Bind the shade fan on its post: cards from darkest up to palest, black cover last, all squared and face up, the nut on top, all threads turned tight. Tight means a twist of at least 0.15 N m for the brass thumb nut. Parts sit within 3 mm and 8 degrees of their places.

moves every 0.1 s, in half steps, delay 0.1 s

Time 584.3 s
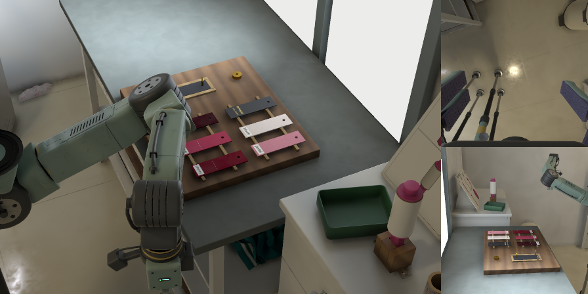C543 R479748419500600500511500401120e472712506

hold
B503503500
B510510500
B519519500
B527528500
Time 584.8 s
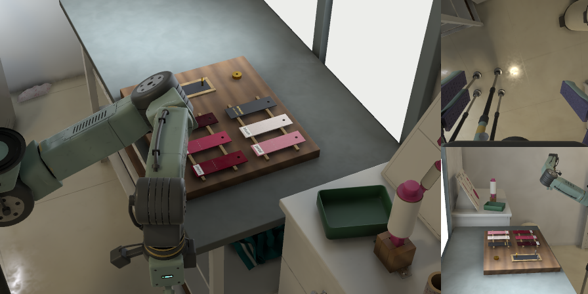C543 R480748421501600500511500401120e474712508

B532533501
B535535501
B535534500
B530530500
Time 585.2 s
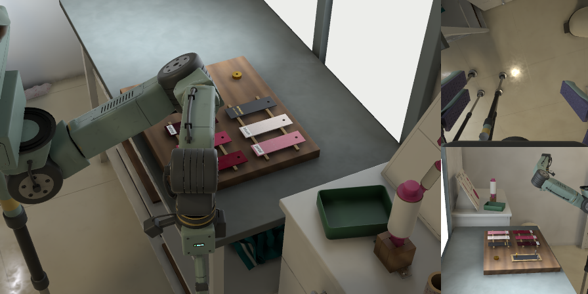C543 R493748438500600500511500401120e485712523

B522523500
B513514500
hold
hold
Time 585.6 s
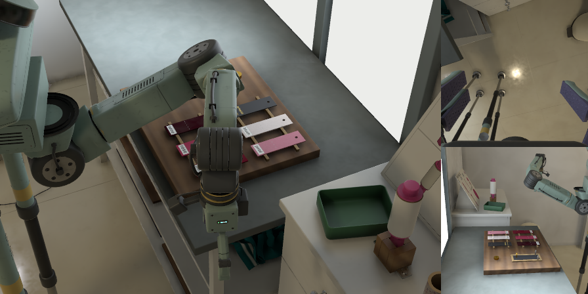C543 R501748448500600499511499401120e494712534

hold
hold
hold
hold
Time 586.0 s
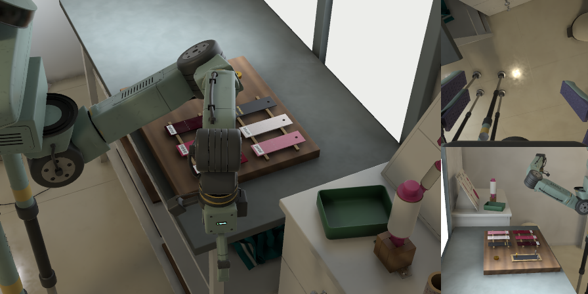C543 R500748447500600500511500401120e494712534

R498502512500498500460
R497506530500496500460
R492510556500496500460
R490516582500494500460
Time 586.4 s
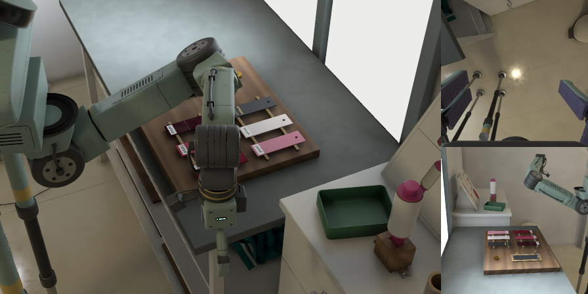C543 R500749452501600500513500401113e494713537

R489520598500494500460
R487522606500494502460e459526599
R487522610502494502466e447522602
R487522612502494502500e427506602
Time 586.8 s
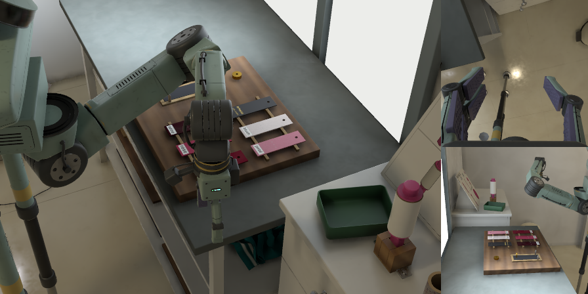C543 R497753473501600499517499402078e487718556

R487522612502494502500e415504601
R485522614502494500500e401498595
R487524612500494500500e401512587
R487524610500494502500e398514575
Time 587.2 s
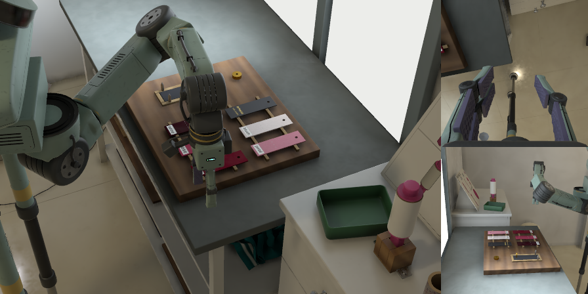C543 R495757494501600500521499402058e469720578

R487524610502494502500e392512567
R487524610502492500500e384506555
R487524610502492500500e385510547
R487526612502494500500e383508537
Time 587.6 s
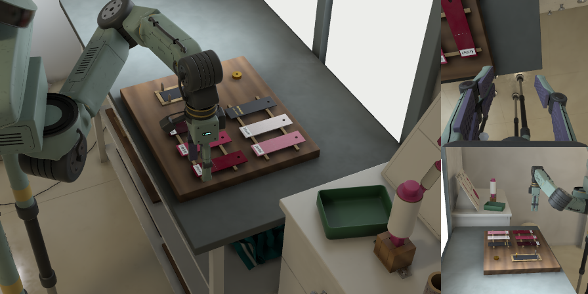C543 R492763521501600499527499404058e446723593

R485528612500494502500e385506527
R485528608500494502500e397514519
R487528608502494500500e402504507
R489528610502494500500e412510503
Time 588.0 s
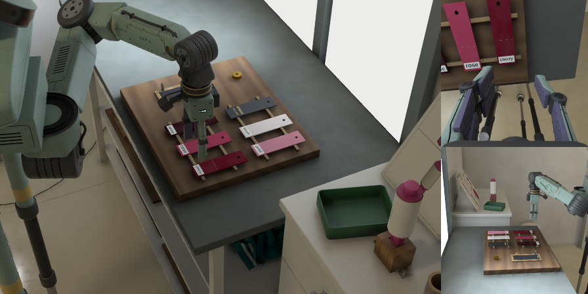C543 R488769545500600499531499405058e421726600

R487528608502494500500e426526504
R487534610502494500500e436532502
R487536606502494500500
R489536600502492500500
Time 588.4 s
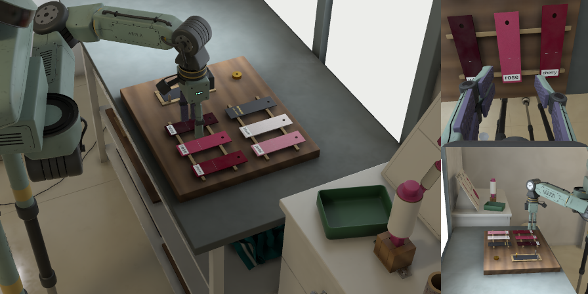C543 R486776568500600499535499406058e404731600

R491538590502492500500
R492536568502494500500
R495530542502496500500e482516499
R499524522502496500500e490508500
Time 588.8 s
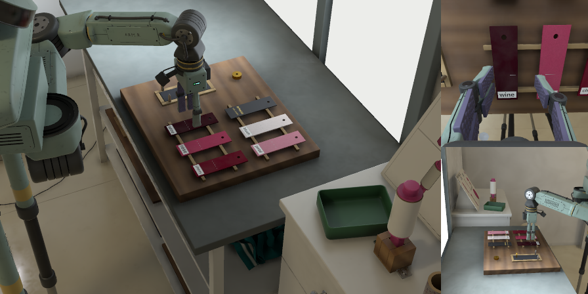C543 R483784586500600499540499408058e396739600

R502514508e498502500
hold
hold
R500500500
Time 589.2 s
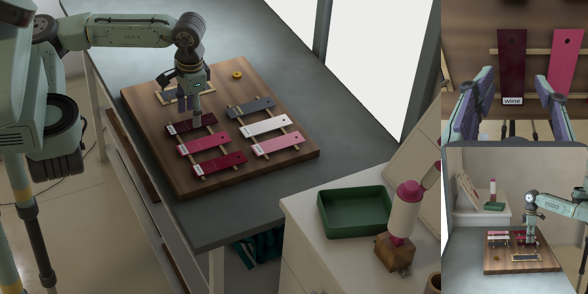C543 R483786587500600500541500409058e395740600

R500502500
R500514504
R498526506
R498526504
R500520500500500500476
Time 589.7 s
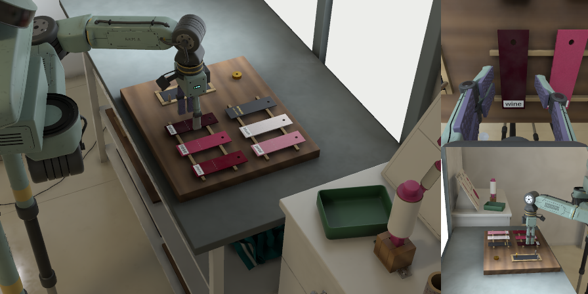C543 R483789588500600500541500409058e395741600

R500514500
R500508500
hold
R500500500
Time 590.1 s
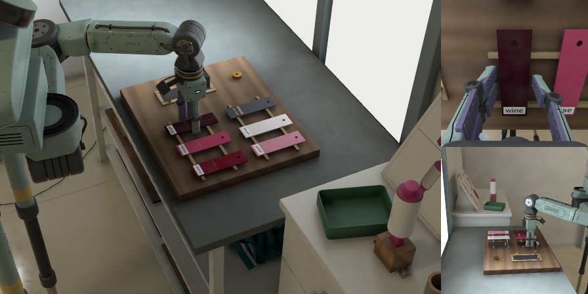C543 R483792588500600500541500409046e395743601

hold
hold
hold
R500500500500500500490
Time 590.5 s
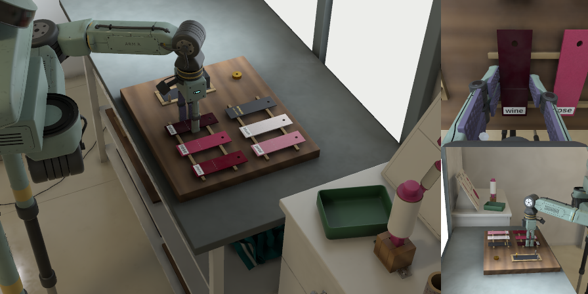C543 R483792588500600500541500409041e395743601

hold
hold
R500488502
R498474508
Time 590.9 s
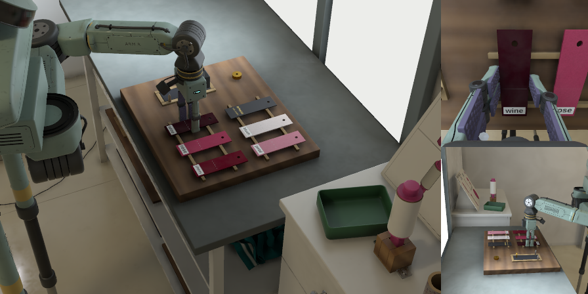C543 R483792588500600500541500409041e395743601

R489460524
R481452545e478470491
R472458569e462446483
R467470583e464454483
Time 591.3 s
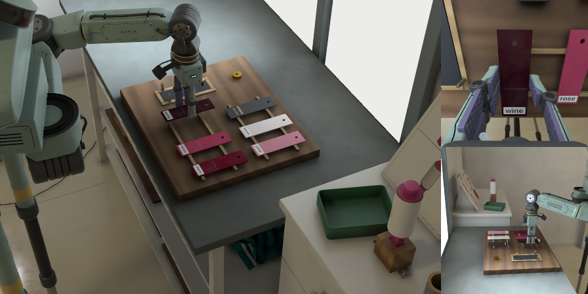C543 R480784595500600500541500409041e392739600

R463484591e466482487
R465498585
R470510575502498500500
R476516557
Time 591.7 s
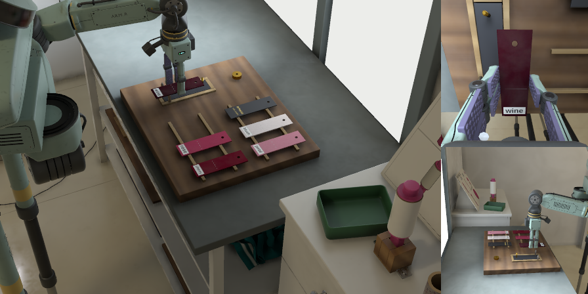C543 R473781614500600499541499409041e386734597

R485518538
R493516520
R498510506
hold
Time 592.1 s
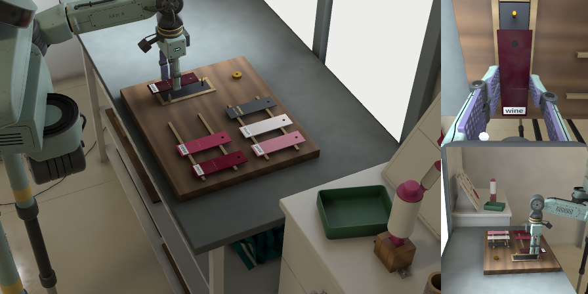C543 R470784621500600500541500409041e384737597

hold
R508500502
R518500507
R528500513e528494509
R534500517e532492509
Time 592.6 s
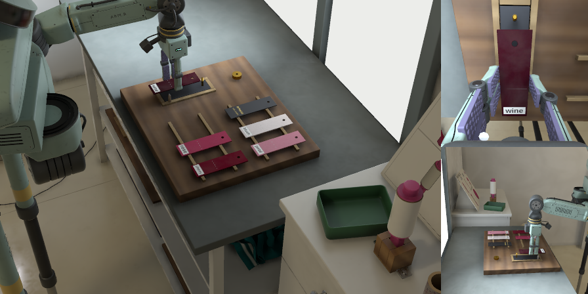C543 R472785621500600500541500409041e386738597

R530500513
R520502507
R508502504
hold
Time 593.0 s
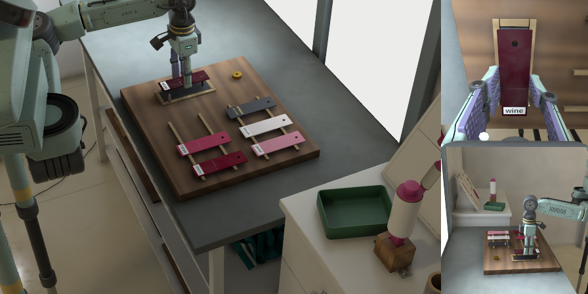C543 R478785624500600500541500409041e392737599

R500500500
hold
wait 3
R500502500
R500506500
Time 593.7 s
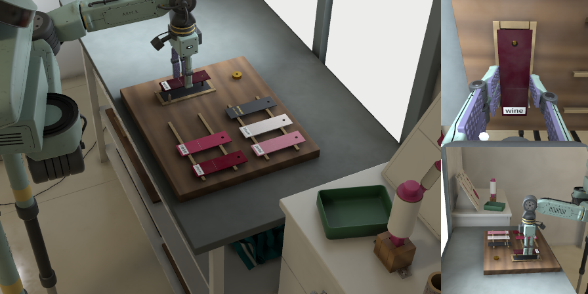C543 R478785624500600500541500409041e392737599

R500510500
R500512500
R500512500
R500510500
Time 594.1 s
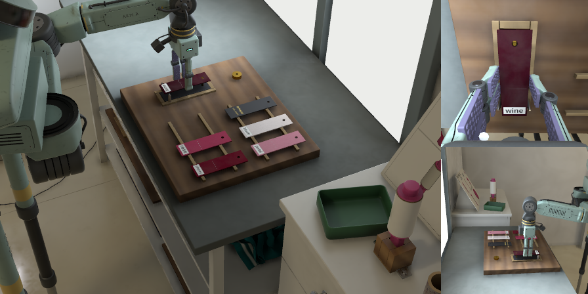C543 R478787624500600500541500409041e392738599

R500510500
R500510500
R500510500
R500512500
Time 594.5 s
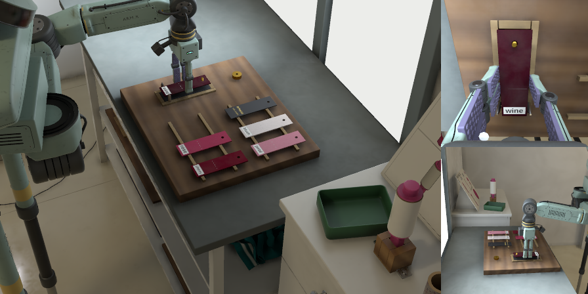C543 R478789624500600500541500409041e392739599

R500512500
R500510500
R500510500
R500510500
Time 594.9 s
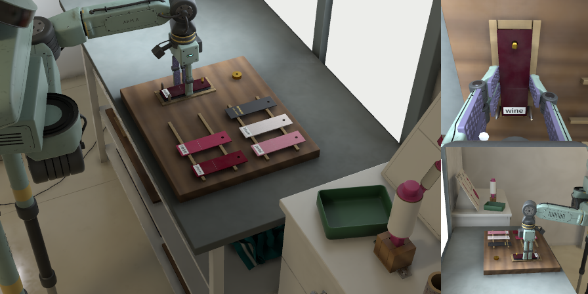C543 R478792624500600500541500409041e392741600

hold
hold
hold
R500500500500500500510
R500500500500500500507
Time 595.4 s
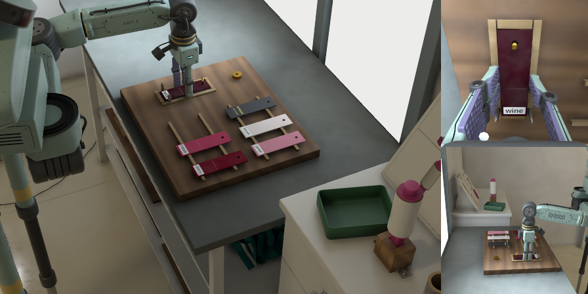C543 R478793624500600500541500409041e392741600

hold
hold
R500492498500500500510
R502480494e500482498
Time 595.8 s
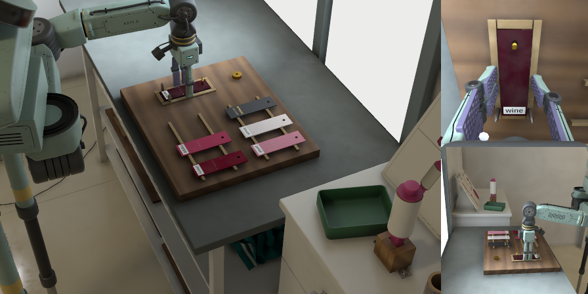C543 R478793624500600500541500409048e392741600

R507468476
R515460450
R524462429
R529470413e516478500
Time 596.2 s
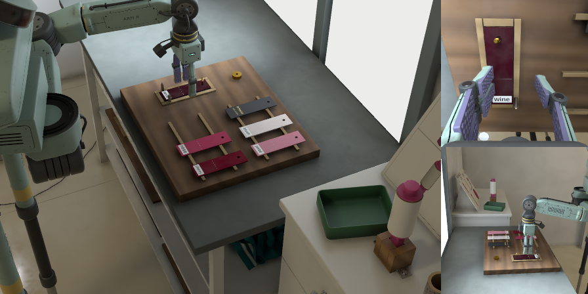C543 R480785617500600500542500409058e392737599

R533478401e520476501
R533484397e530480503
R533490395e536486505
R535494393e544486505
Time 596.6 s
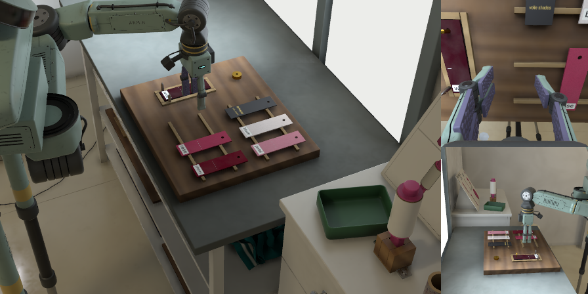C543 R486781599500600501541501409058e397733600

R535500395e550490505
R533502399e554488504
R533506399e560486502
R533510397e566488500
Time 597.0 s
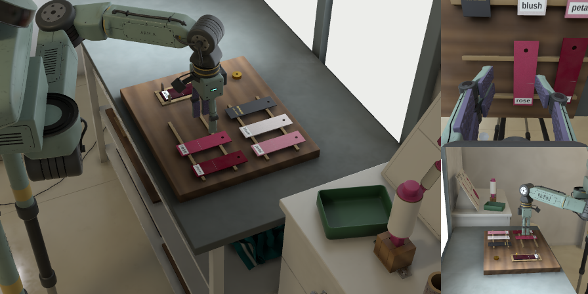C543 R494781573500600501541501409058e407730600

R529514409e564494498
R524518427e554498498
R518518449e540500497
R511518468
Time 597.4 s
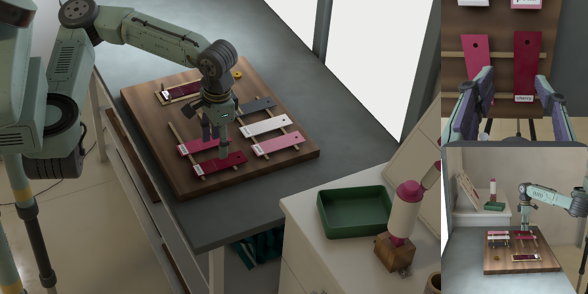C543 R500784555500600501541501409058e421727600

R504512486
R502506496
hold
R500500500
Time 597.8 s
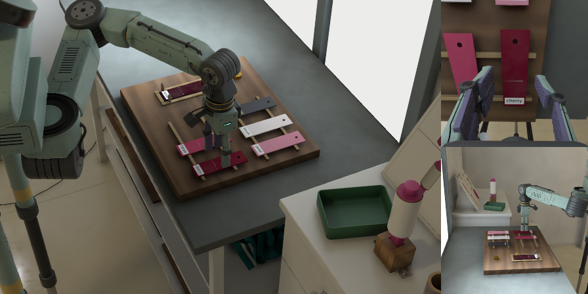C543 R501786552500600500541500409058e425728600

hold
R500506500
R500520500
R500528500
R500526500
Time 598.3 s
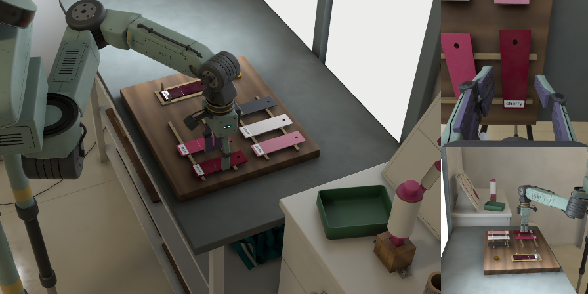C543 R501789552500600500541500409058e425729600

R500518500500500500475
R500510500
hold
hold
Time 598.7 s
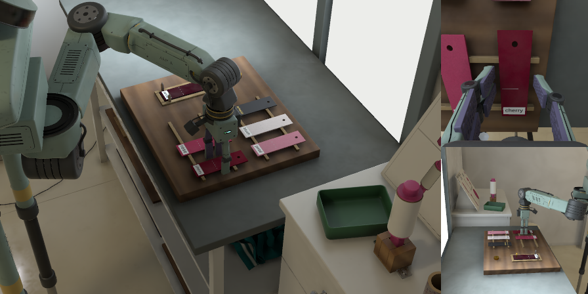C543 R501792552500600500541500409051e425731601

hold
hold
hold
hold
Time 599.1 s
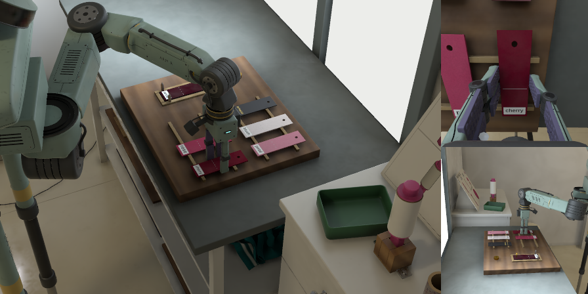C543 R501792552500600500541500409042e425731601

R498488504
R496476514
R487466538
R480462561e448486500
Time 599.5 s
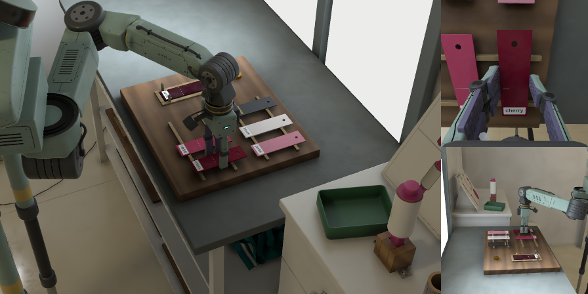C543 R500789554500600500541500409041e423731601

R473464583e436492500
R469472595e432500500
R469482599e436506498
R467488603e442508496
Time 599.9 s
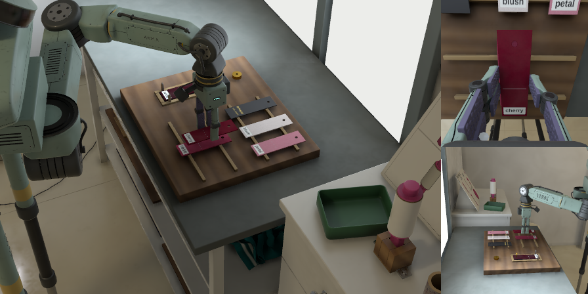C543 R494782572500600499541499409041e410730601

R467492605e446512496
R467494603e454508495
R467498601e462508495
R467502603e468508495
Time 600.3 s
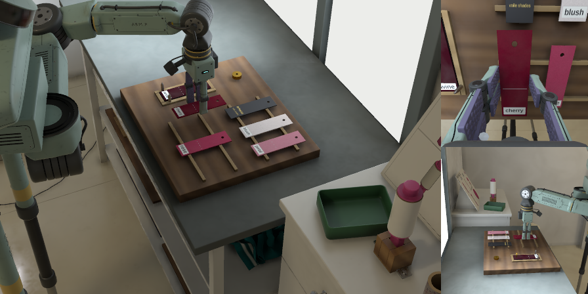C543 R488780592500600499541499409041e399732600

R469506599502502500500e474508495
R469508597
R473510585
R480512565
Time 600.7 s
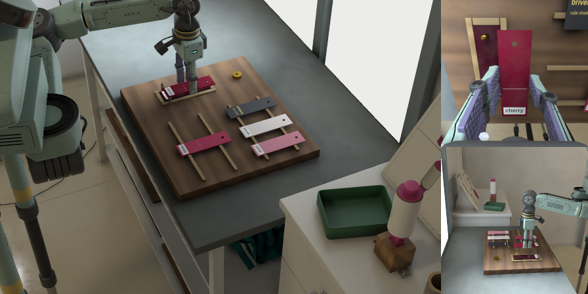C543 R480781616500600499541499409041e393734599

R487514544
R493514524
R498510510
hold
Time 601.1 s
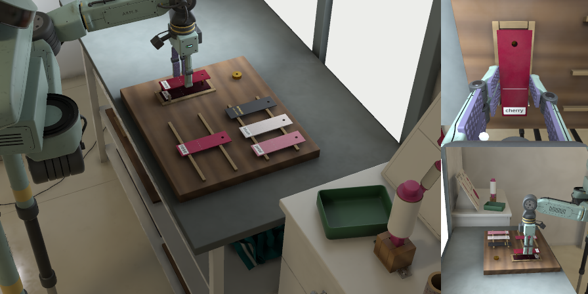C543 R478784624500600500541500409041e392737599

hold
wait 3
R500502500
R500504500
R500508500
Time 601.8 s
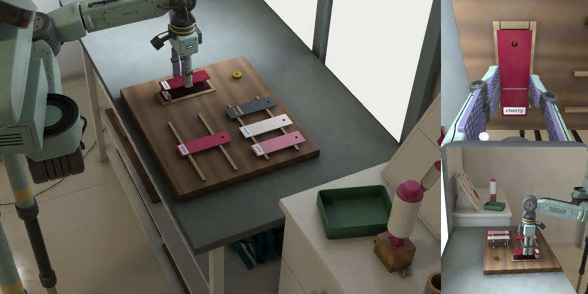C543 R478785624500600500541500409041e392737599

R500510500
R500510500e498500500
R500510500e500498500
R500510500e498502500
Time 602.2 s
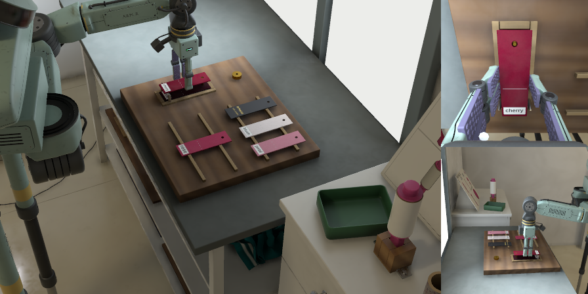C543 R478787624500600500541500409041e392738599

R500512498e498504500
R500510500
R500508500
R500510500
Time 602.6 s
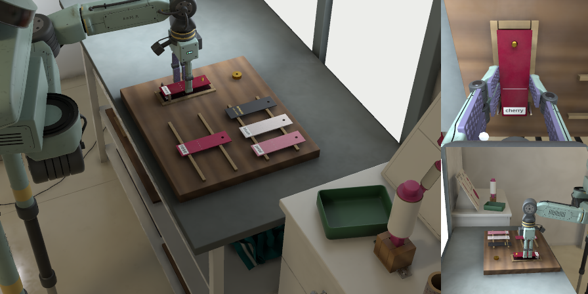C543 R478789624500600500541500409041e392738599

R500510500
R500510500
R500510500
hold
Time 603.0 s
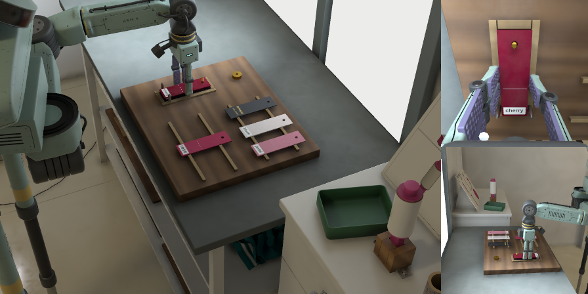C543 R478791624500600500541500409041e392740599

hold
hold
R500500500500500500510
R500500500500500500507
hold
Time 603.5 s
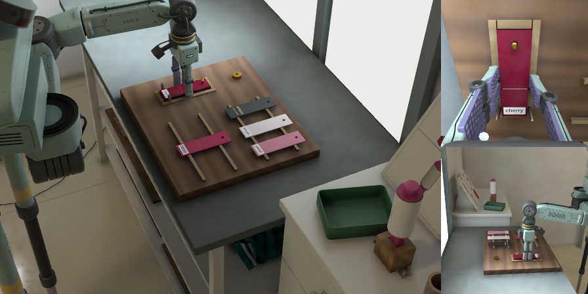C543 R478792624500600500541500409042e391740599

hold
R500494498500500500510
R500480492
R507466474
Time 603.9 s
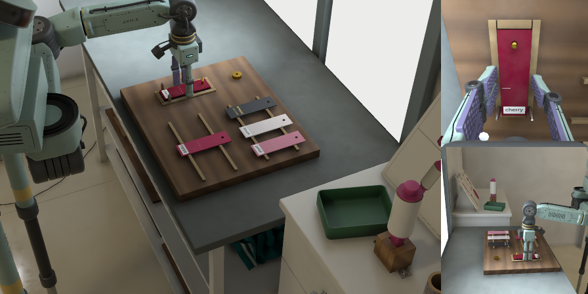C543 R478791624500600500541500409050e391740599

R514456448
R520458421e508474498
R525468401e512472498
R527482393e518478501
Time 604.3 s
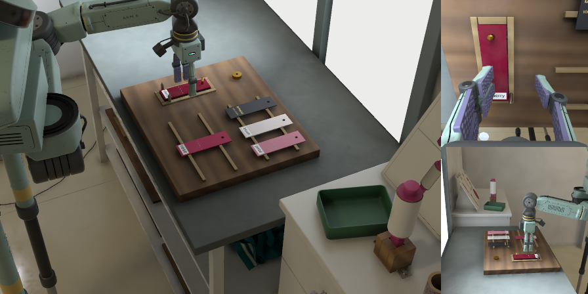C543 R480783613500600501541501409059e392736599

R529492391e526484503
R529500389e532488505
R527506389498498500500e540490505
R525512399e542492505
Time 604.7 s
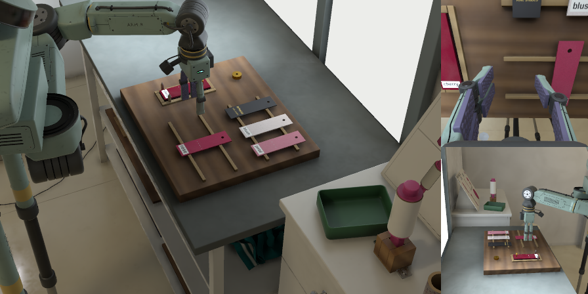C543 R485781593500600501541501409059e397731599

R521520417
R516522440
R509522464
R505516482
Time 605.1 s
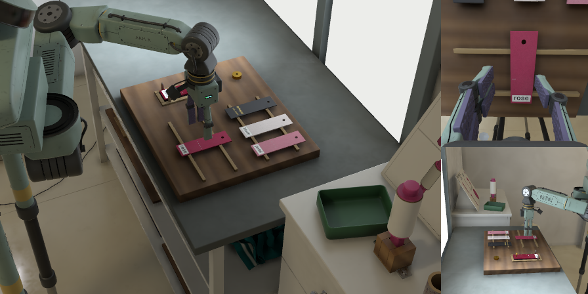C543 R490784573500600501541501409058e405731601

hold
hold
hold
R500514500
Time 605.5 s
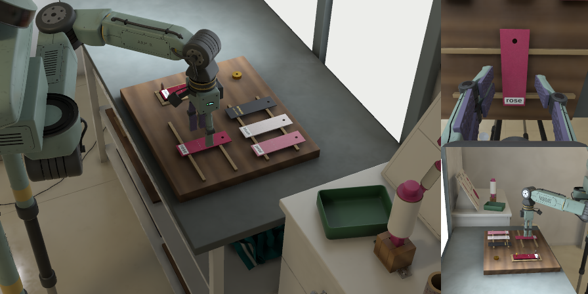C543 R491786570500600500541500409059e407732601

R500528500500502500500
R502530500
R502522500500500500475
R500512500
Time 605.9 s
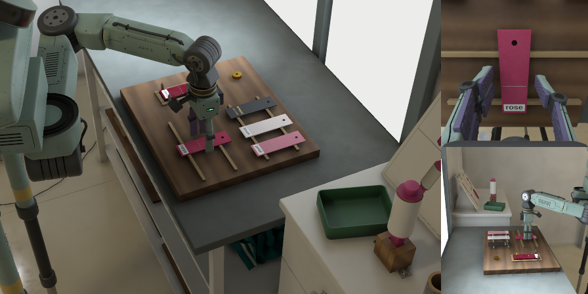C543 R491791570500600500541500409059e407734601

R498506500
hold
hold
R500500500
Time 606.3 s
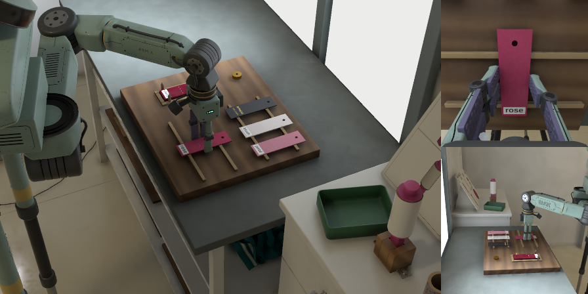C543 R491792570500600500541500409042e407735601

hold
hold
hold
R500486504e496488498
R498472514500500500490e492482496
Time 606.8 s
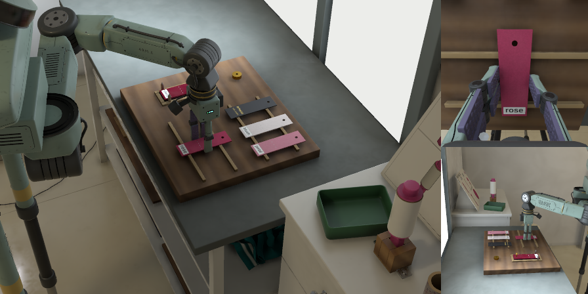C543 R491792570500600500541500409041e407735601

R491460540e476484495
R484456568e466486493
R477462589e458494493
R473474601e458502493
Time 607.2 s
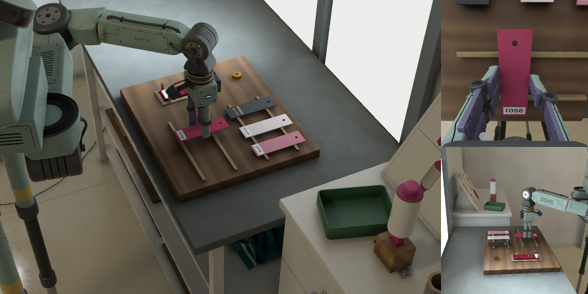C543 R490786576500600500541500409041e402732600

R471486607e464504493
R473492611e470506495
R473498609e478510497
R473504607e482510497
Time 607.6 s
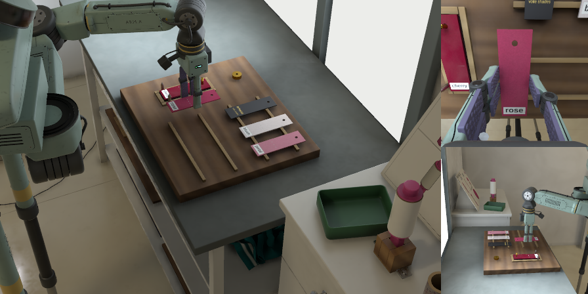C543 R484781601500600499541499409041e394733599

R477512591e492512500
R482514573e494510500
R487518550
R493516528
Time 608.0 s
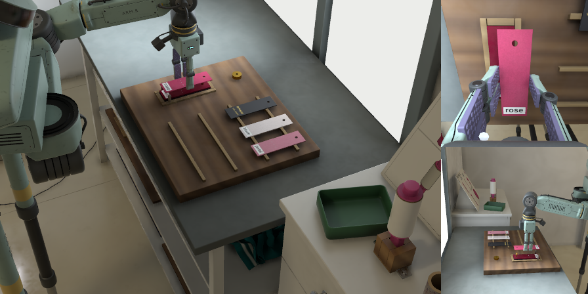C543 R478782621500600499541499409041e392735599

R498510510
hold
hold
hold
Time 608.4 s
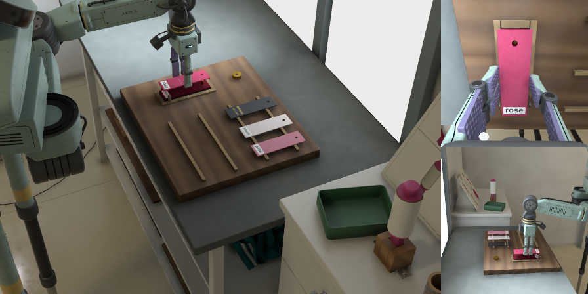C543 R477785624500600500541500409041e392737599

R502502500
R502504500
R502508500
R500510498
R500510498
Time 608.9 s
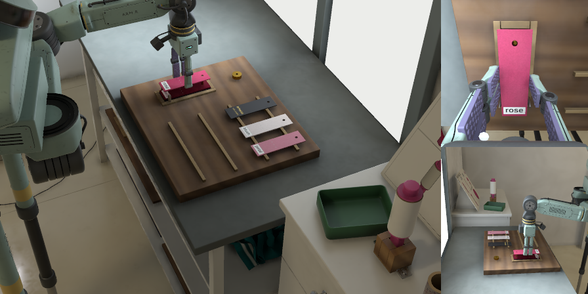C543 R478785624500600500541500409041e392737599

R500510500
R500512500
R500512500
R500510500
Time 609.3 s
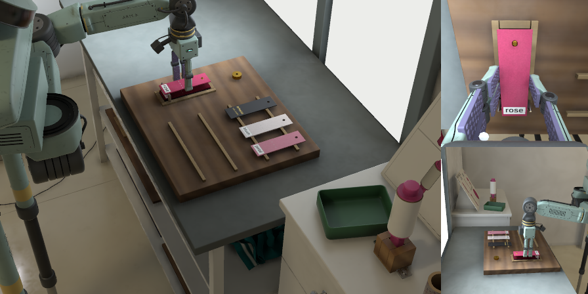C543 R478787624500600500541500409041e392739599

R500510500
R500510500
R500510500
R500508500
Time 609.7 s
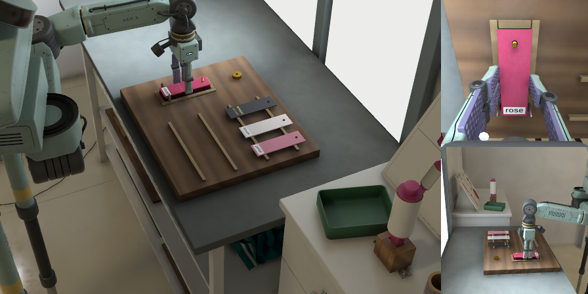C543 R478790624500600500541500409041e392740599

hold
hold
hold
R500500500500500500510
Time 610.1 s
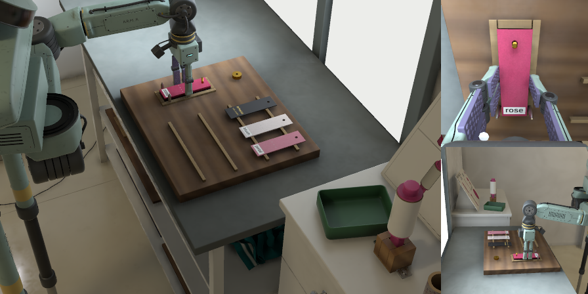C543 R478791624500600500541500409041e392740600

R500500500500500500507
hold
hold
R502494498500500500510
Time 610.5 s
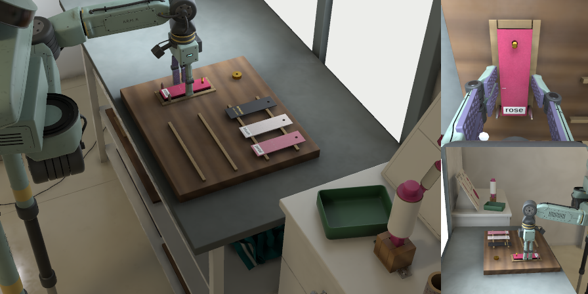C543 R478791624500600500541500409048e391740600

R506482494
R523470481e518480503
R545464459e536474505
R564466442e554474508
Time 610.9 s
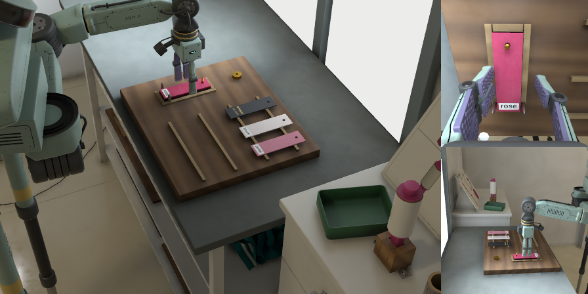C543 R480788622500600500541500409058e393738600

R574474432e564480508
R584480426e572480506
R584488426e576486504
R582492424e580488500
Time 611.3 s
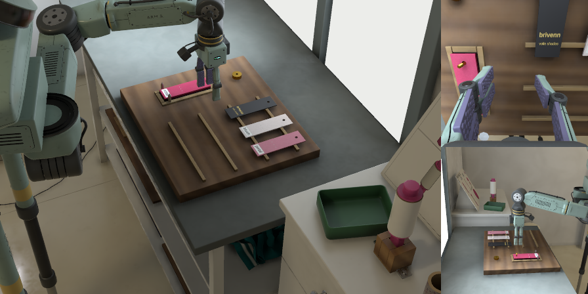C543 R497781606500600501541501409058e406733601

R584496422e586488497
R584500424
R584502426
R584506424
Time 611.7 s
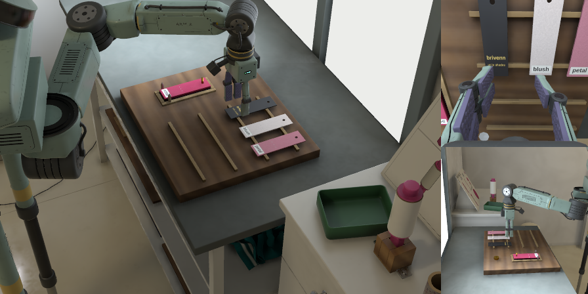C543 R516781590500600500541500409058e424731601

R580510428e583500480
R574514432e581498476
R564518442e567502478
R545518459
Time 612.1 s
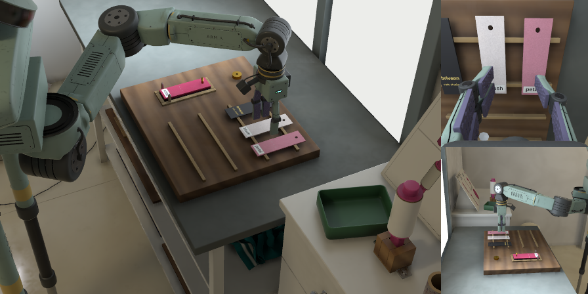C543 R532783575499600500541500409058e444731596

R527518477
R512514488
hold
hold
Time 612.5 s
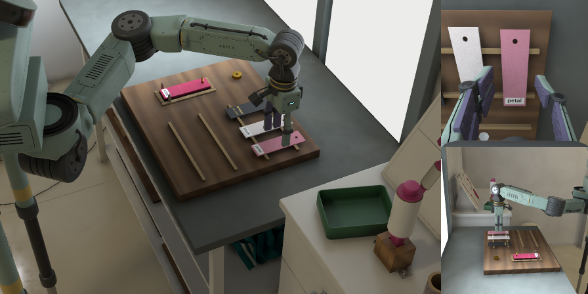C543 R538786570500600500541500409058e451733594

R500500500
hold
R500508500
R500520500
R500526500
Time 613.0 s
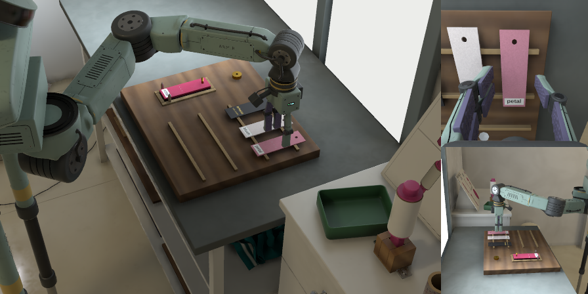C543 R538786570500600500541500409058e451733594

R500524500
R500518500500500500475
R500510500
R500504500
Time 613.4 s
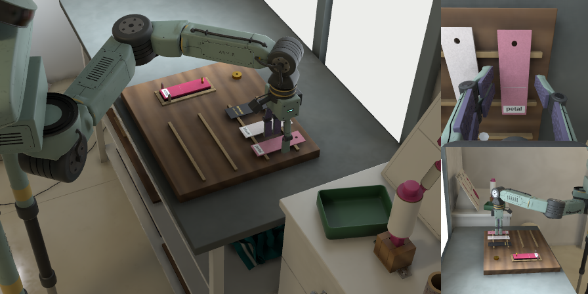C543 R538792570500600500541500409058e451736594

hold
hold
hold
hold
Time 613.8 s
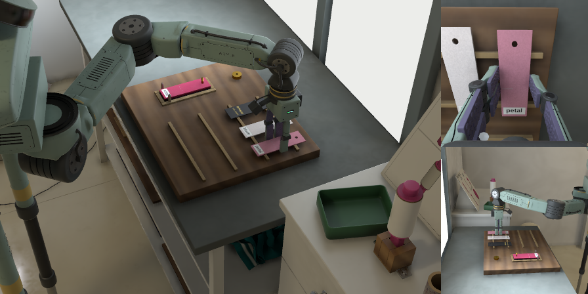C543 R538792570500600500541500409042e451736594

hold
R494488504
R486474512
R467462531e464480511
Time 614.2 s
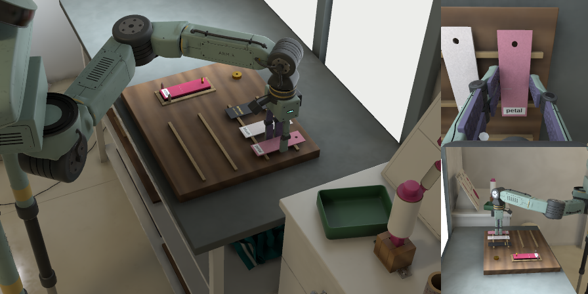C543 R537792570500600500541500409041e451736594

R449462548e443476516
R432468562e423486522
R420474572e413490521
R416482576e407498519
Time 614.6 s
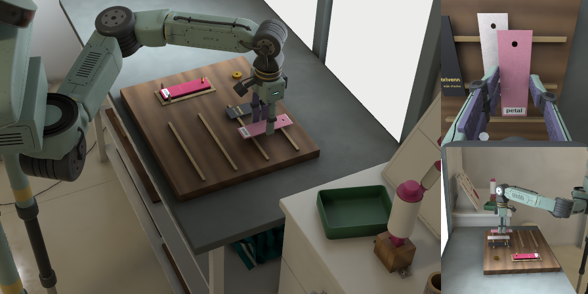C543 R527784579501600500541500409041e439732598

R416486576e412498513
R418492576e416498507
R416496578
R418498576
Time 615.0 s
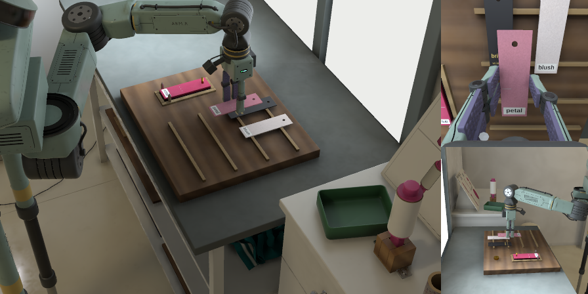C543 R509781596501600500541500409041e419731601

R416500576
R416504576e422506494
R420508574e432506492
R432510562e448510492
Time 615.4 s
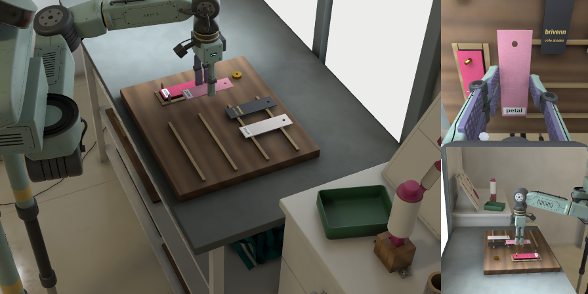C543 R491781612500600500541500409041e402734601

R447514548e460510493
R461514535
R479512519
R492508508
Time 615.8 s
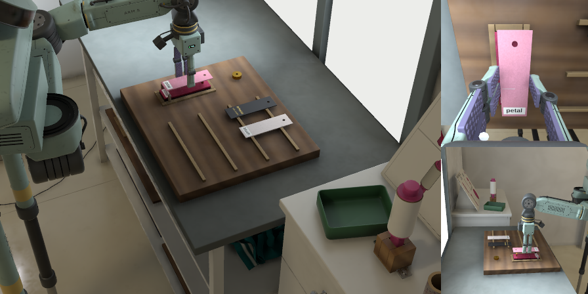C543 R479783623500600500541500409041e393736599

R498504502
hold
hold
hold
R500504500
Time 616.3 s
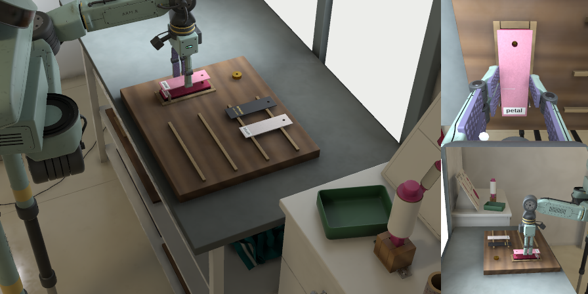C543 R478785624500600500541500409041e392737599

R500508500
R500510500
R500508500
R500508498
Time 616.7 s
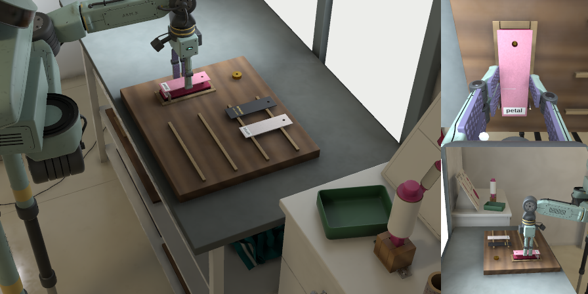C543 R478786624500600500541500409041e392737599

R500510498
R500510500
R500510500
R500508500
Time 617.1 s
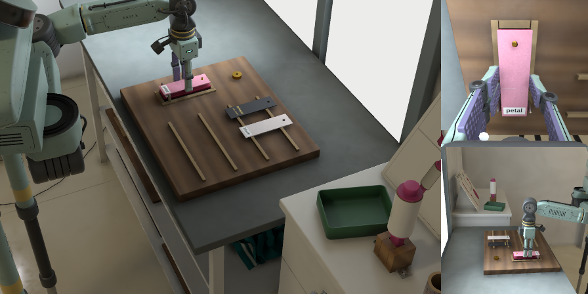C543 R478788624500600500541500409041e392738599

R500508500
R500510500
R500508500
hold
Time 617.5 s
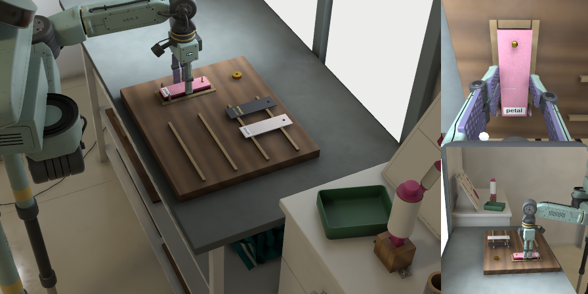C543 R478790624500600500541500409041e392740599

hold
R500500500500500500510
R500500500500500500507
hold
hold
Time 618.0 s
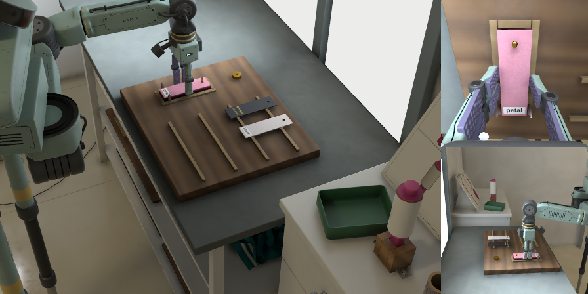C543 R478790624500600500541500409046e392740599

R502498500500500500510
R504488498
R512476492
R533466477e526474503
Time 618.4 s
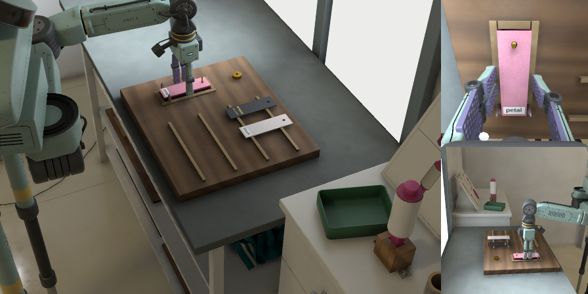C543 R478790624500600500541500409049e392740600

R557464460
R574472448
R586480441
R588488439e576482504
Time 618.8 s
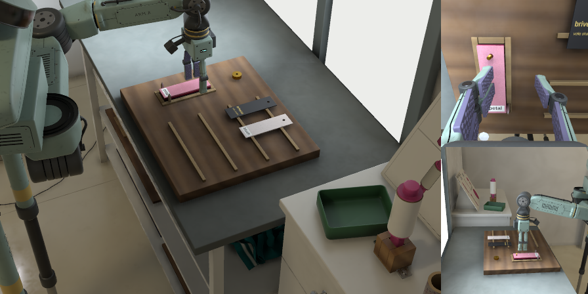C543 R489782616500600500541500409059e401735601

R588492437
R588496437
R590502437
R588508439e586498491
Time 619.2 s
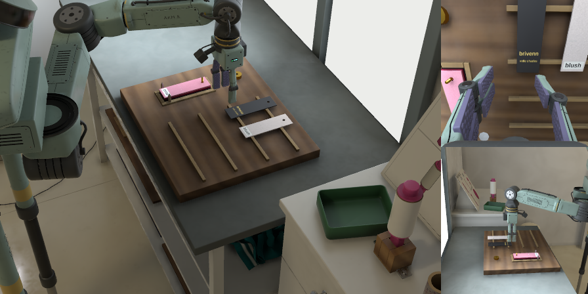C543 R508780603500600500541500409058e419732601

R584512442e580498486
R572516448e570504486
R555520460e556506488
R537520475e534510493
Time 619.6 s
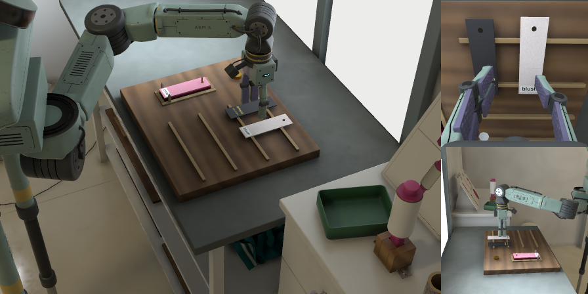C543 R526783590499600500541500409059e437732599

R518516489
R506510496
R502504498
R500500500
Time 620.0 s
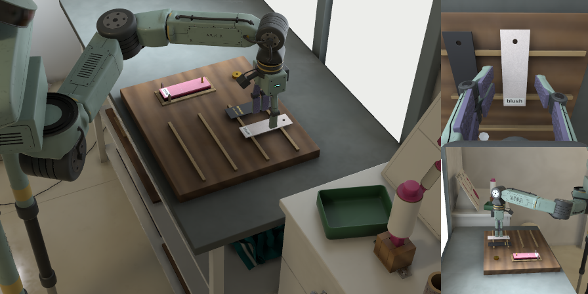C543 R531786587500600500541500409059e442734597

hold
hold
hold
R500514500
R500526500
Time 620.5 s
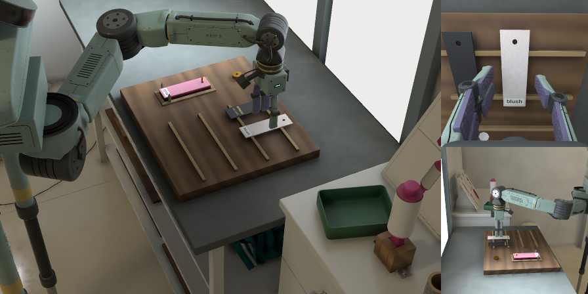C543 R531786587500600500541500409059e442734597

R500528500
R500520500500500500475
R500512500
R500508500
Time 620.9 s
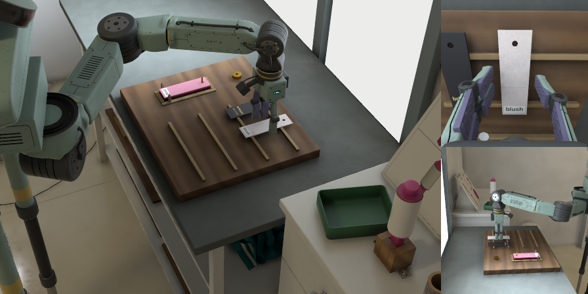C543 R531791587500600500541500409059e442737598

hold
hold
hold
hold
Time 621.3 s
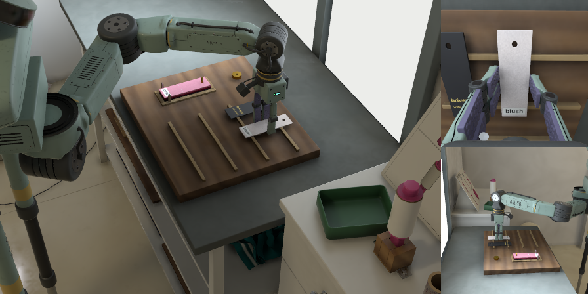C543 R531792587500600500541500409042e442738598

hold
R496488502
R488474508500500500490
R467462523e468474505
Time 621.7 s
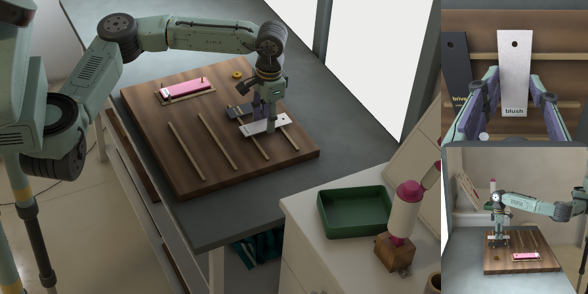C543 R530791587500600500541500409041e441737598

R447458536
R428464550
R416472560
R412482563e414496509
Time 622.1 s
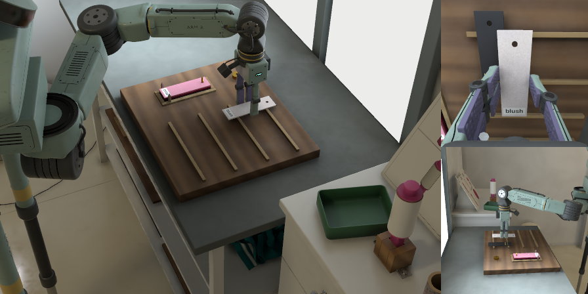C543 R518783596500600500541500409041e431733600

R412488563e416494503
R412494563e416498499
R412498563e420506498
R410504561e422510496
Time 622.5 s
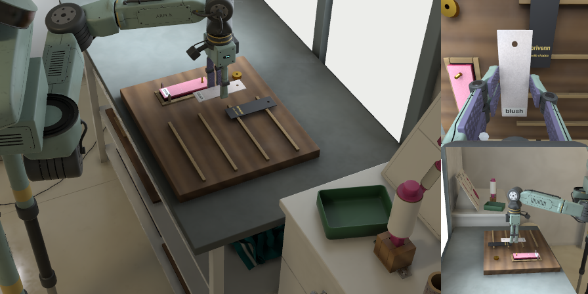C543 R499780610500600500541500409041e412732601

R416508560e426508492
R428510552
R441514542
R463516527
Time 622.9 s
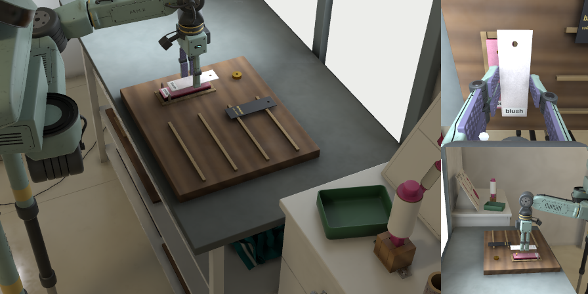C543 R482782621500600500541500409041e396735600

R480514515
R492508506
hold
hold
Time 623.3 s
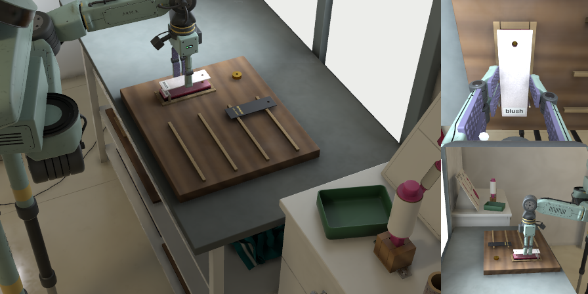C543 R478785624500600500541500409041e392737599

hold
R500502500
R500504500
R502508500
R502510500
R500510500
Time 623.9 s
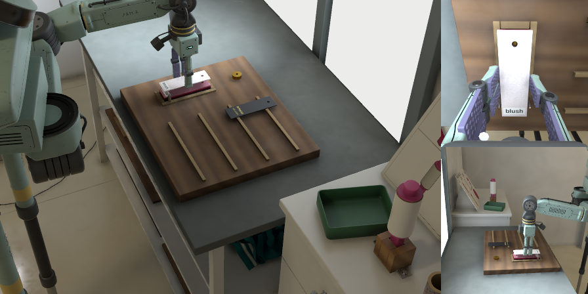C543 R478785624500600500541500409041e392737599

R500510500
R500510500
R500510498
R500508500
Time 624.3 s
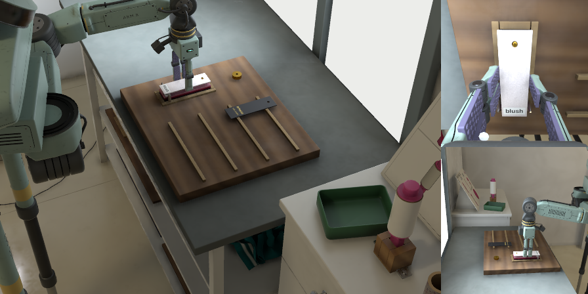C543 R478788624500600500541500409041e392739599

R500508500
R500508500
hold
hold
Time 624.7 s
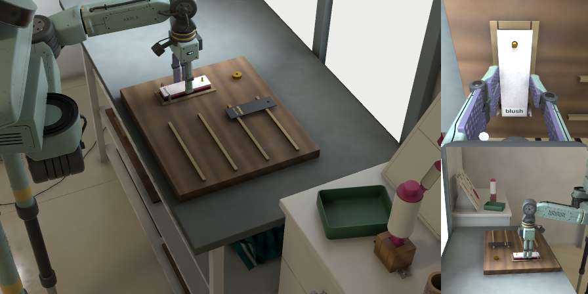C543 R478789624500600500541500409041e392740600

hold
R500500500500500500510
R500500500500500500507
hold
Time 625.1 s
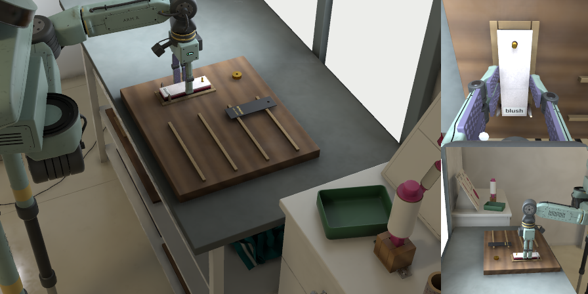C543 R478790624500600500541500409046e392740600

hold
R502494500500500500510
R504482498e506488500
R520472491e514478500
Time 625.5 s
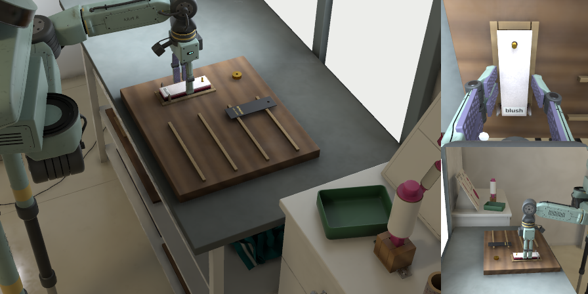C543 R478789624500600500541500409051e392740600

R543464481
R565466472
R583474464
R591486461e580484506
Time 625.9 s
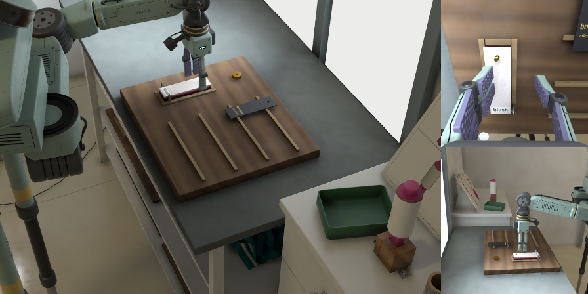C543 R489782620500600500541500409058e399735601

R595494457e584486503
R595500459e588496501
R589508461e580500496
R577514466
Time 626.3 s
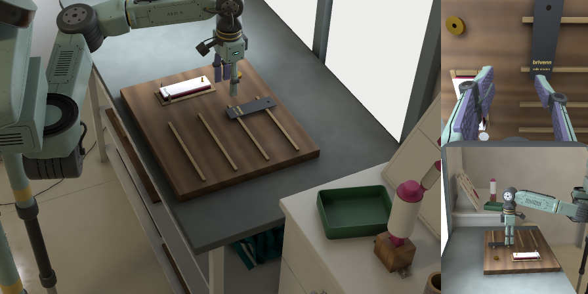C543 R507781612499600500541500409058e418733601

R563518472
R545522479
R526520489
R510514496
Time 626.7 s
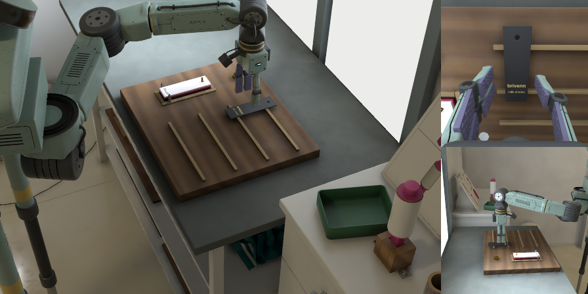C543 R521785605499600500541500409058e431735600

hold
R500502500
hold
hold
R500514500
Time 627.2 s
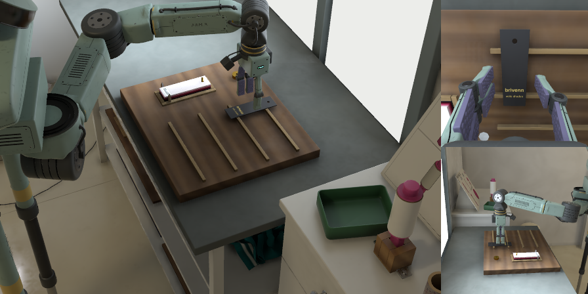C543 R522786605500600500541500409058e432736600

R500526500
R500528500
R500520500500500500475
R500514500e500498500
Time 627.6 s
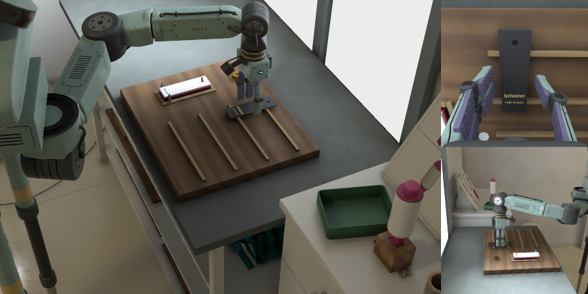C543 R522791605500600500541500409058e432738601

Re498496500
R500502500
hold
hold
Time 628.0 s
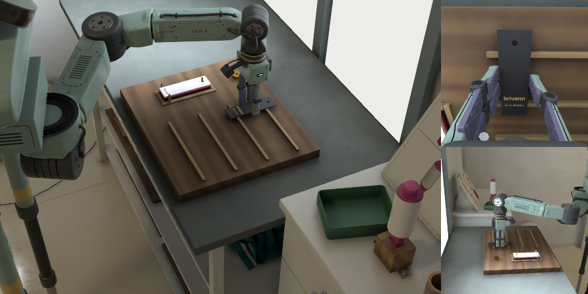C543 R522792605500600500541500409042e432738601

hold
hold
R498490502
R492476504
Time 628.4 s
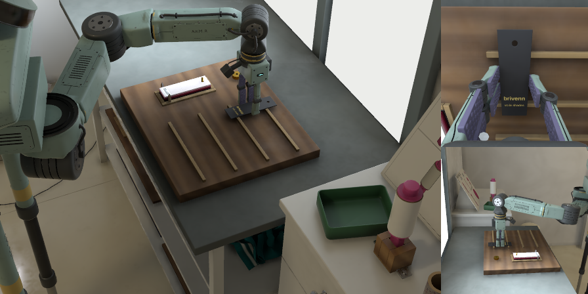C543 R522792605500600500541500409041e432738601

R472460513
R449454522
R429460532e432480504
R413470535e422486504
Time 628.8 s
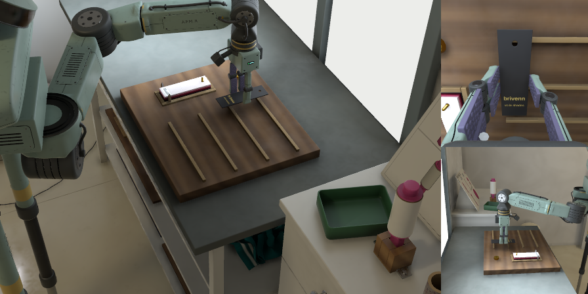C543 R514784609500600500541500409041e427735601

R407482539e416494501
R407490541e416498497
R409498541e418502494
R411504539e424508492
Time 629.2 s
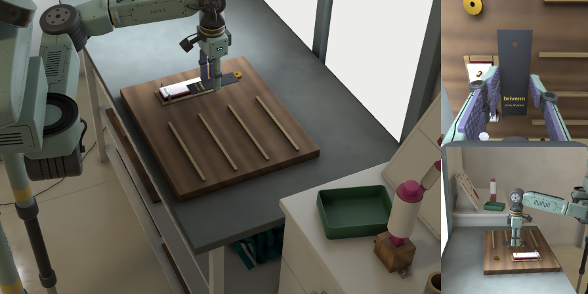C543 R494780617500600500541500409041e408733601

R425510532e436506490
R443514524
R462516515
R478516509
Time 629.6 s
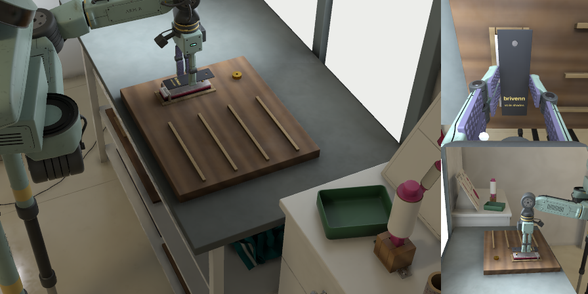C543 R479783623500600500541500409041e394735599

R494510504500500500500
hold
R500500500
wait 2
R500502500
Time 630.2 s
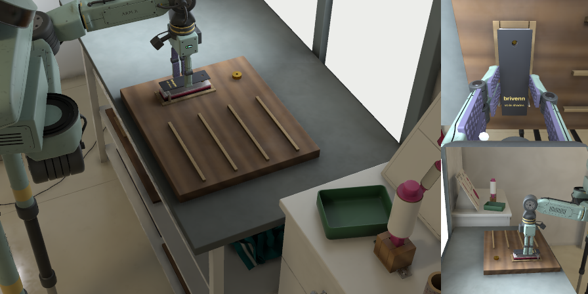C543 R478784624500600500541500409041e392736599

R500506500
R500508500
R500508500
R500510500
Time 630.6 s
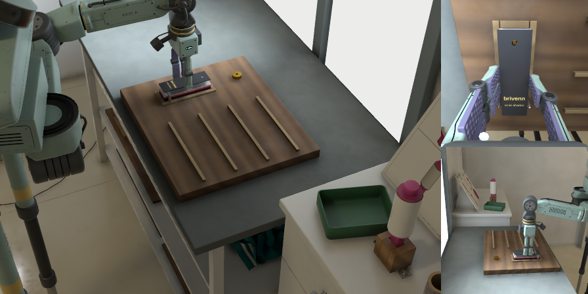C543 R478785624500600500541500409041e392737599

R500510500
R500510500
R500510500
R500510500
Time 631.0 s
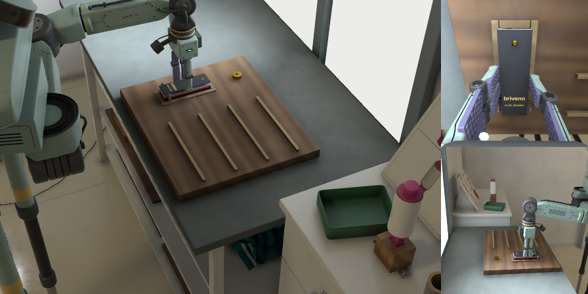C543 R478788624500600500541500409041e392738599

R500508500
hold
hold
R500502500500500500510
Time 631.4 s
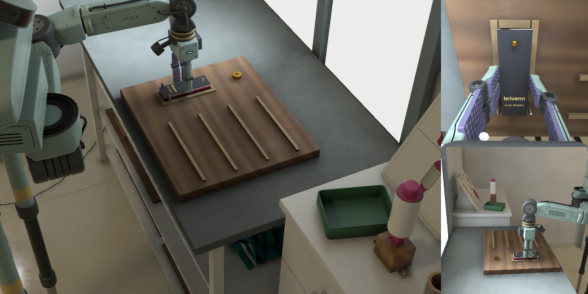C543 R478789624500600500541500409041e392739599

R500502500500500500507
hold
hold
R502492502500500500510
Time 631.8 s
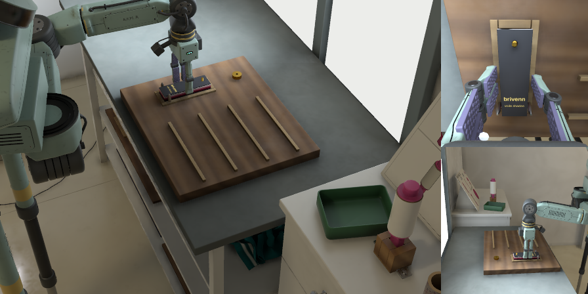C543 R478789624500600500541500409048e392739599

R504478502
R520464509500500500492e524476503
R543452519e548468505
R569456530500486500500e574472508
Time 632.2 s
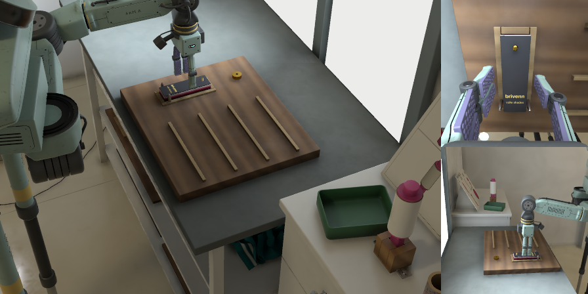C543 R479785625500600500541500409057e394737600

R587470539500458500500e598480509
R599488543500434500500e610486505
R603506545502416500500e616496499
R589520541502408500500e598504493
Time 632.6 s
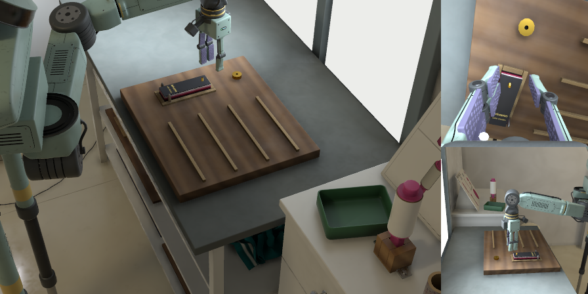C543 R500778634500600499570499428042e414732601

R571532532504404500500e580512492
R547536523504410500500e552514494
R524534513502422498500e522514499
R510524504502444498500
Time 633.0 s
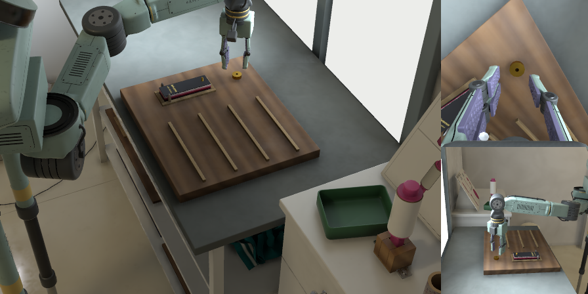C543 R513785640499600499599501487042e433734600

R502510502502474500500
R500502500
hold
hold
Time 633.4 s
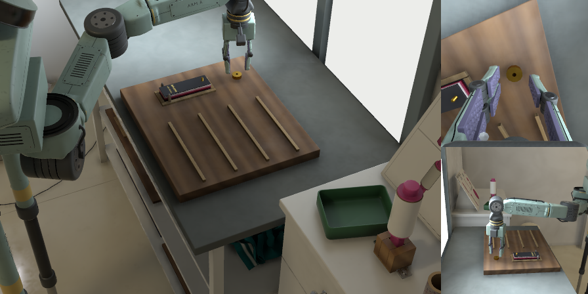C543 R513787640500600500600500506042e434735600

R500514500
R500526500
R498530502
R498524502500500500477
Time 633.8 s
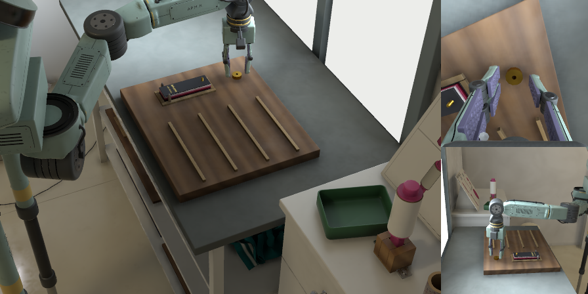C543 R514790640500600500600500506042e433736600

R500516500
hold
R500502500
hold
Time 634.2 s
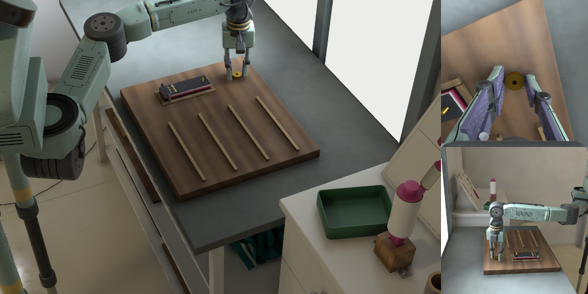C543 R513793640500600500600500506026e433738600

hold
hold
R500502500500500500493
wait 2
R500490500
R498474498
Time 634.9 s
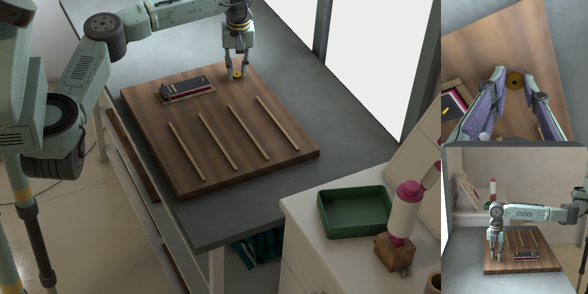C543 R513793640500600500600500506025e433739601

R490452496e492470498
R478436493500496500500
R454436485500478500500
R433448478500456500500
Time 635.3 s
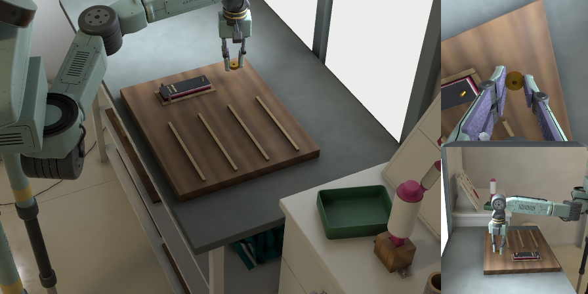C543 R510782639500600500600500508025e430733600

R419470474498436500500e410474501
R419492472498426500500e410480497
R429510476498422502500e424492496
R445514482498422502500e442496494
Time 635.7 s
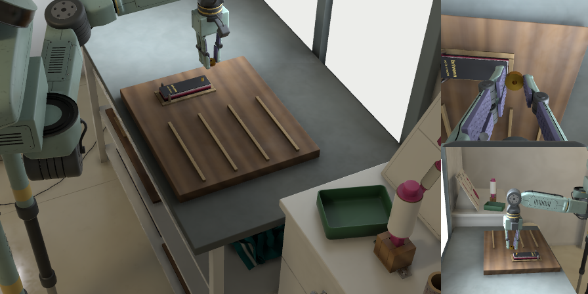C543 R493777634500600501585499553025e412728600

R464516489498430500500e462494495
R480512493498444500500
R490508496500466500500
R498504500500488500500
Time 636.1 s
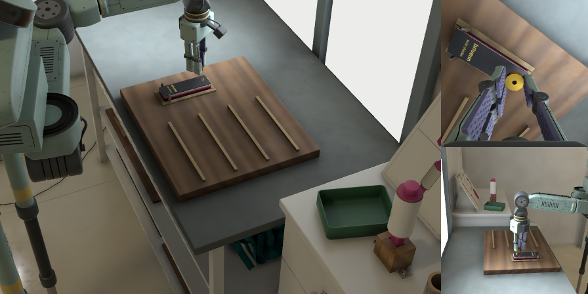C543 R486780631500600500551500586025e403727599

R500500500
hold
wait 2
R502500500
R506500498
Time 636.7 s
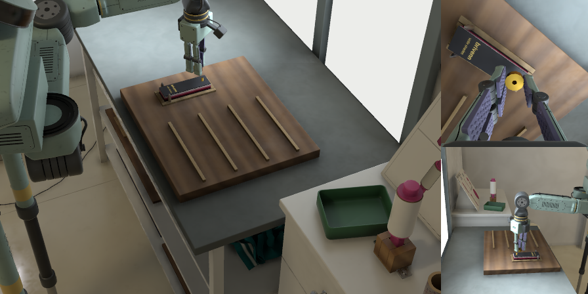C543 R486780631500600500549500587025e402727599

R510502494
R510502494
R508504496
R506504496
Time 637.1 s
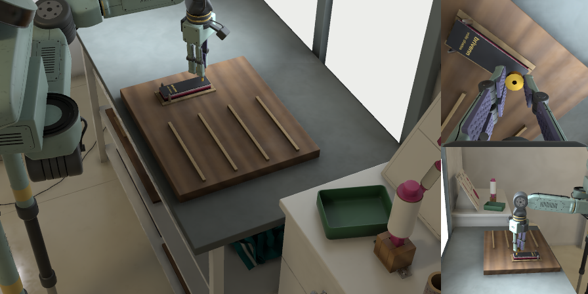C543 R488780630500600500550500587025e404727599

R506504496
R504504498
R502506500
R500508500
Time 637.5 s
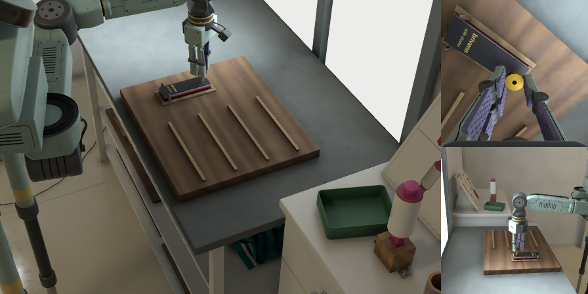C543 R489781630500600500550500587025e404728600

R500510500
R500510500
R500510500
R500510500
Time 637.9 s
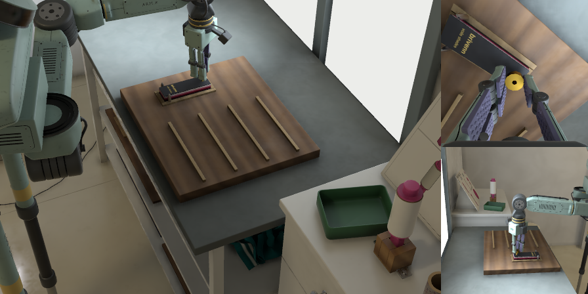C543 R489784630500600500549500587025e404729600

R500512500
R500500500
hold
hold
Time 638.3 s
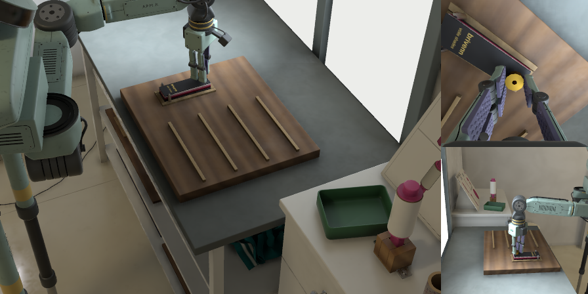C543 R489785630500600500549500587025e404730600

hold
R500498500
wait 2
R496488502
R490478504
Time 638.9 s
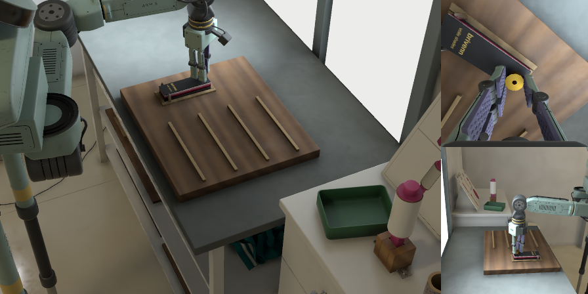C543 R489784630500600500550500587025e404730600

R486478508
R484484508
R490490506
R496494502
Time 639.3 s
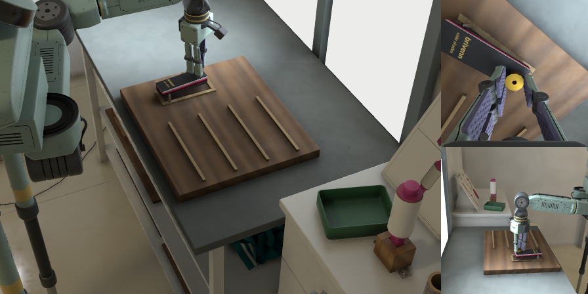C543 R486780631500600500549500587025e402728600

R500498500500500502500
hold
hold
R502500498500504500500
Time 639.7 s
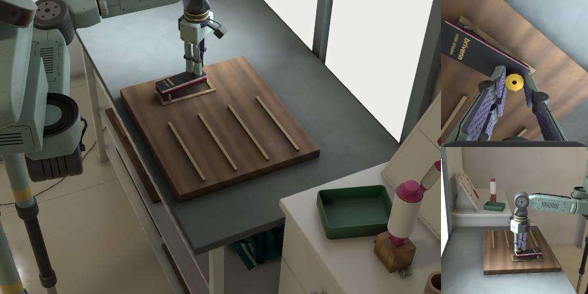C543 R486780631500600500549500587025e402728599

R506500496500506500500
R510502496500508500500
R512506494500510500500
R510508494500510500500
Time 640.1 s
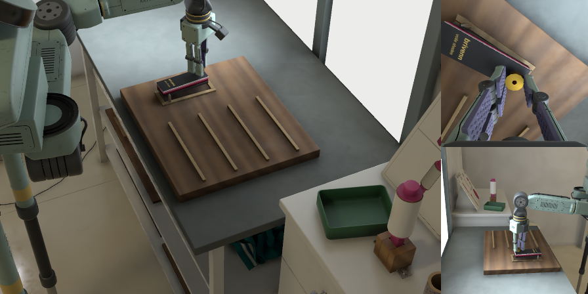C543 R488780631500600500554500584025e403728600

R506508496500508500500
R504506498
R502504498500502500500
hold
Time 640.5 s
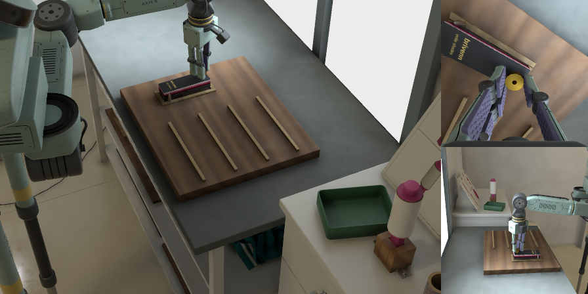C543 R489782630500600500558500582025e404729600

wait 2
R500500500
R500502500
R500504500
R500506500
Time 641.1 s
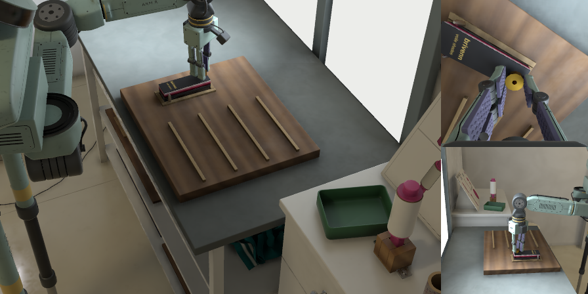C543 R489783630500600500558500582025e404730600

R500506500
R500508500
R500506500
R500506500
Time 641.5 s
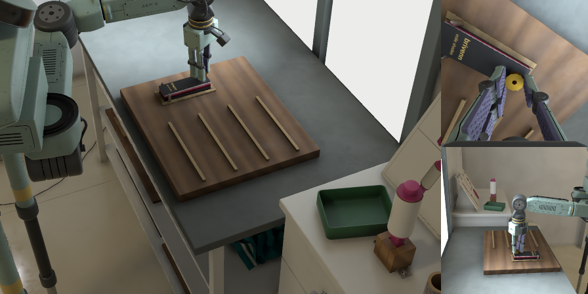C543 R489784630500600500558500582025e404731600

R500504500
R500504500e498494498
hold
R498502500
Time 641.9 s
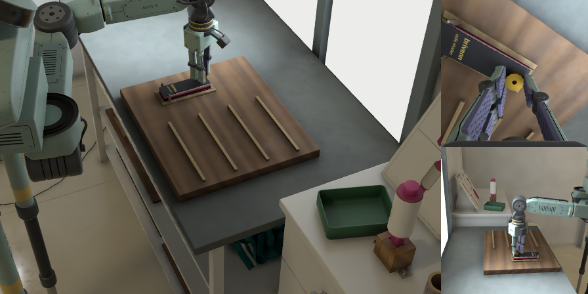C543 R489785630500600500558500582025e404731600

hold
R500498500
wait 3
R500500500
hold
R500500500500504500500
R500500500500538500500
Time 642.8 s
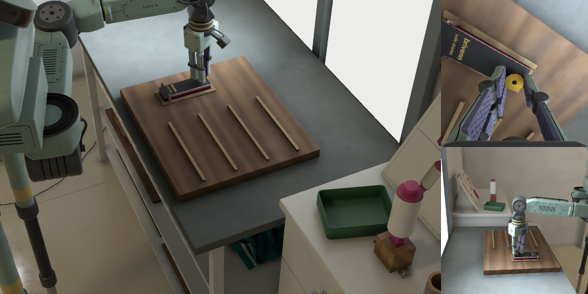C543 R489785630500600500558500581025e404730600

R500502500500584500500e500510502
R500502500500610500500
R500502500500614500500e502518504
R500502500500614500500e498514502
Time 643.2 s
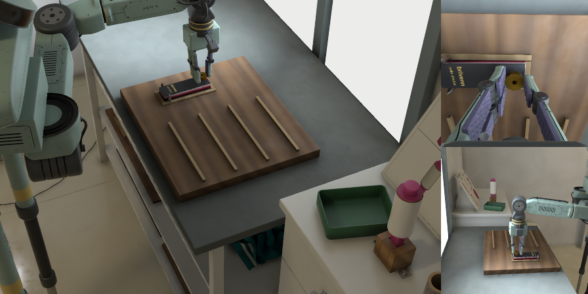C543 R489786630500600500595500533025e404733601

R500502500500616500500
R500502500498614500500e502512502
R500502500498616500500
R500502500500616500500e502510502
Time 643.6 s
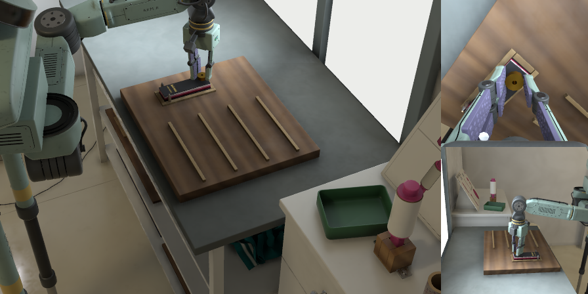C543 R489786630500600500586500449025e404735601

R500502500500614500500
R500502500500614500500e504506502
R502502500498618500500
R502502500498616500500e500508500
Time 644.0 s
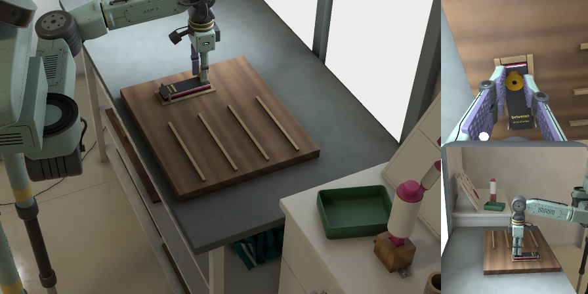C543 R489786630500600500518500402025e405738602

R502502500500616500500
R500502500500616500500e496508500
R500502500498618500500
R500502500498614500500e498506500
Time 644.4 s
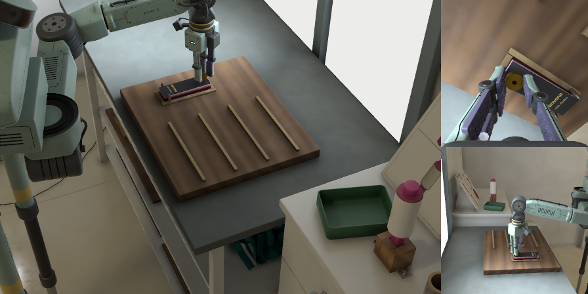C543 R489786630500600501437500423025e405739602

R500502498498616500500
R500502498498616500500e498506500
R500502498498614500500
R500502500498614500500e500504500
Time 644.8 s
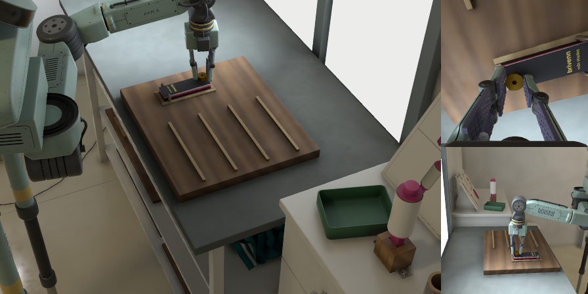C543 R489786630500600500401500487025e405741602

R500502500498616500500
R500502500500614500500e498506500
R500502500500612500510
R500502500498576500500
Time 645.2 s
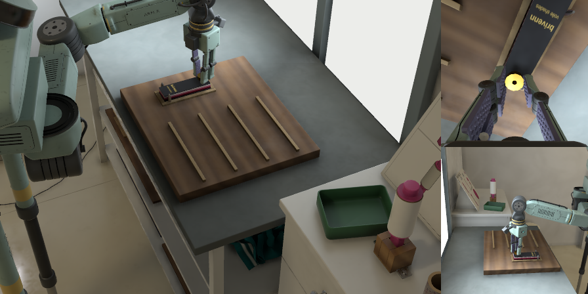C543 R489786630500600501432499574025e405742602

R500502500498526500500
R500498500500464500500e500494500
R500498500502412500500e500488500
R500500500502388500500
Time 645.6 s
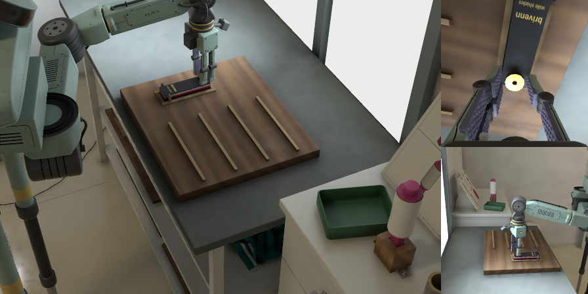C543 R489786630500600500441500581035e406743602

R500500500500382500500e496492498
R500500500500382500500
R500500502500380500500e496492498
R500500500500382500500
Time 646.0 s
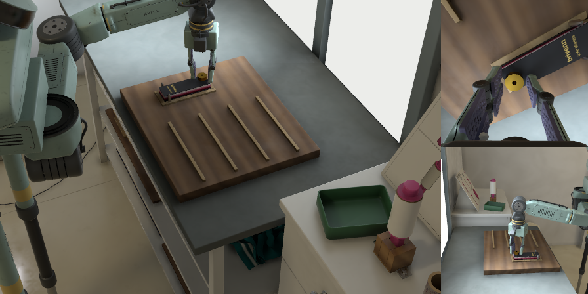C543 R489786630500600500400500498035e405741602

R500500500500382500500e500492500
R500500500500384500500
R500500500500382500500e500494500
R500500500500380502500
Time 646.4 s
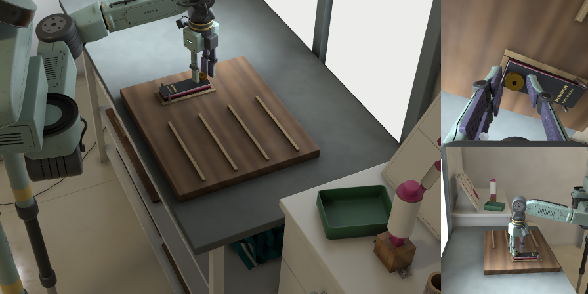C543 R489786630500600500438500422035e405740602

R500498500500382502500e500486498
R500500500502382500500
R500500500502380500500e496488498
R500500500500382500500
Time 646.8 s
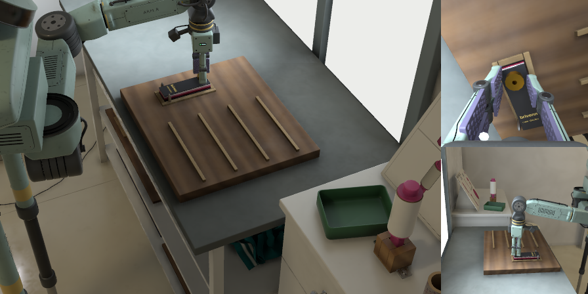C543 R489786630500600500521500402035e405738602

R500500500500382500500e498488498
R500500500500382500500
R500500500500384500500e500488498
R500500500500380500500
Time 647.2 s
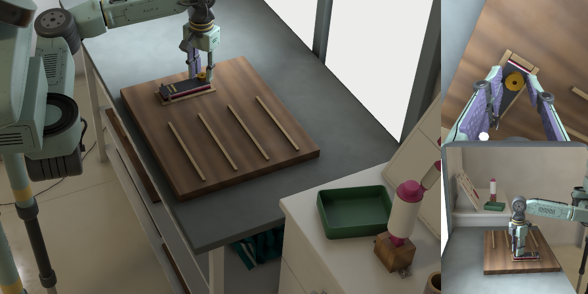C543 R489786630500600500589500454035e404736601

R500500500500382500500e500486498
R500500500500384500500
R500500500500382500500e502484498
R500500500500382500500
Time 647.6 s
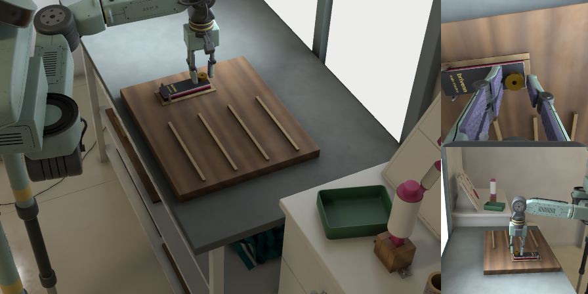C543 R489786630500600500596500529035e404733601

R500498500502382500500e498482496
R500500500500380500500
R500500500500384500484e500482496
R500500500500420500500
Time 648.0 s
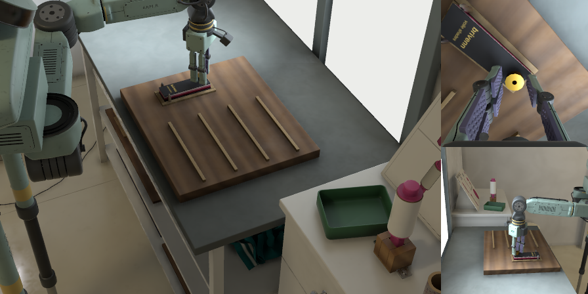C543 R489786630500600500529500596035e404730600

R500500500500462500500
R500500500500490500500
hold
hold
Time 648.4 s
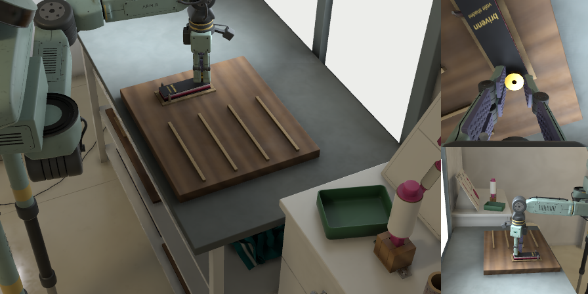C543 R489786630500600500502500600025e404729600

R500500500500550500493
R500500500500600500500e502516504
R500500500500620500500
R500500500500616500504e498512502
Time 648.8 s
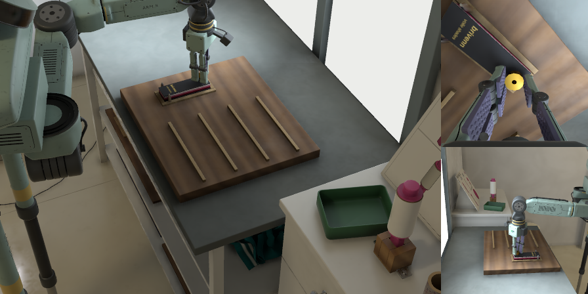C543 R489786630500600500538500592025e404730600

R500500500500620500500
R500500500500620500500e500510502
R500500502500618500500
R500500502500618500500e502510502
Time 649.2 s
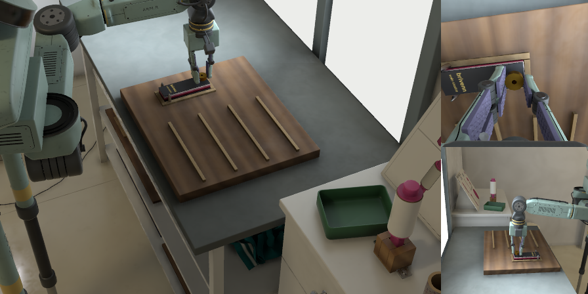C543 R489786630500600500596500530025e404733601

R500500500500618500500
R500500500500620500500e502512502
R500500500500620500500
R500500500500620500500e502510502
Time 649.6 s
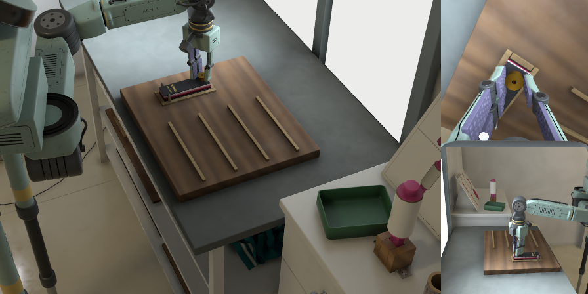C543 R489786630500600500577500436025e404736601

R500500500500618500500
R500500500500618500500e506504502
R500500500500618500500
R500500500498618500500e500504500
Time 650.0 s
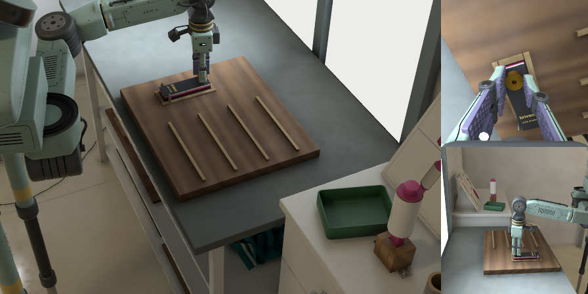C543 R489786630500600500499500400025e404739602

R500500500498618500500
R500500500500618500500e500506500
R500500500500622500500
R500500500500618500500e504508502
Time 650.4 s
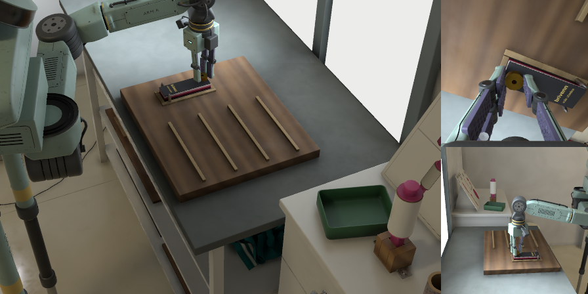C543 R489786630500600500422500437025e405740602

R500500500500618500500
R500500500498622500500e500504500
R500500500498622500500
R500500500500620500500e500502500
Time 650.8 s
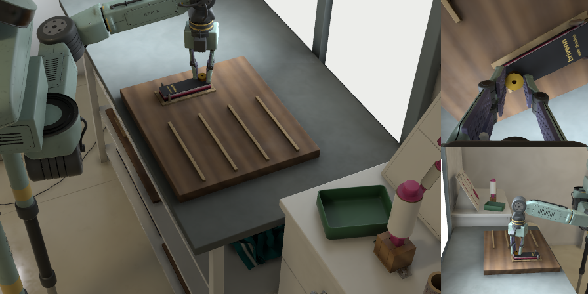C543 R489786630500600500400500509025e405742602

R500500500500616500500
R500500500500612500510e500502500
R500500500500568500500
R500500500500514500500
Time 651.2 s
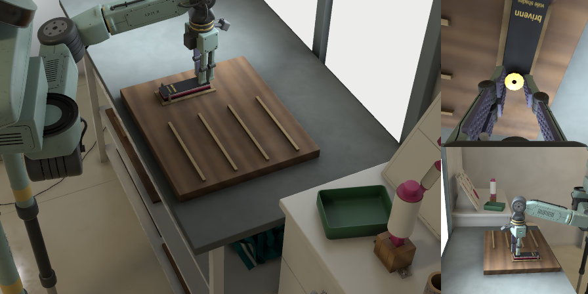C543 R489786630500600500448500585027e405743602

R500500500500452500500
R500500500500406500500e500498500
R500500500500386500500e500494500
R500500500500382500500e496488498
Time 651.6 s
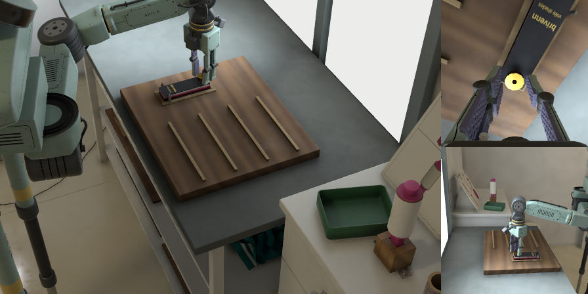C543 R489786630500600500417500556035e405743602

R500500500500382500500
R498500500500380500500
R500498500500380500500e500492500
R500500500500382500500
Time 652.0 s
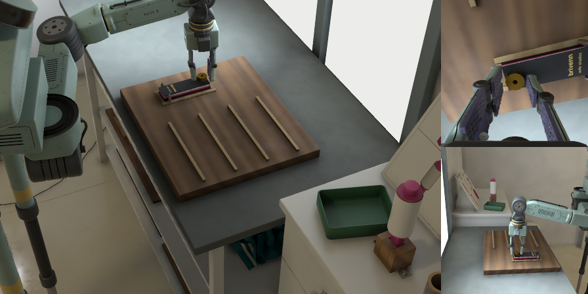C543 R489786630500600500404500471035e405742602

R500500500500384502500e498490498
R500502500500382502500
R500500500502384500500e502490500
R500500500502382500500
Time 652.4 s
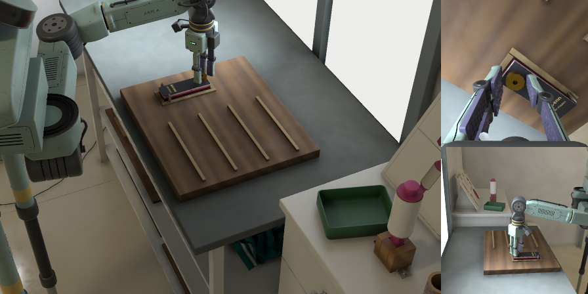C543 R489786630500600500461500408035e405740602

R500500500500382500500e496488498
R500500500500380500500
R500498500500382500500
R500500500500384500500e498488498
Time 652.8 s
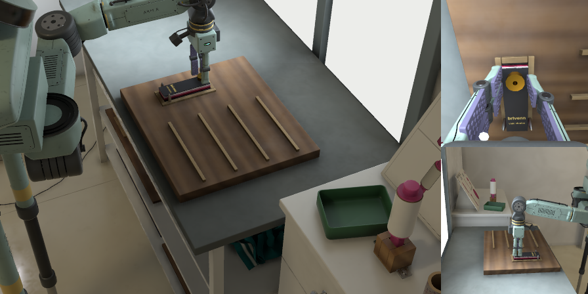C543 R489786630500600500546500411035e405738602

R500500500500382500500
R500500500500382500500
R500500500500384500500e500488498
R500500500500384500500
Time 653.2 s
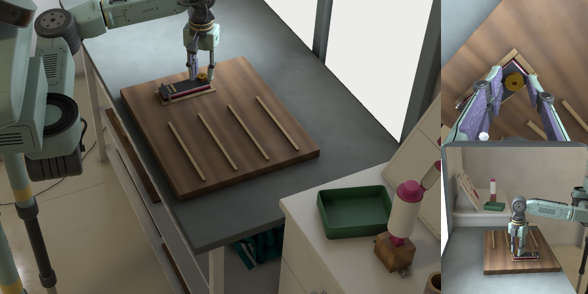C543 R489786630500600500595500469035e404736601

R500498500500380500500e500484498
R500500500500380500500
R500500500500382500500e502484498
R500500500500382500500
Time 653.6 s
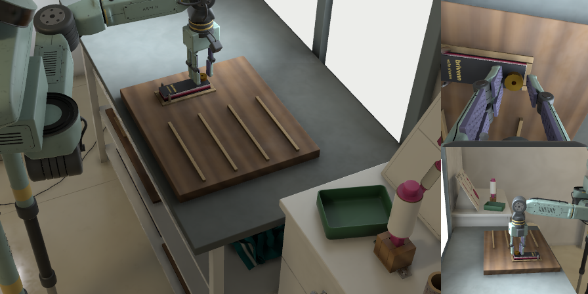C543 R489786630500600500579500562035e404733601

R500500500502382500500e500482496
R500500500500392502484
R500498500500428500500
R500500500500472500500
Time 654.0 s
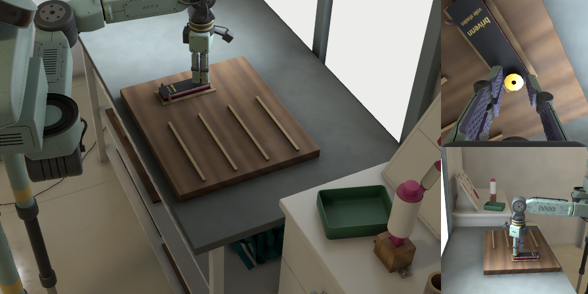C543 R489786630500600500509500600031e404730600

R500502500500492500500
hold
hold
R500502500500550500493e498502500
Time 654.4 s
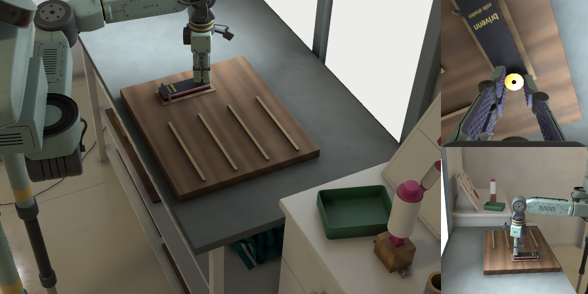C543 R489786630500600500502500600025e404730600

R500502500500600500500
R500502500500618500500e502514504
R500502500498620500504
R500502500498618500500e498514502
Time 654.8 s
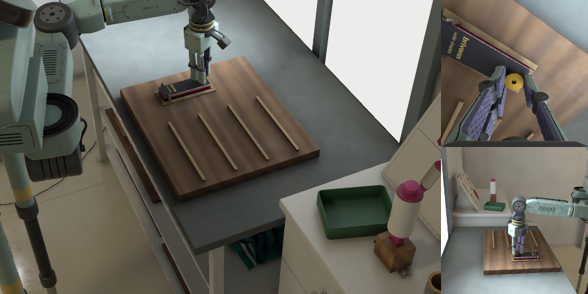C543 R489786630500600500566500575024e404731601

R500502500500618500500
R500502502500618500500e500514502
R500502502500620500500
R500502502500620500500e500512502
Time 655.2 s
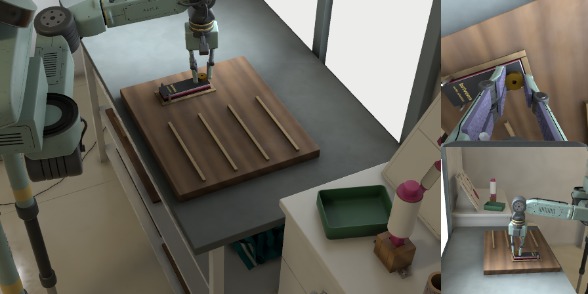C543 R489786630500600500600500497025e404735601

R500502500500618500500
R500502502498618500500e498508500
R500502502498618500500
R500502502500620500500e504508502
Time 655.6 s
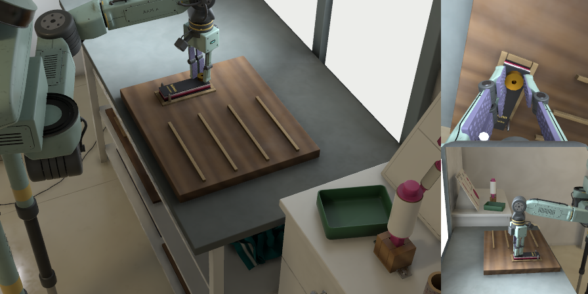C543 R489786630500600500562500421025e404737602

R502502500500620500500
R502502500500620498500e502508502
R502502500500618498500
R500502500500620500500e498506500
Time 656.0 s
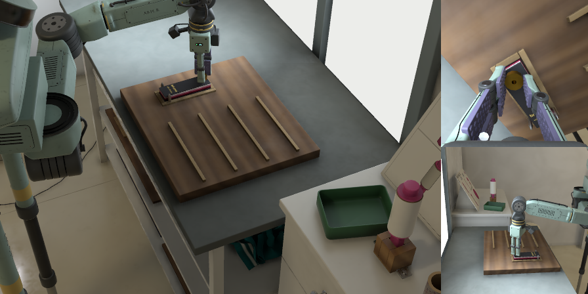C543 R489786630500600500477500403025e405739602

R500502500498618500500
R500502500498618500500e500504500
R500502500498620500500
R500502500500618500500e500504500
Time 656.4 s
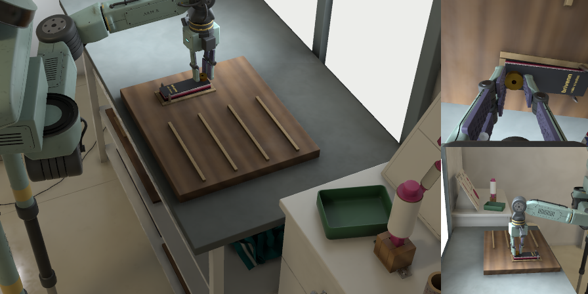C543 R489786630500600500410500455025e405741602

R500502500500620500500
R500502498500622500500e498504500
R500502498498620500500
R500502498498620500500e498506500
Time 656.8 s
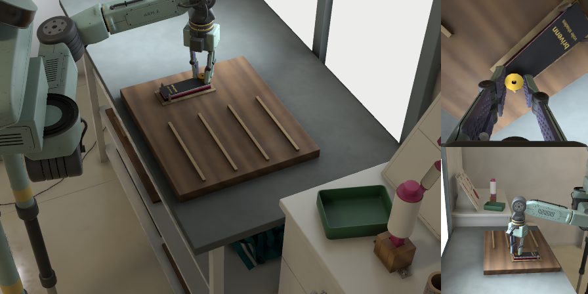C543 R489786630500600500409500542025e405742602

R500502500498612500510
R500500500500568500500
R500500500500512500500
R500498500500452500500e500496500
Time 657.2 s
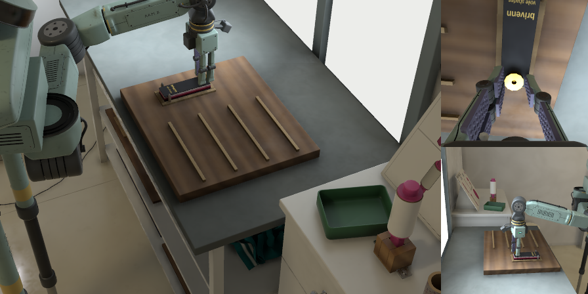C543 R490786630500600500451500587033e406743602

R500500500500406500500e500494500
R500500500500386500500e500494500
R500500500500384500500e496492498
R500500500500382500500
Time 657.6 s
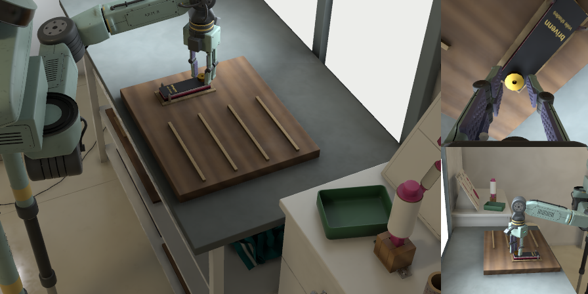C543 R490786630500600500412500547035e405743602

R498500500500382500500e500492500
R500500500500380500500
R500500500500382502500
R500500500500384502500e502494500
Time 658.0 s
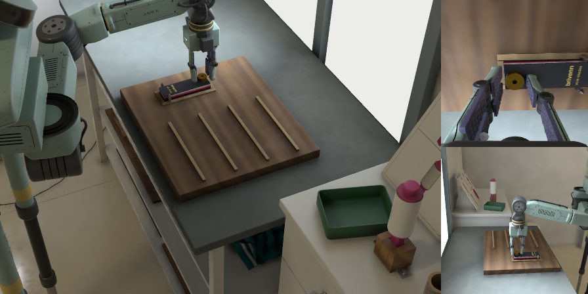C543 R489786630500600500413500451035e405741602

R500500500502384500500
R498500500502382500500e494488498
R500500500500382500500
R500498502500382500500e498488498
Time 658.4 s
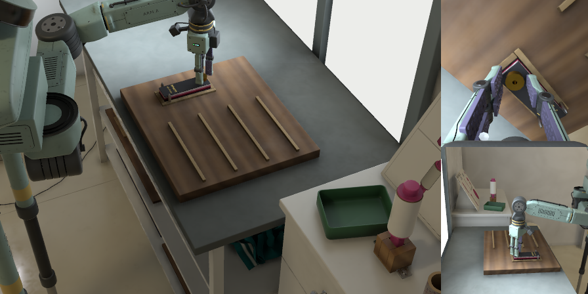C543 R489786630500600500482500402035e405740602

R500500500500382500500
R500500500500384500500e498488498
R502500500500384500500
R500500500500382500500
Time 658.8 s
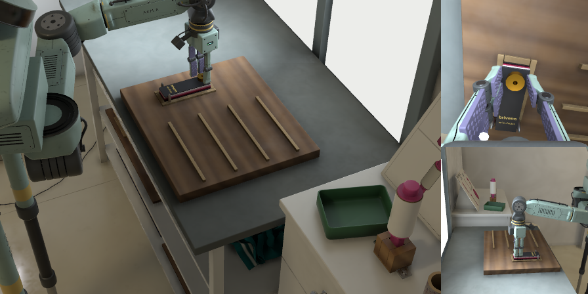C543 R489786630500600500564500423035e404738602

R500502500500380500500e498488498
R500500500500380500500
R500498500500380500500
R500500500500380500500e500486498
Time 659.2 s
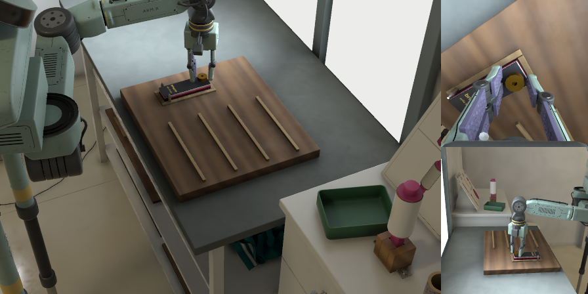C543 R489786630500600500600500500035e404735601

R500500500500382500500
R500500500500382500500e502484498
R500500500500380500500
R500500500500382500500e498482496
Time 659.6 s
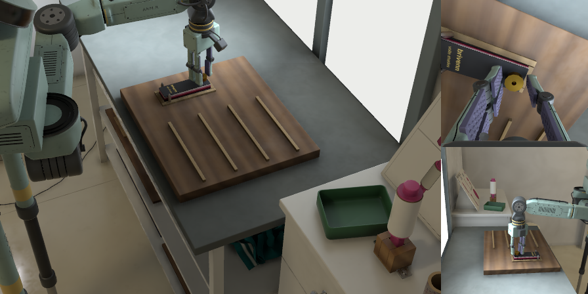C543 R489786630500600500564500577035e404733601

R500500500500390500484
R500498500500430502500
R500500500500470500500
hold
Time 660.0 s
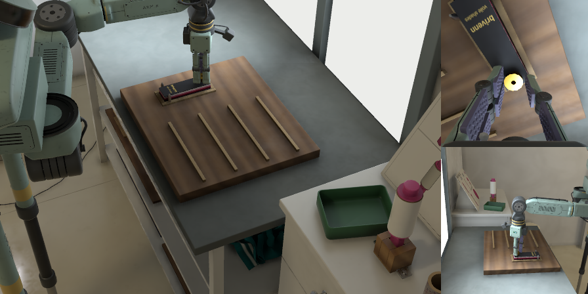C543 R489786630500600500504500600027e404730600

hold
hold
R500500500500500500492
hold
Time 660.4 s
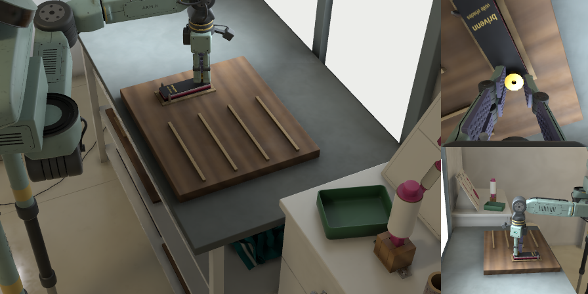C543 R489786630500600500503500600025e404730600

hold
R500500500500550500500e504504502
R500502500500600500500
R500502500500620500500e498514502
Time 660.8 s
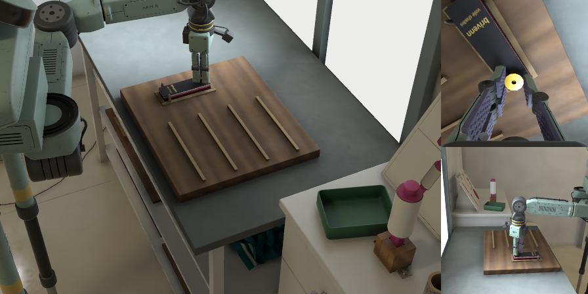C543 R489786630500600500526500596025e404730600

R500500500500620500500
R500502500500618500500e498514502
R500502500500616500500
R500502500500620500500e500512502
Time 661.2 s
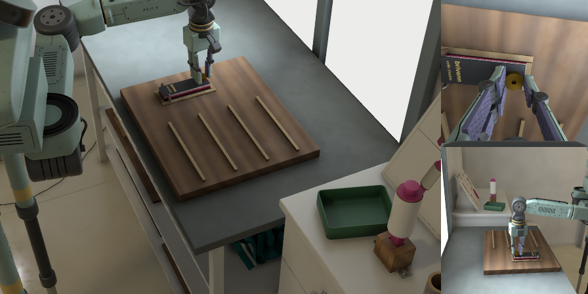C543 R489786630500600500586500550025e404734601

R500502500500620500500
R500502502500618500500e502510502
R500502502500618500500
R500502502500618500500e502512502
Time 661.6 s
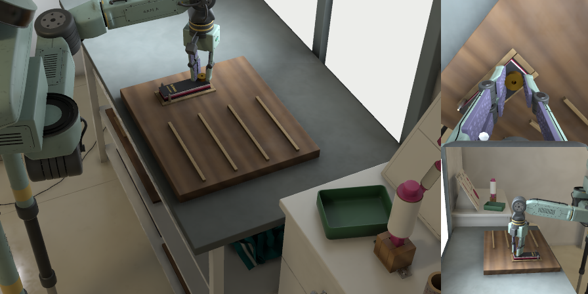C543 R489786630500600500589500455025e404736601

R500502500500620500500e498506500
R500502500500620500500
R500502502498620500500e504512502
R500502502498620500500
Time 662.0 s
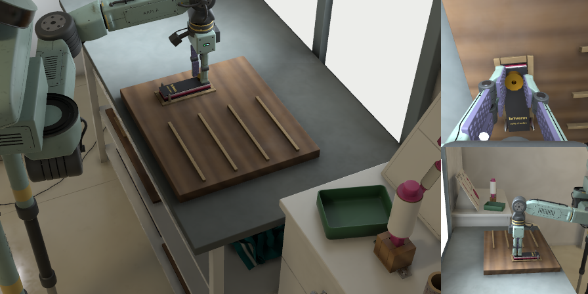C543 R489786630500600500521500402025e404738602

R500502500500618500500e498504500
R500502500500622498500
R502502500500618500500e500504500
R502502500500618500500
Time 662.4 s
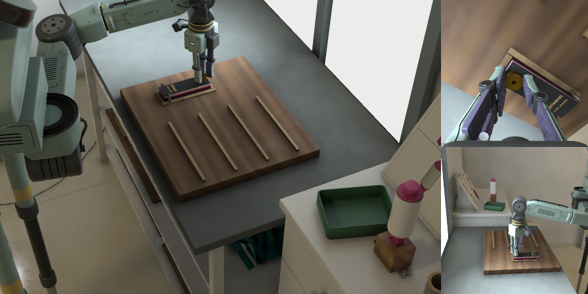C543 R489786630500600500438500422025e405740602

R502502500498618500500e500506500
R500502500498618500500
R500502500500620500500e500504500
R500502500500618500500
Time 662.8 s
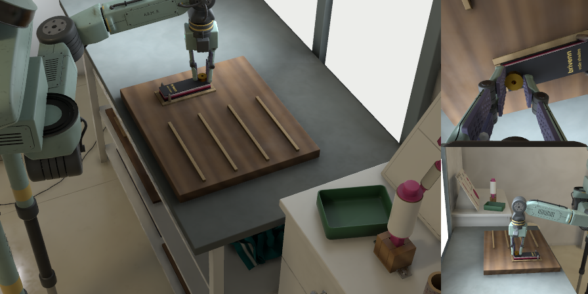C543 R489786630500600500400500499025e405742602

R502502500498618500500e500506500
R500502500498620500500
R500502498500612500510e498502500
R500500498500568500500
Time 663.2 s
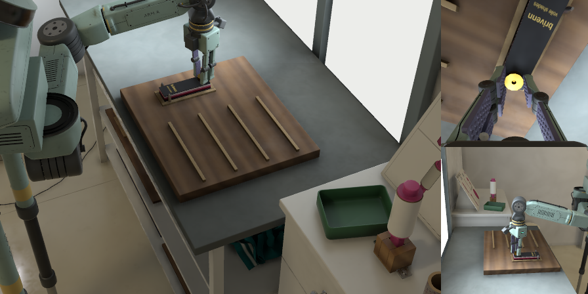C543 R489786630500600500435500576025e405743602

R500500500500514500500
R500500500500454500500
R500500500500408500500e500498500
R500498500500392500500
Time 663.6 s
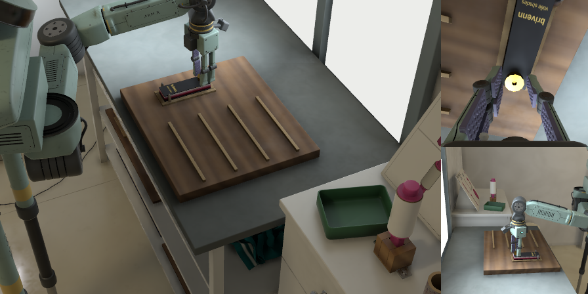C543 R489787630500600500431500573035e405743602

R500498502500388500500e496492498
R500500500500386500500
R500500500500386500500e500494500
R500500500500388500500
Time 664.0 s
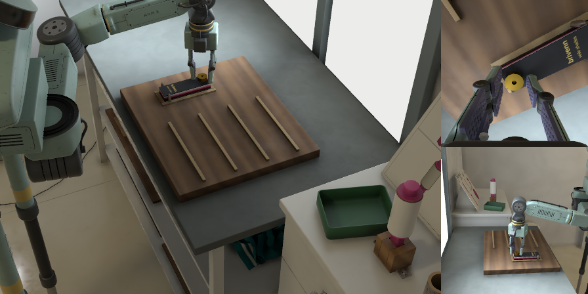C543 R489786630500600500400500498035e405742602

R500502500500384500500e500492500
R500502500500386502500
R500498500500388502500e498488498
R500498500502386500500
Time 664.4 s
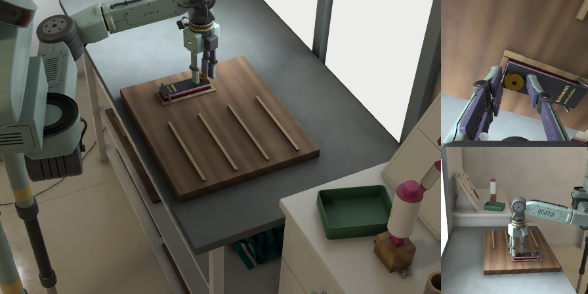C543 R489787630500600500435500424035e405741602

R500500500502384500500
R500502500500388500500e500496500
R500500500500386500500
R500500500500386500500e498488498
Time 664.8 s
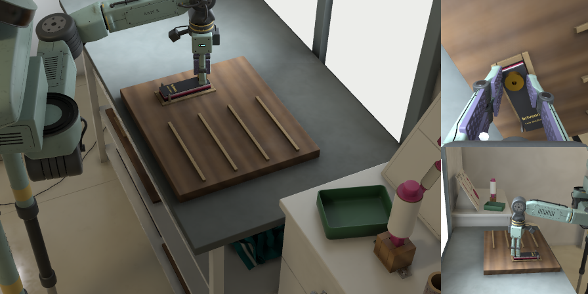C543 R489787630500600500515500401035e405740602

R500500500500386500500
R500498500500386500500e498488498
R500498500500388500500
R500500500500386500500e498488498
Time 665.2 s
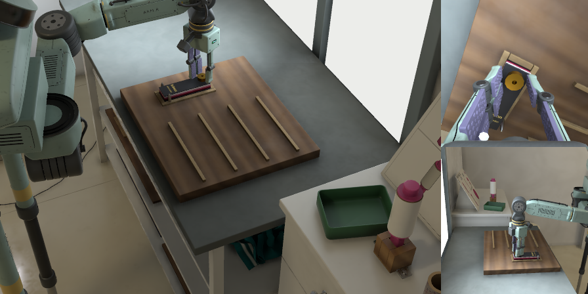C543 R489786630500600500578500437035e404737602

R500502500500388500500
R500500500500386500500e500486498
R500500500500388500500
R500500500500384500500e500486498
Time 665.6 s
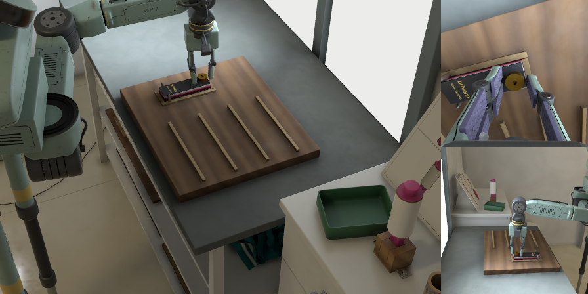C543 R489786630500600500596500527035e404735601

R500500500500386500500
R500498500500386500500e502484498
R500500500500394500482
R500500500500432500500
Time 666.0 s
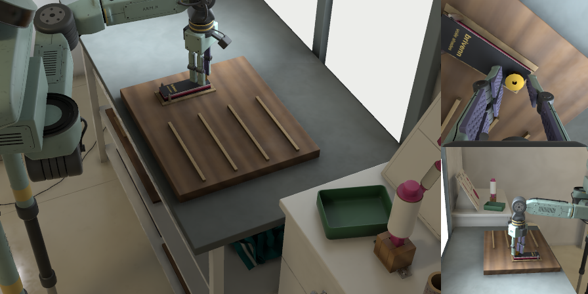C543 R490786630500600500544500590035e404732601

R500500500500470500500
R500500500
hold
hold
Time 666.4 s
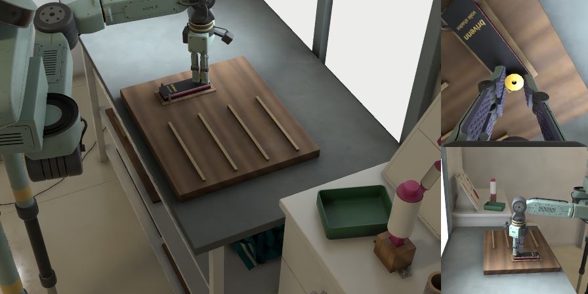C543 R490787630500600500523500597025e404732601

hold
hold
R500500500500548500500e502500500
R500500500500594500490
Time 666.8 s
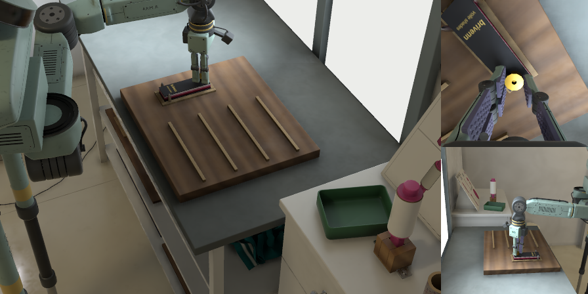C543 R490787630500600500527500596025e404732601

R500500500500612500500e500510502
R500500500500612500500
R500500500500618500500
R500500500500616500500e502512502
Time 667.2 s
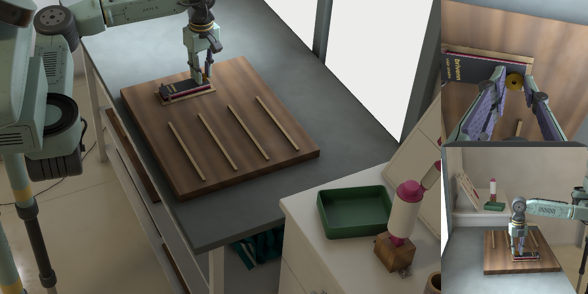C543 R489787630500600500589500545024e404734601

R500500500500614500500
R500500500500614500500e502510502
R500500500500614500500
R500500500500614500500e502510502
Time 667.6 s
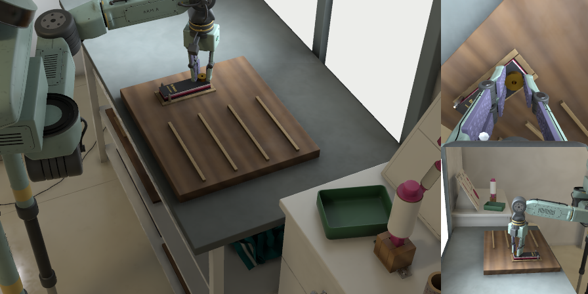C543 R490787630500600500593500462024e404737602

R500500500500616500500e500504500
R500500500500614500500
R500500500500614500500e504508502
R500500500498616500500
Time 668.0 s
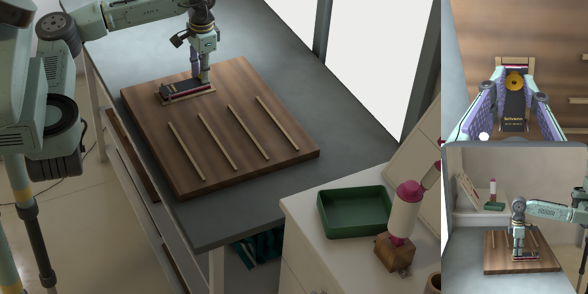C543 R489787630500600500532500405024e405739602

R500500500498616500500e498508500
R500500500500614500500
R500500500500614500500e500504500
R500500500500616500500
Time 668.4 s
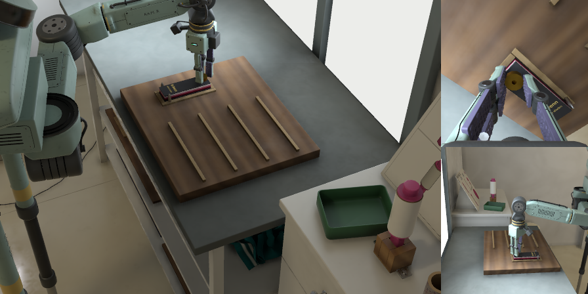C543 R489787630500600500450500413024e405741602

R500500500500616500500e498504500
R500500500500610500500
R500500500498584500500
R500500500498556500500e502498500
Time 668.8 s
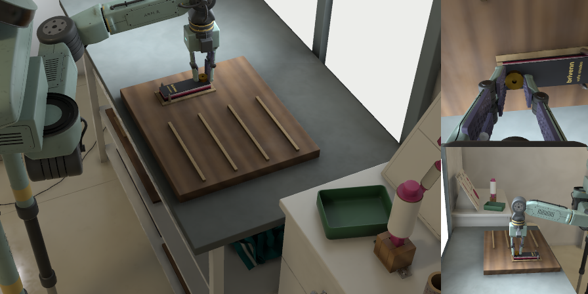C543 R490787630500600500403500477024e405742602

R500500500502482500500
R500500500502464500500
hold
hold
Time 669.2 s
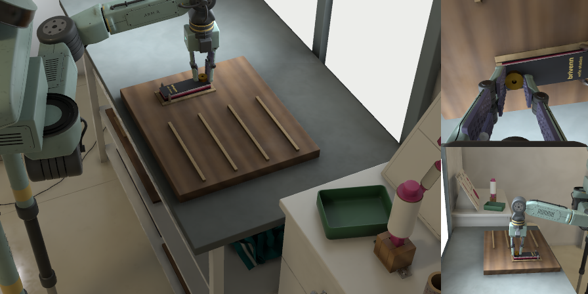C543 R489787630500600501403500475024e405742602

hold
R500500500500500500510
hold
hold
hold
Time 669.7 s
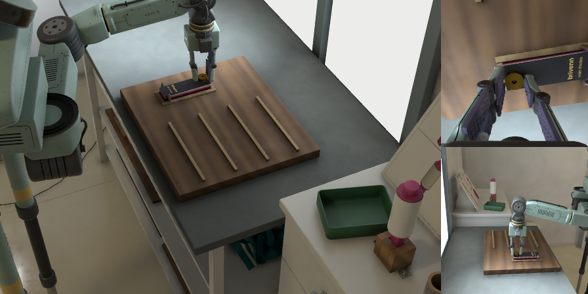C543 R490787630500600500403500474031e405742602

R500500500500500500526
R498490500
R498476498
R494452492e492458494
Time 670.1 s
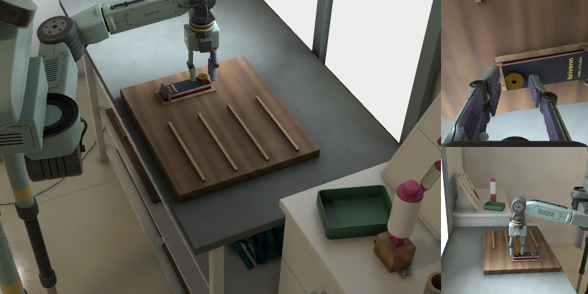C543 R489786630500600500403500474045e405742602

R486432484e486436490
R475418471e471420481
R465420457e461426477
R461432455e459450479
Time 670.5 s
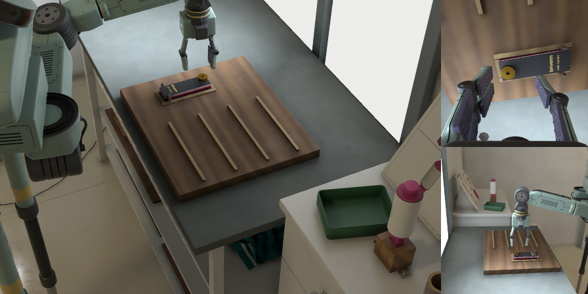C543 R486773626500600501403500475061e402729600

R463448457498500500500e462470483
R475466469e474482487
R485476480
R492486490
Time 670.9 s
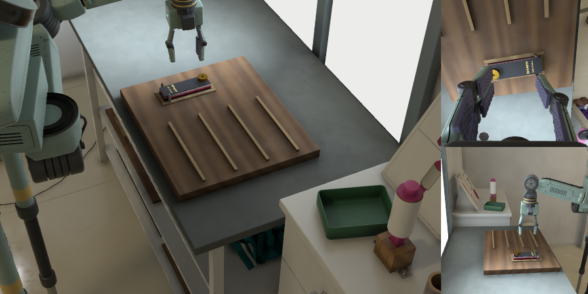C543 R479761617500600501403501474061e394721596

hold
hold
hold
hold
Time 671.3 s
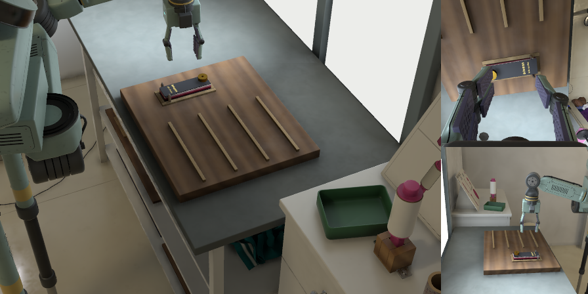C543 R478759616500600500403500474061e393720595

hold
hold
hold
hold
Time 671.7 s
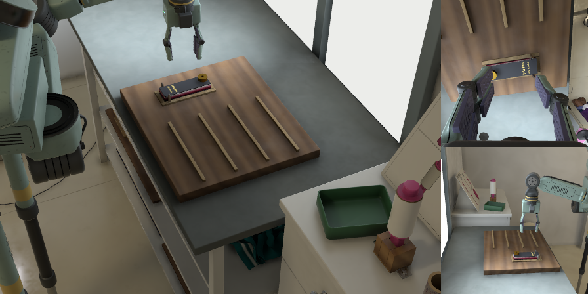C543 R478759616500600500403500474061e393721595

hold
hold
hold
hold
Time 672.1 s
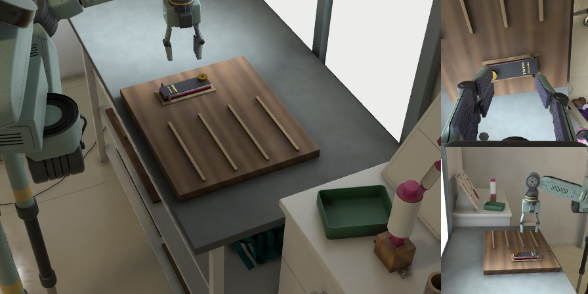C543 R478759616500600500403500474061e393721595

done
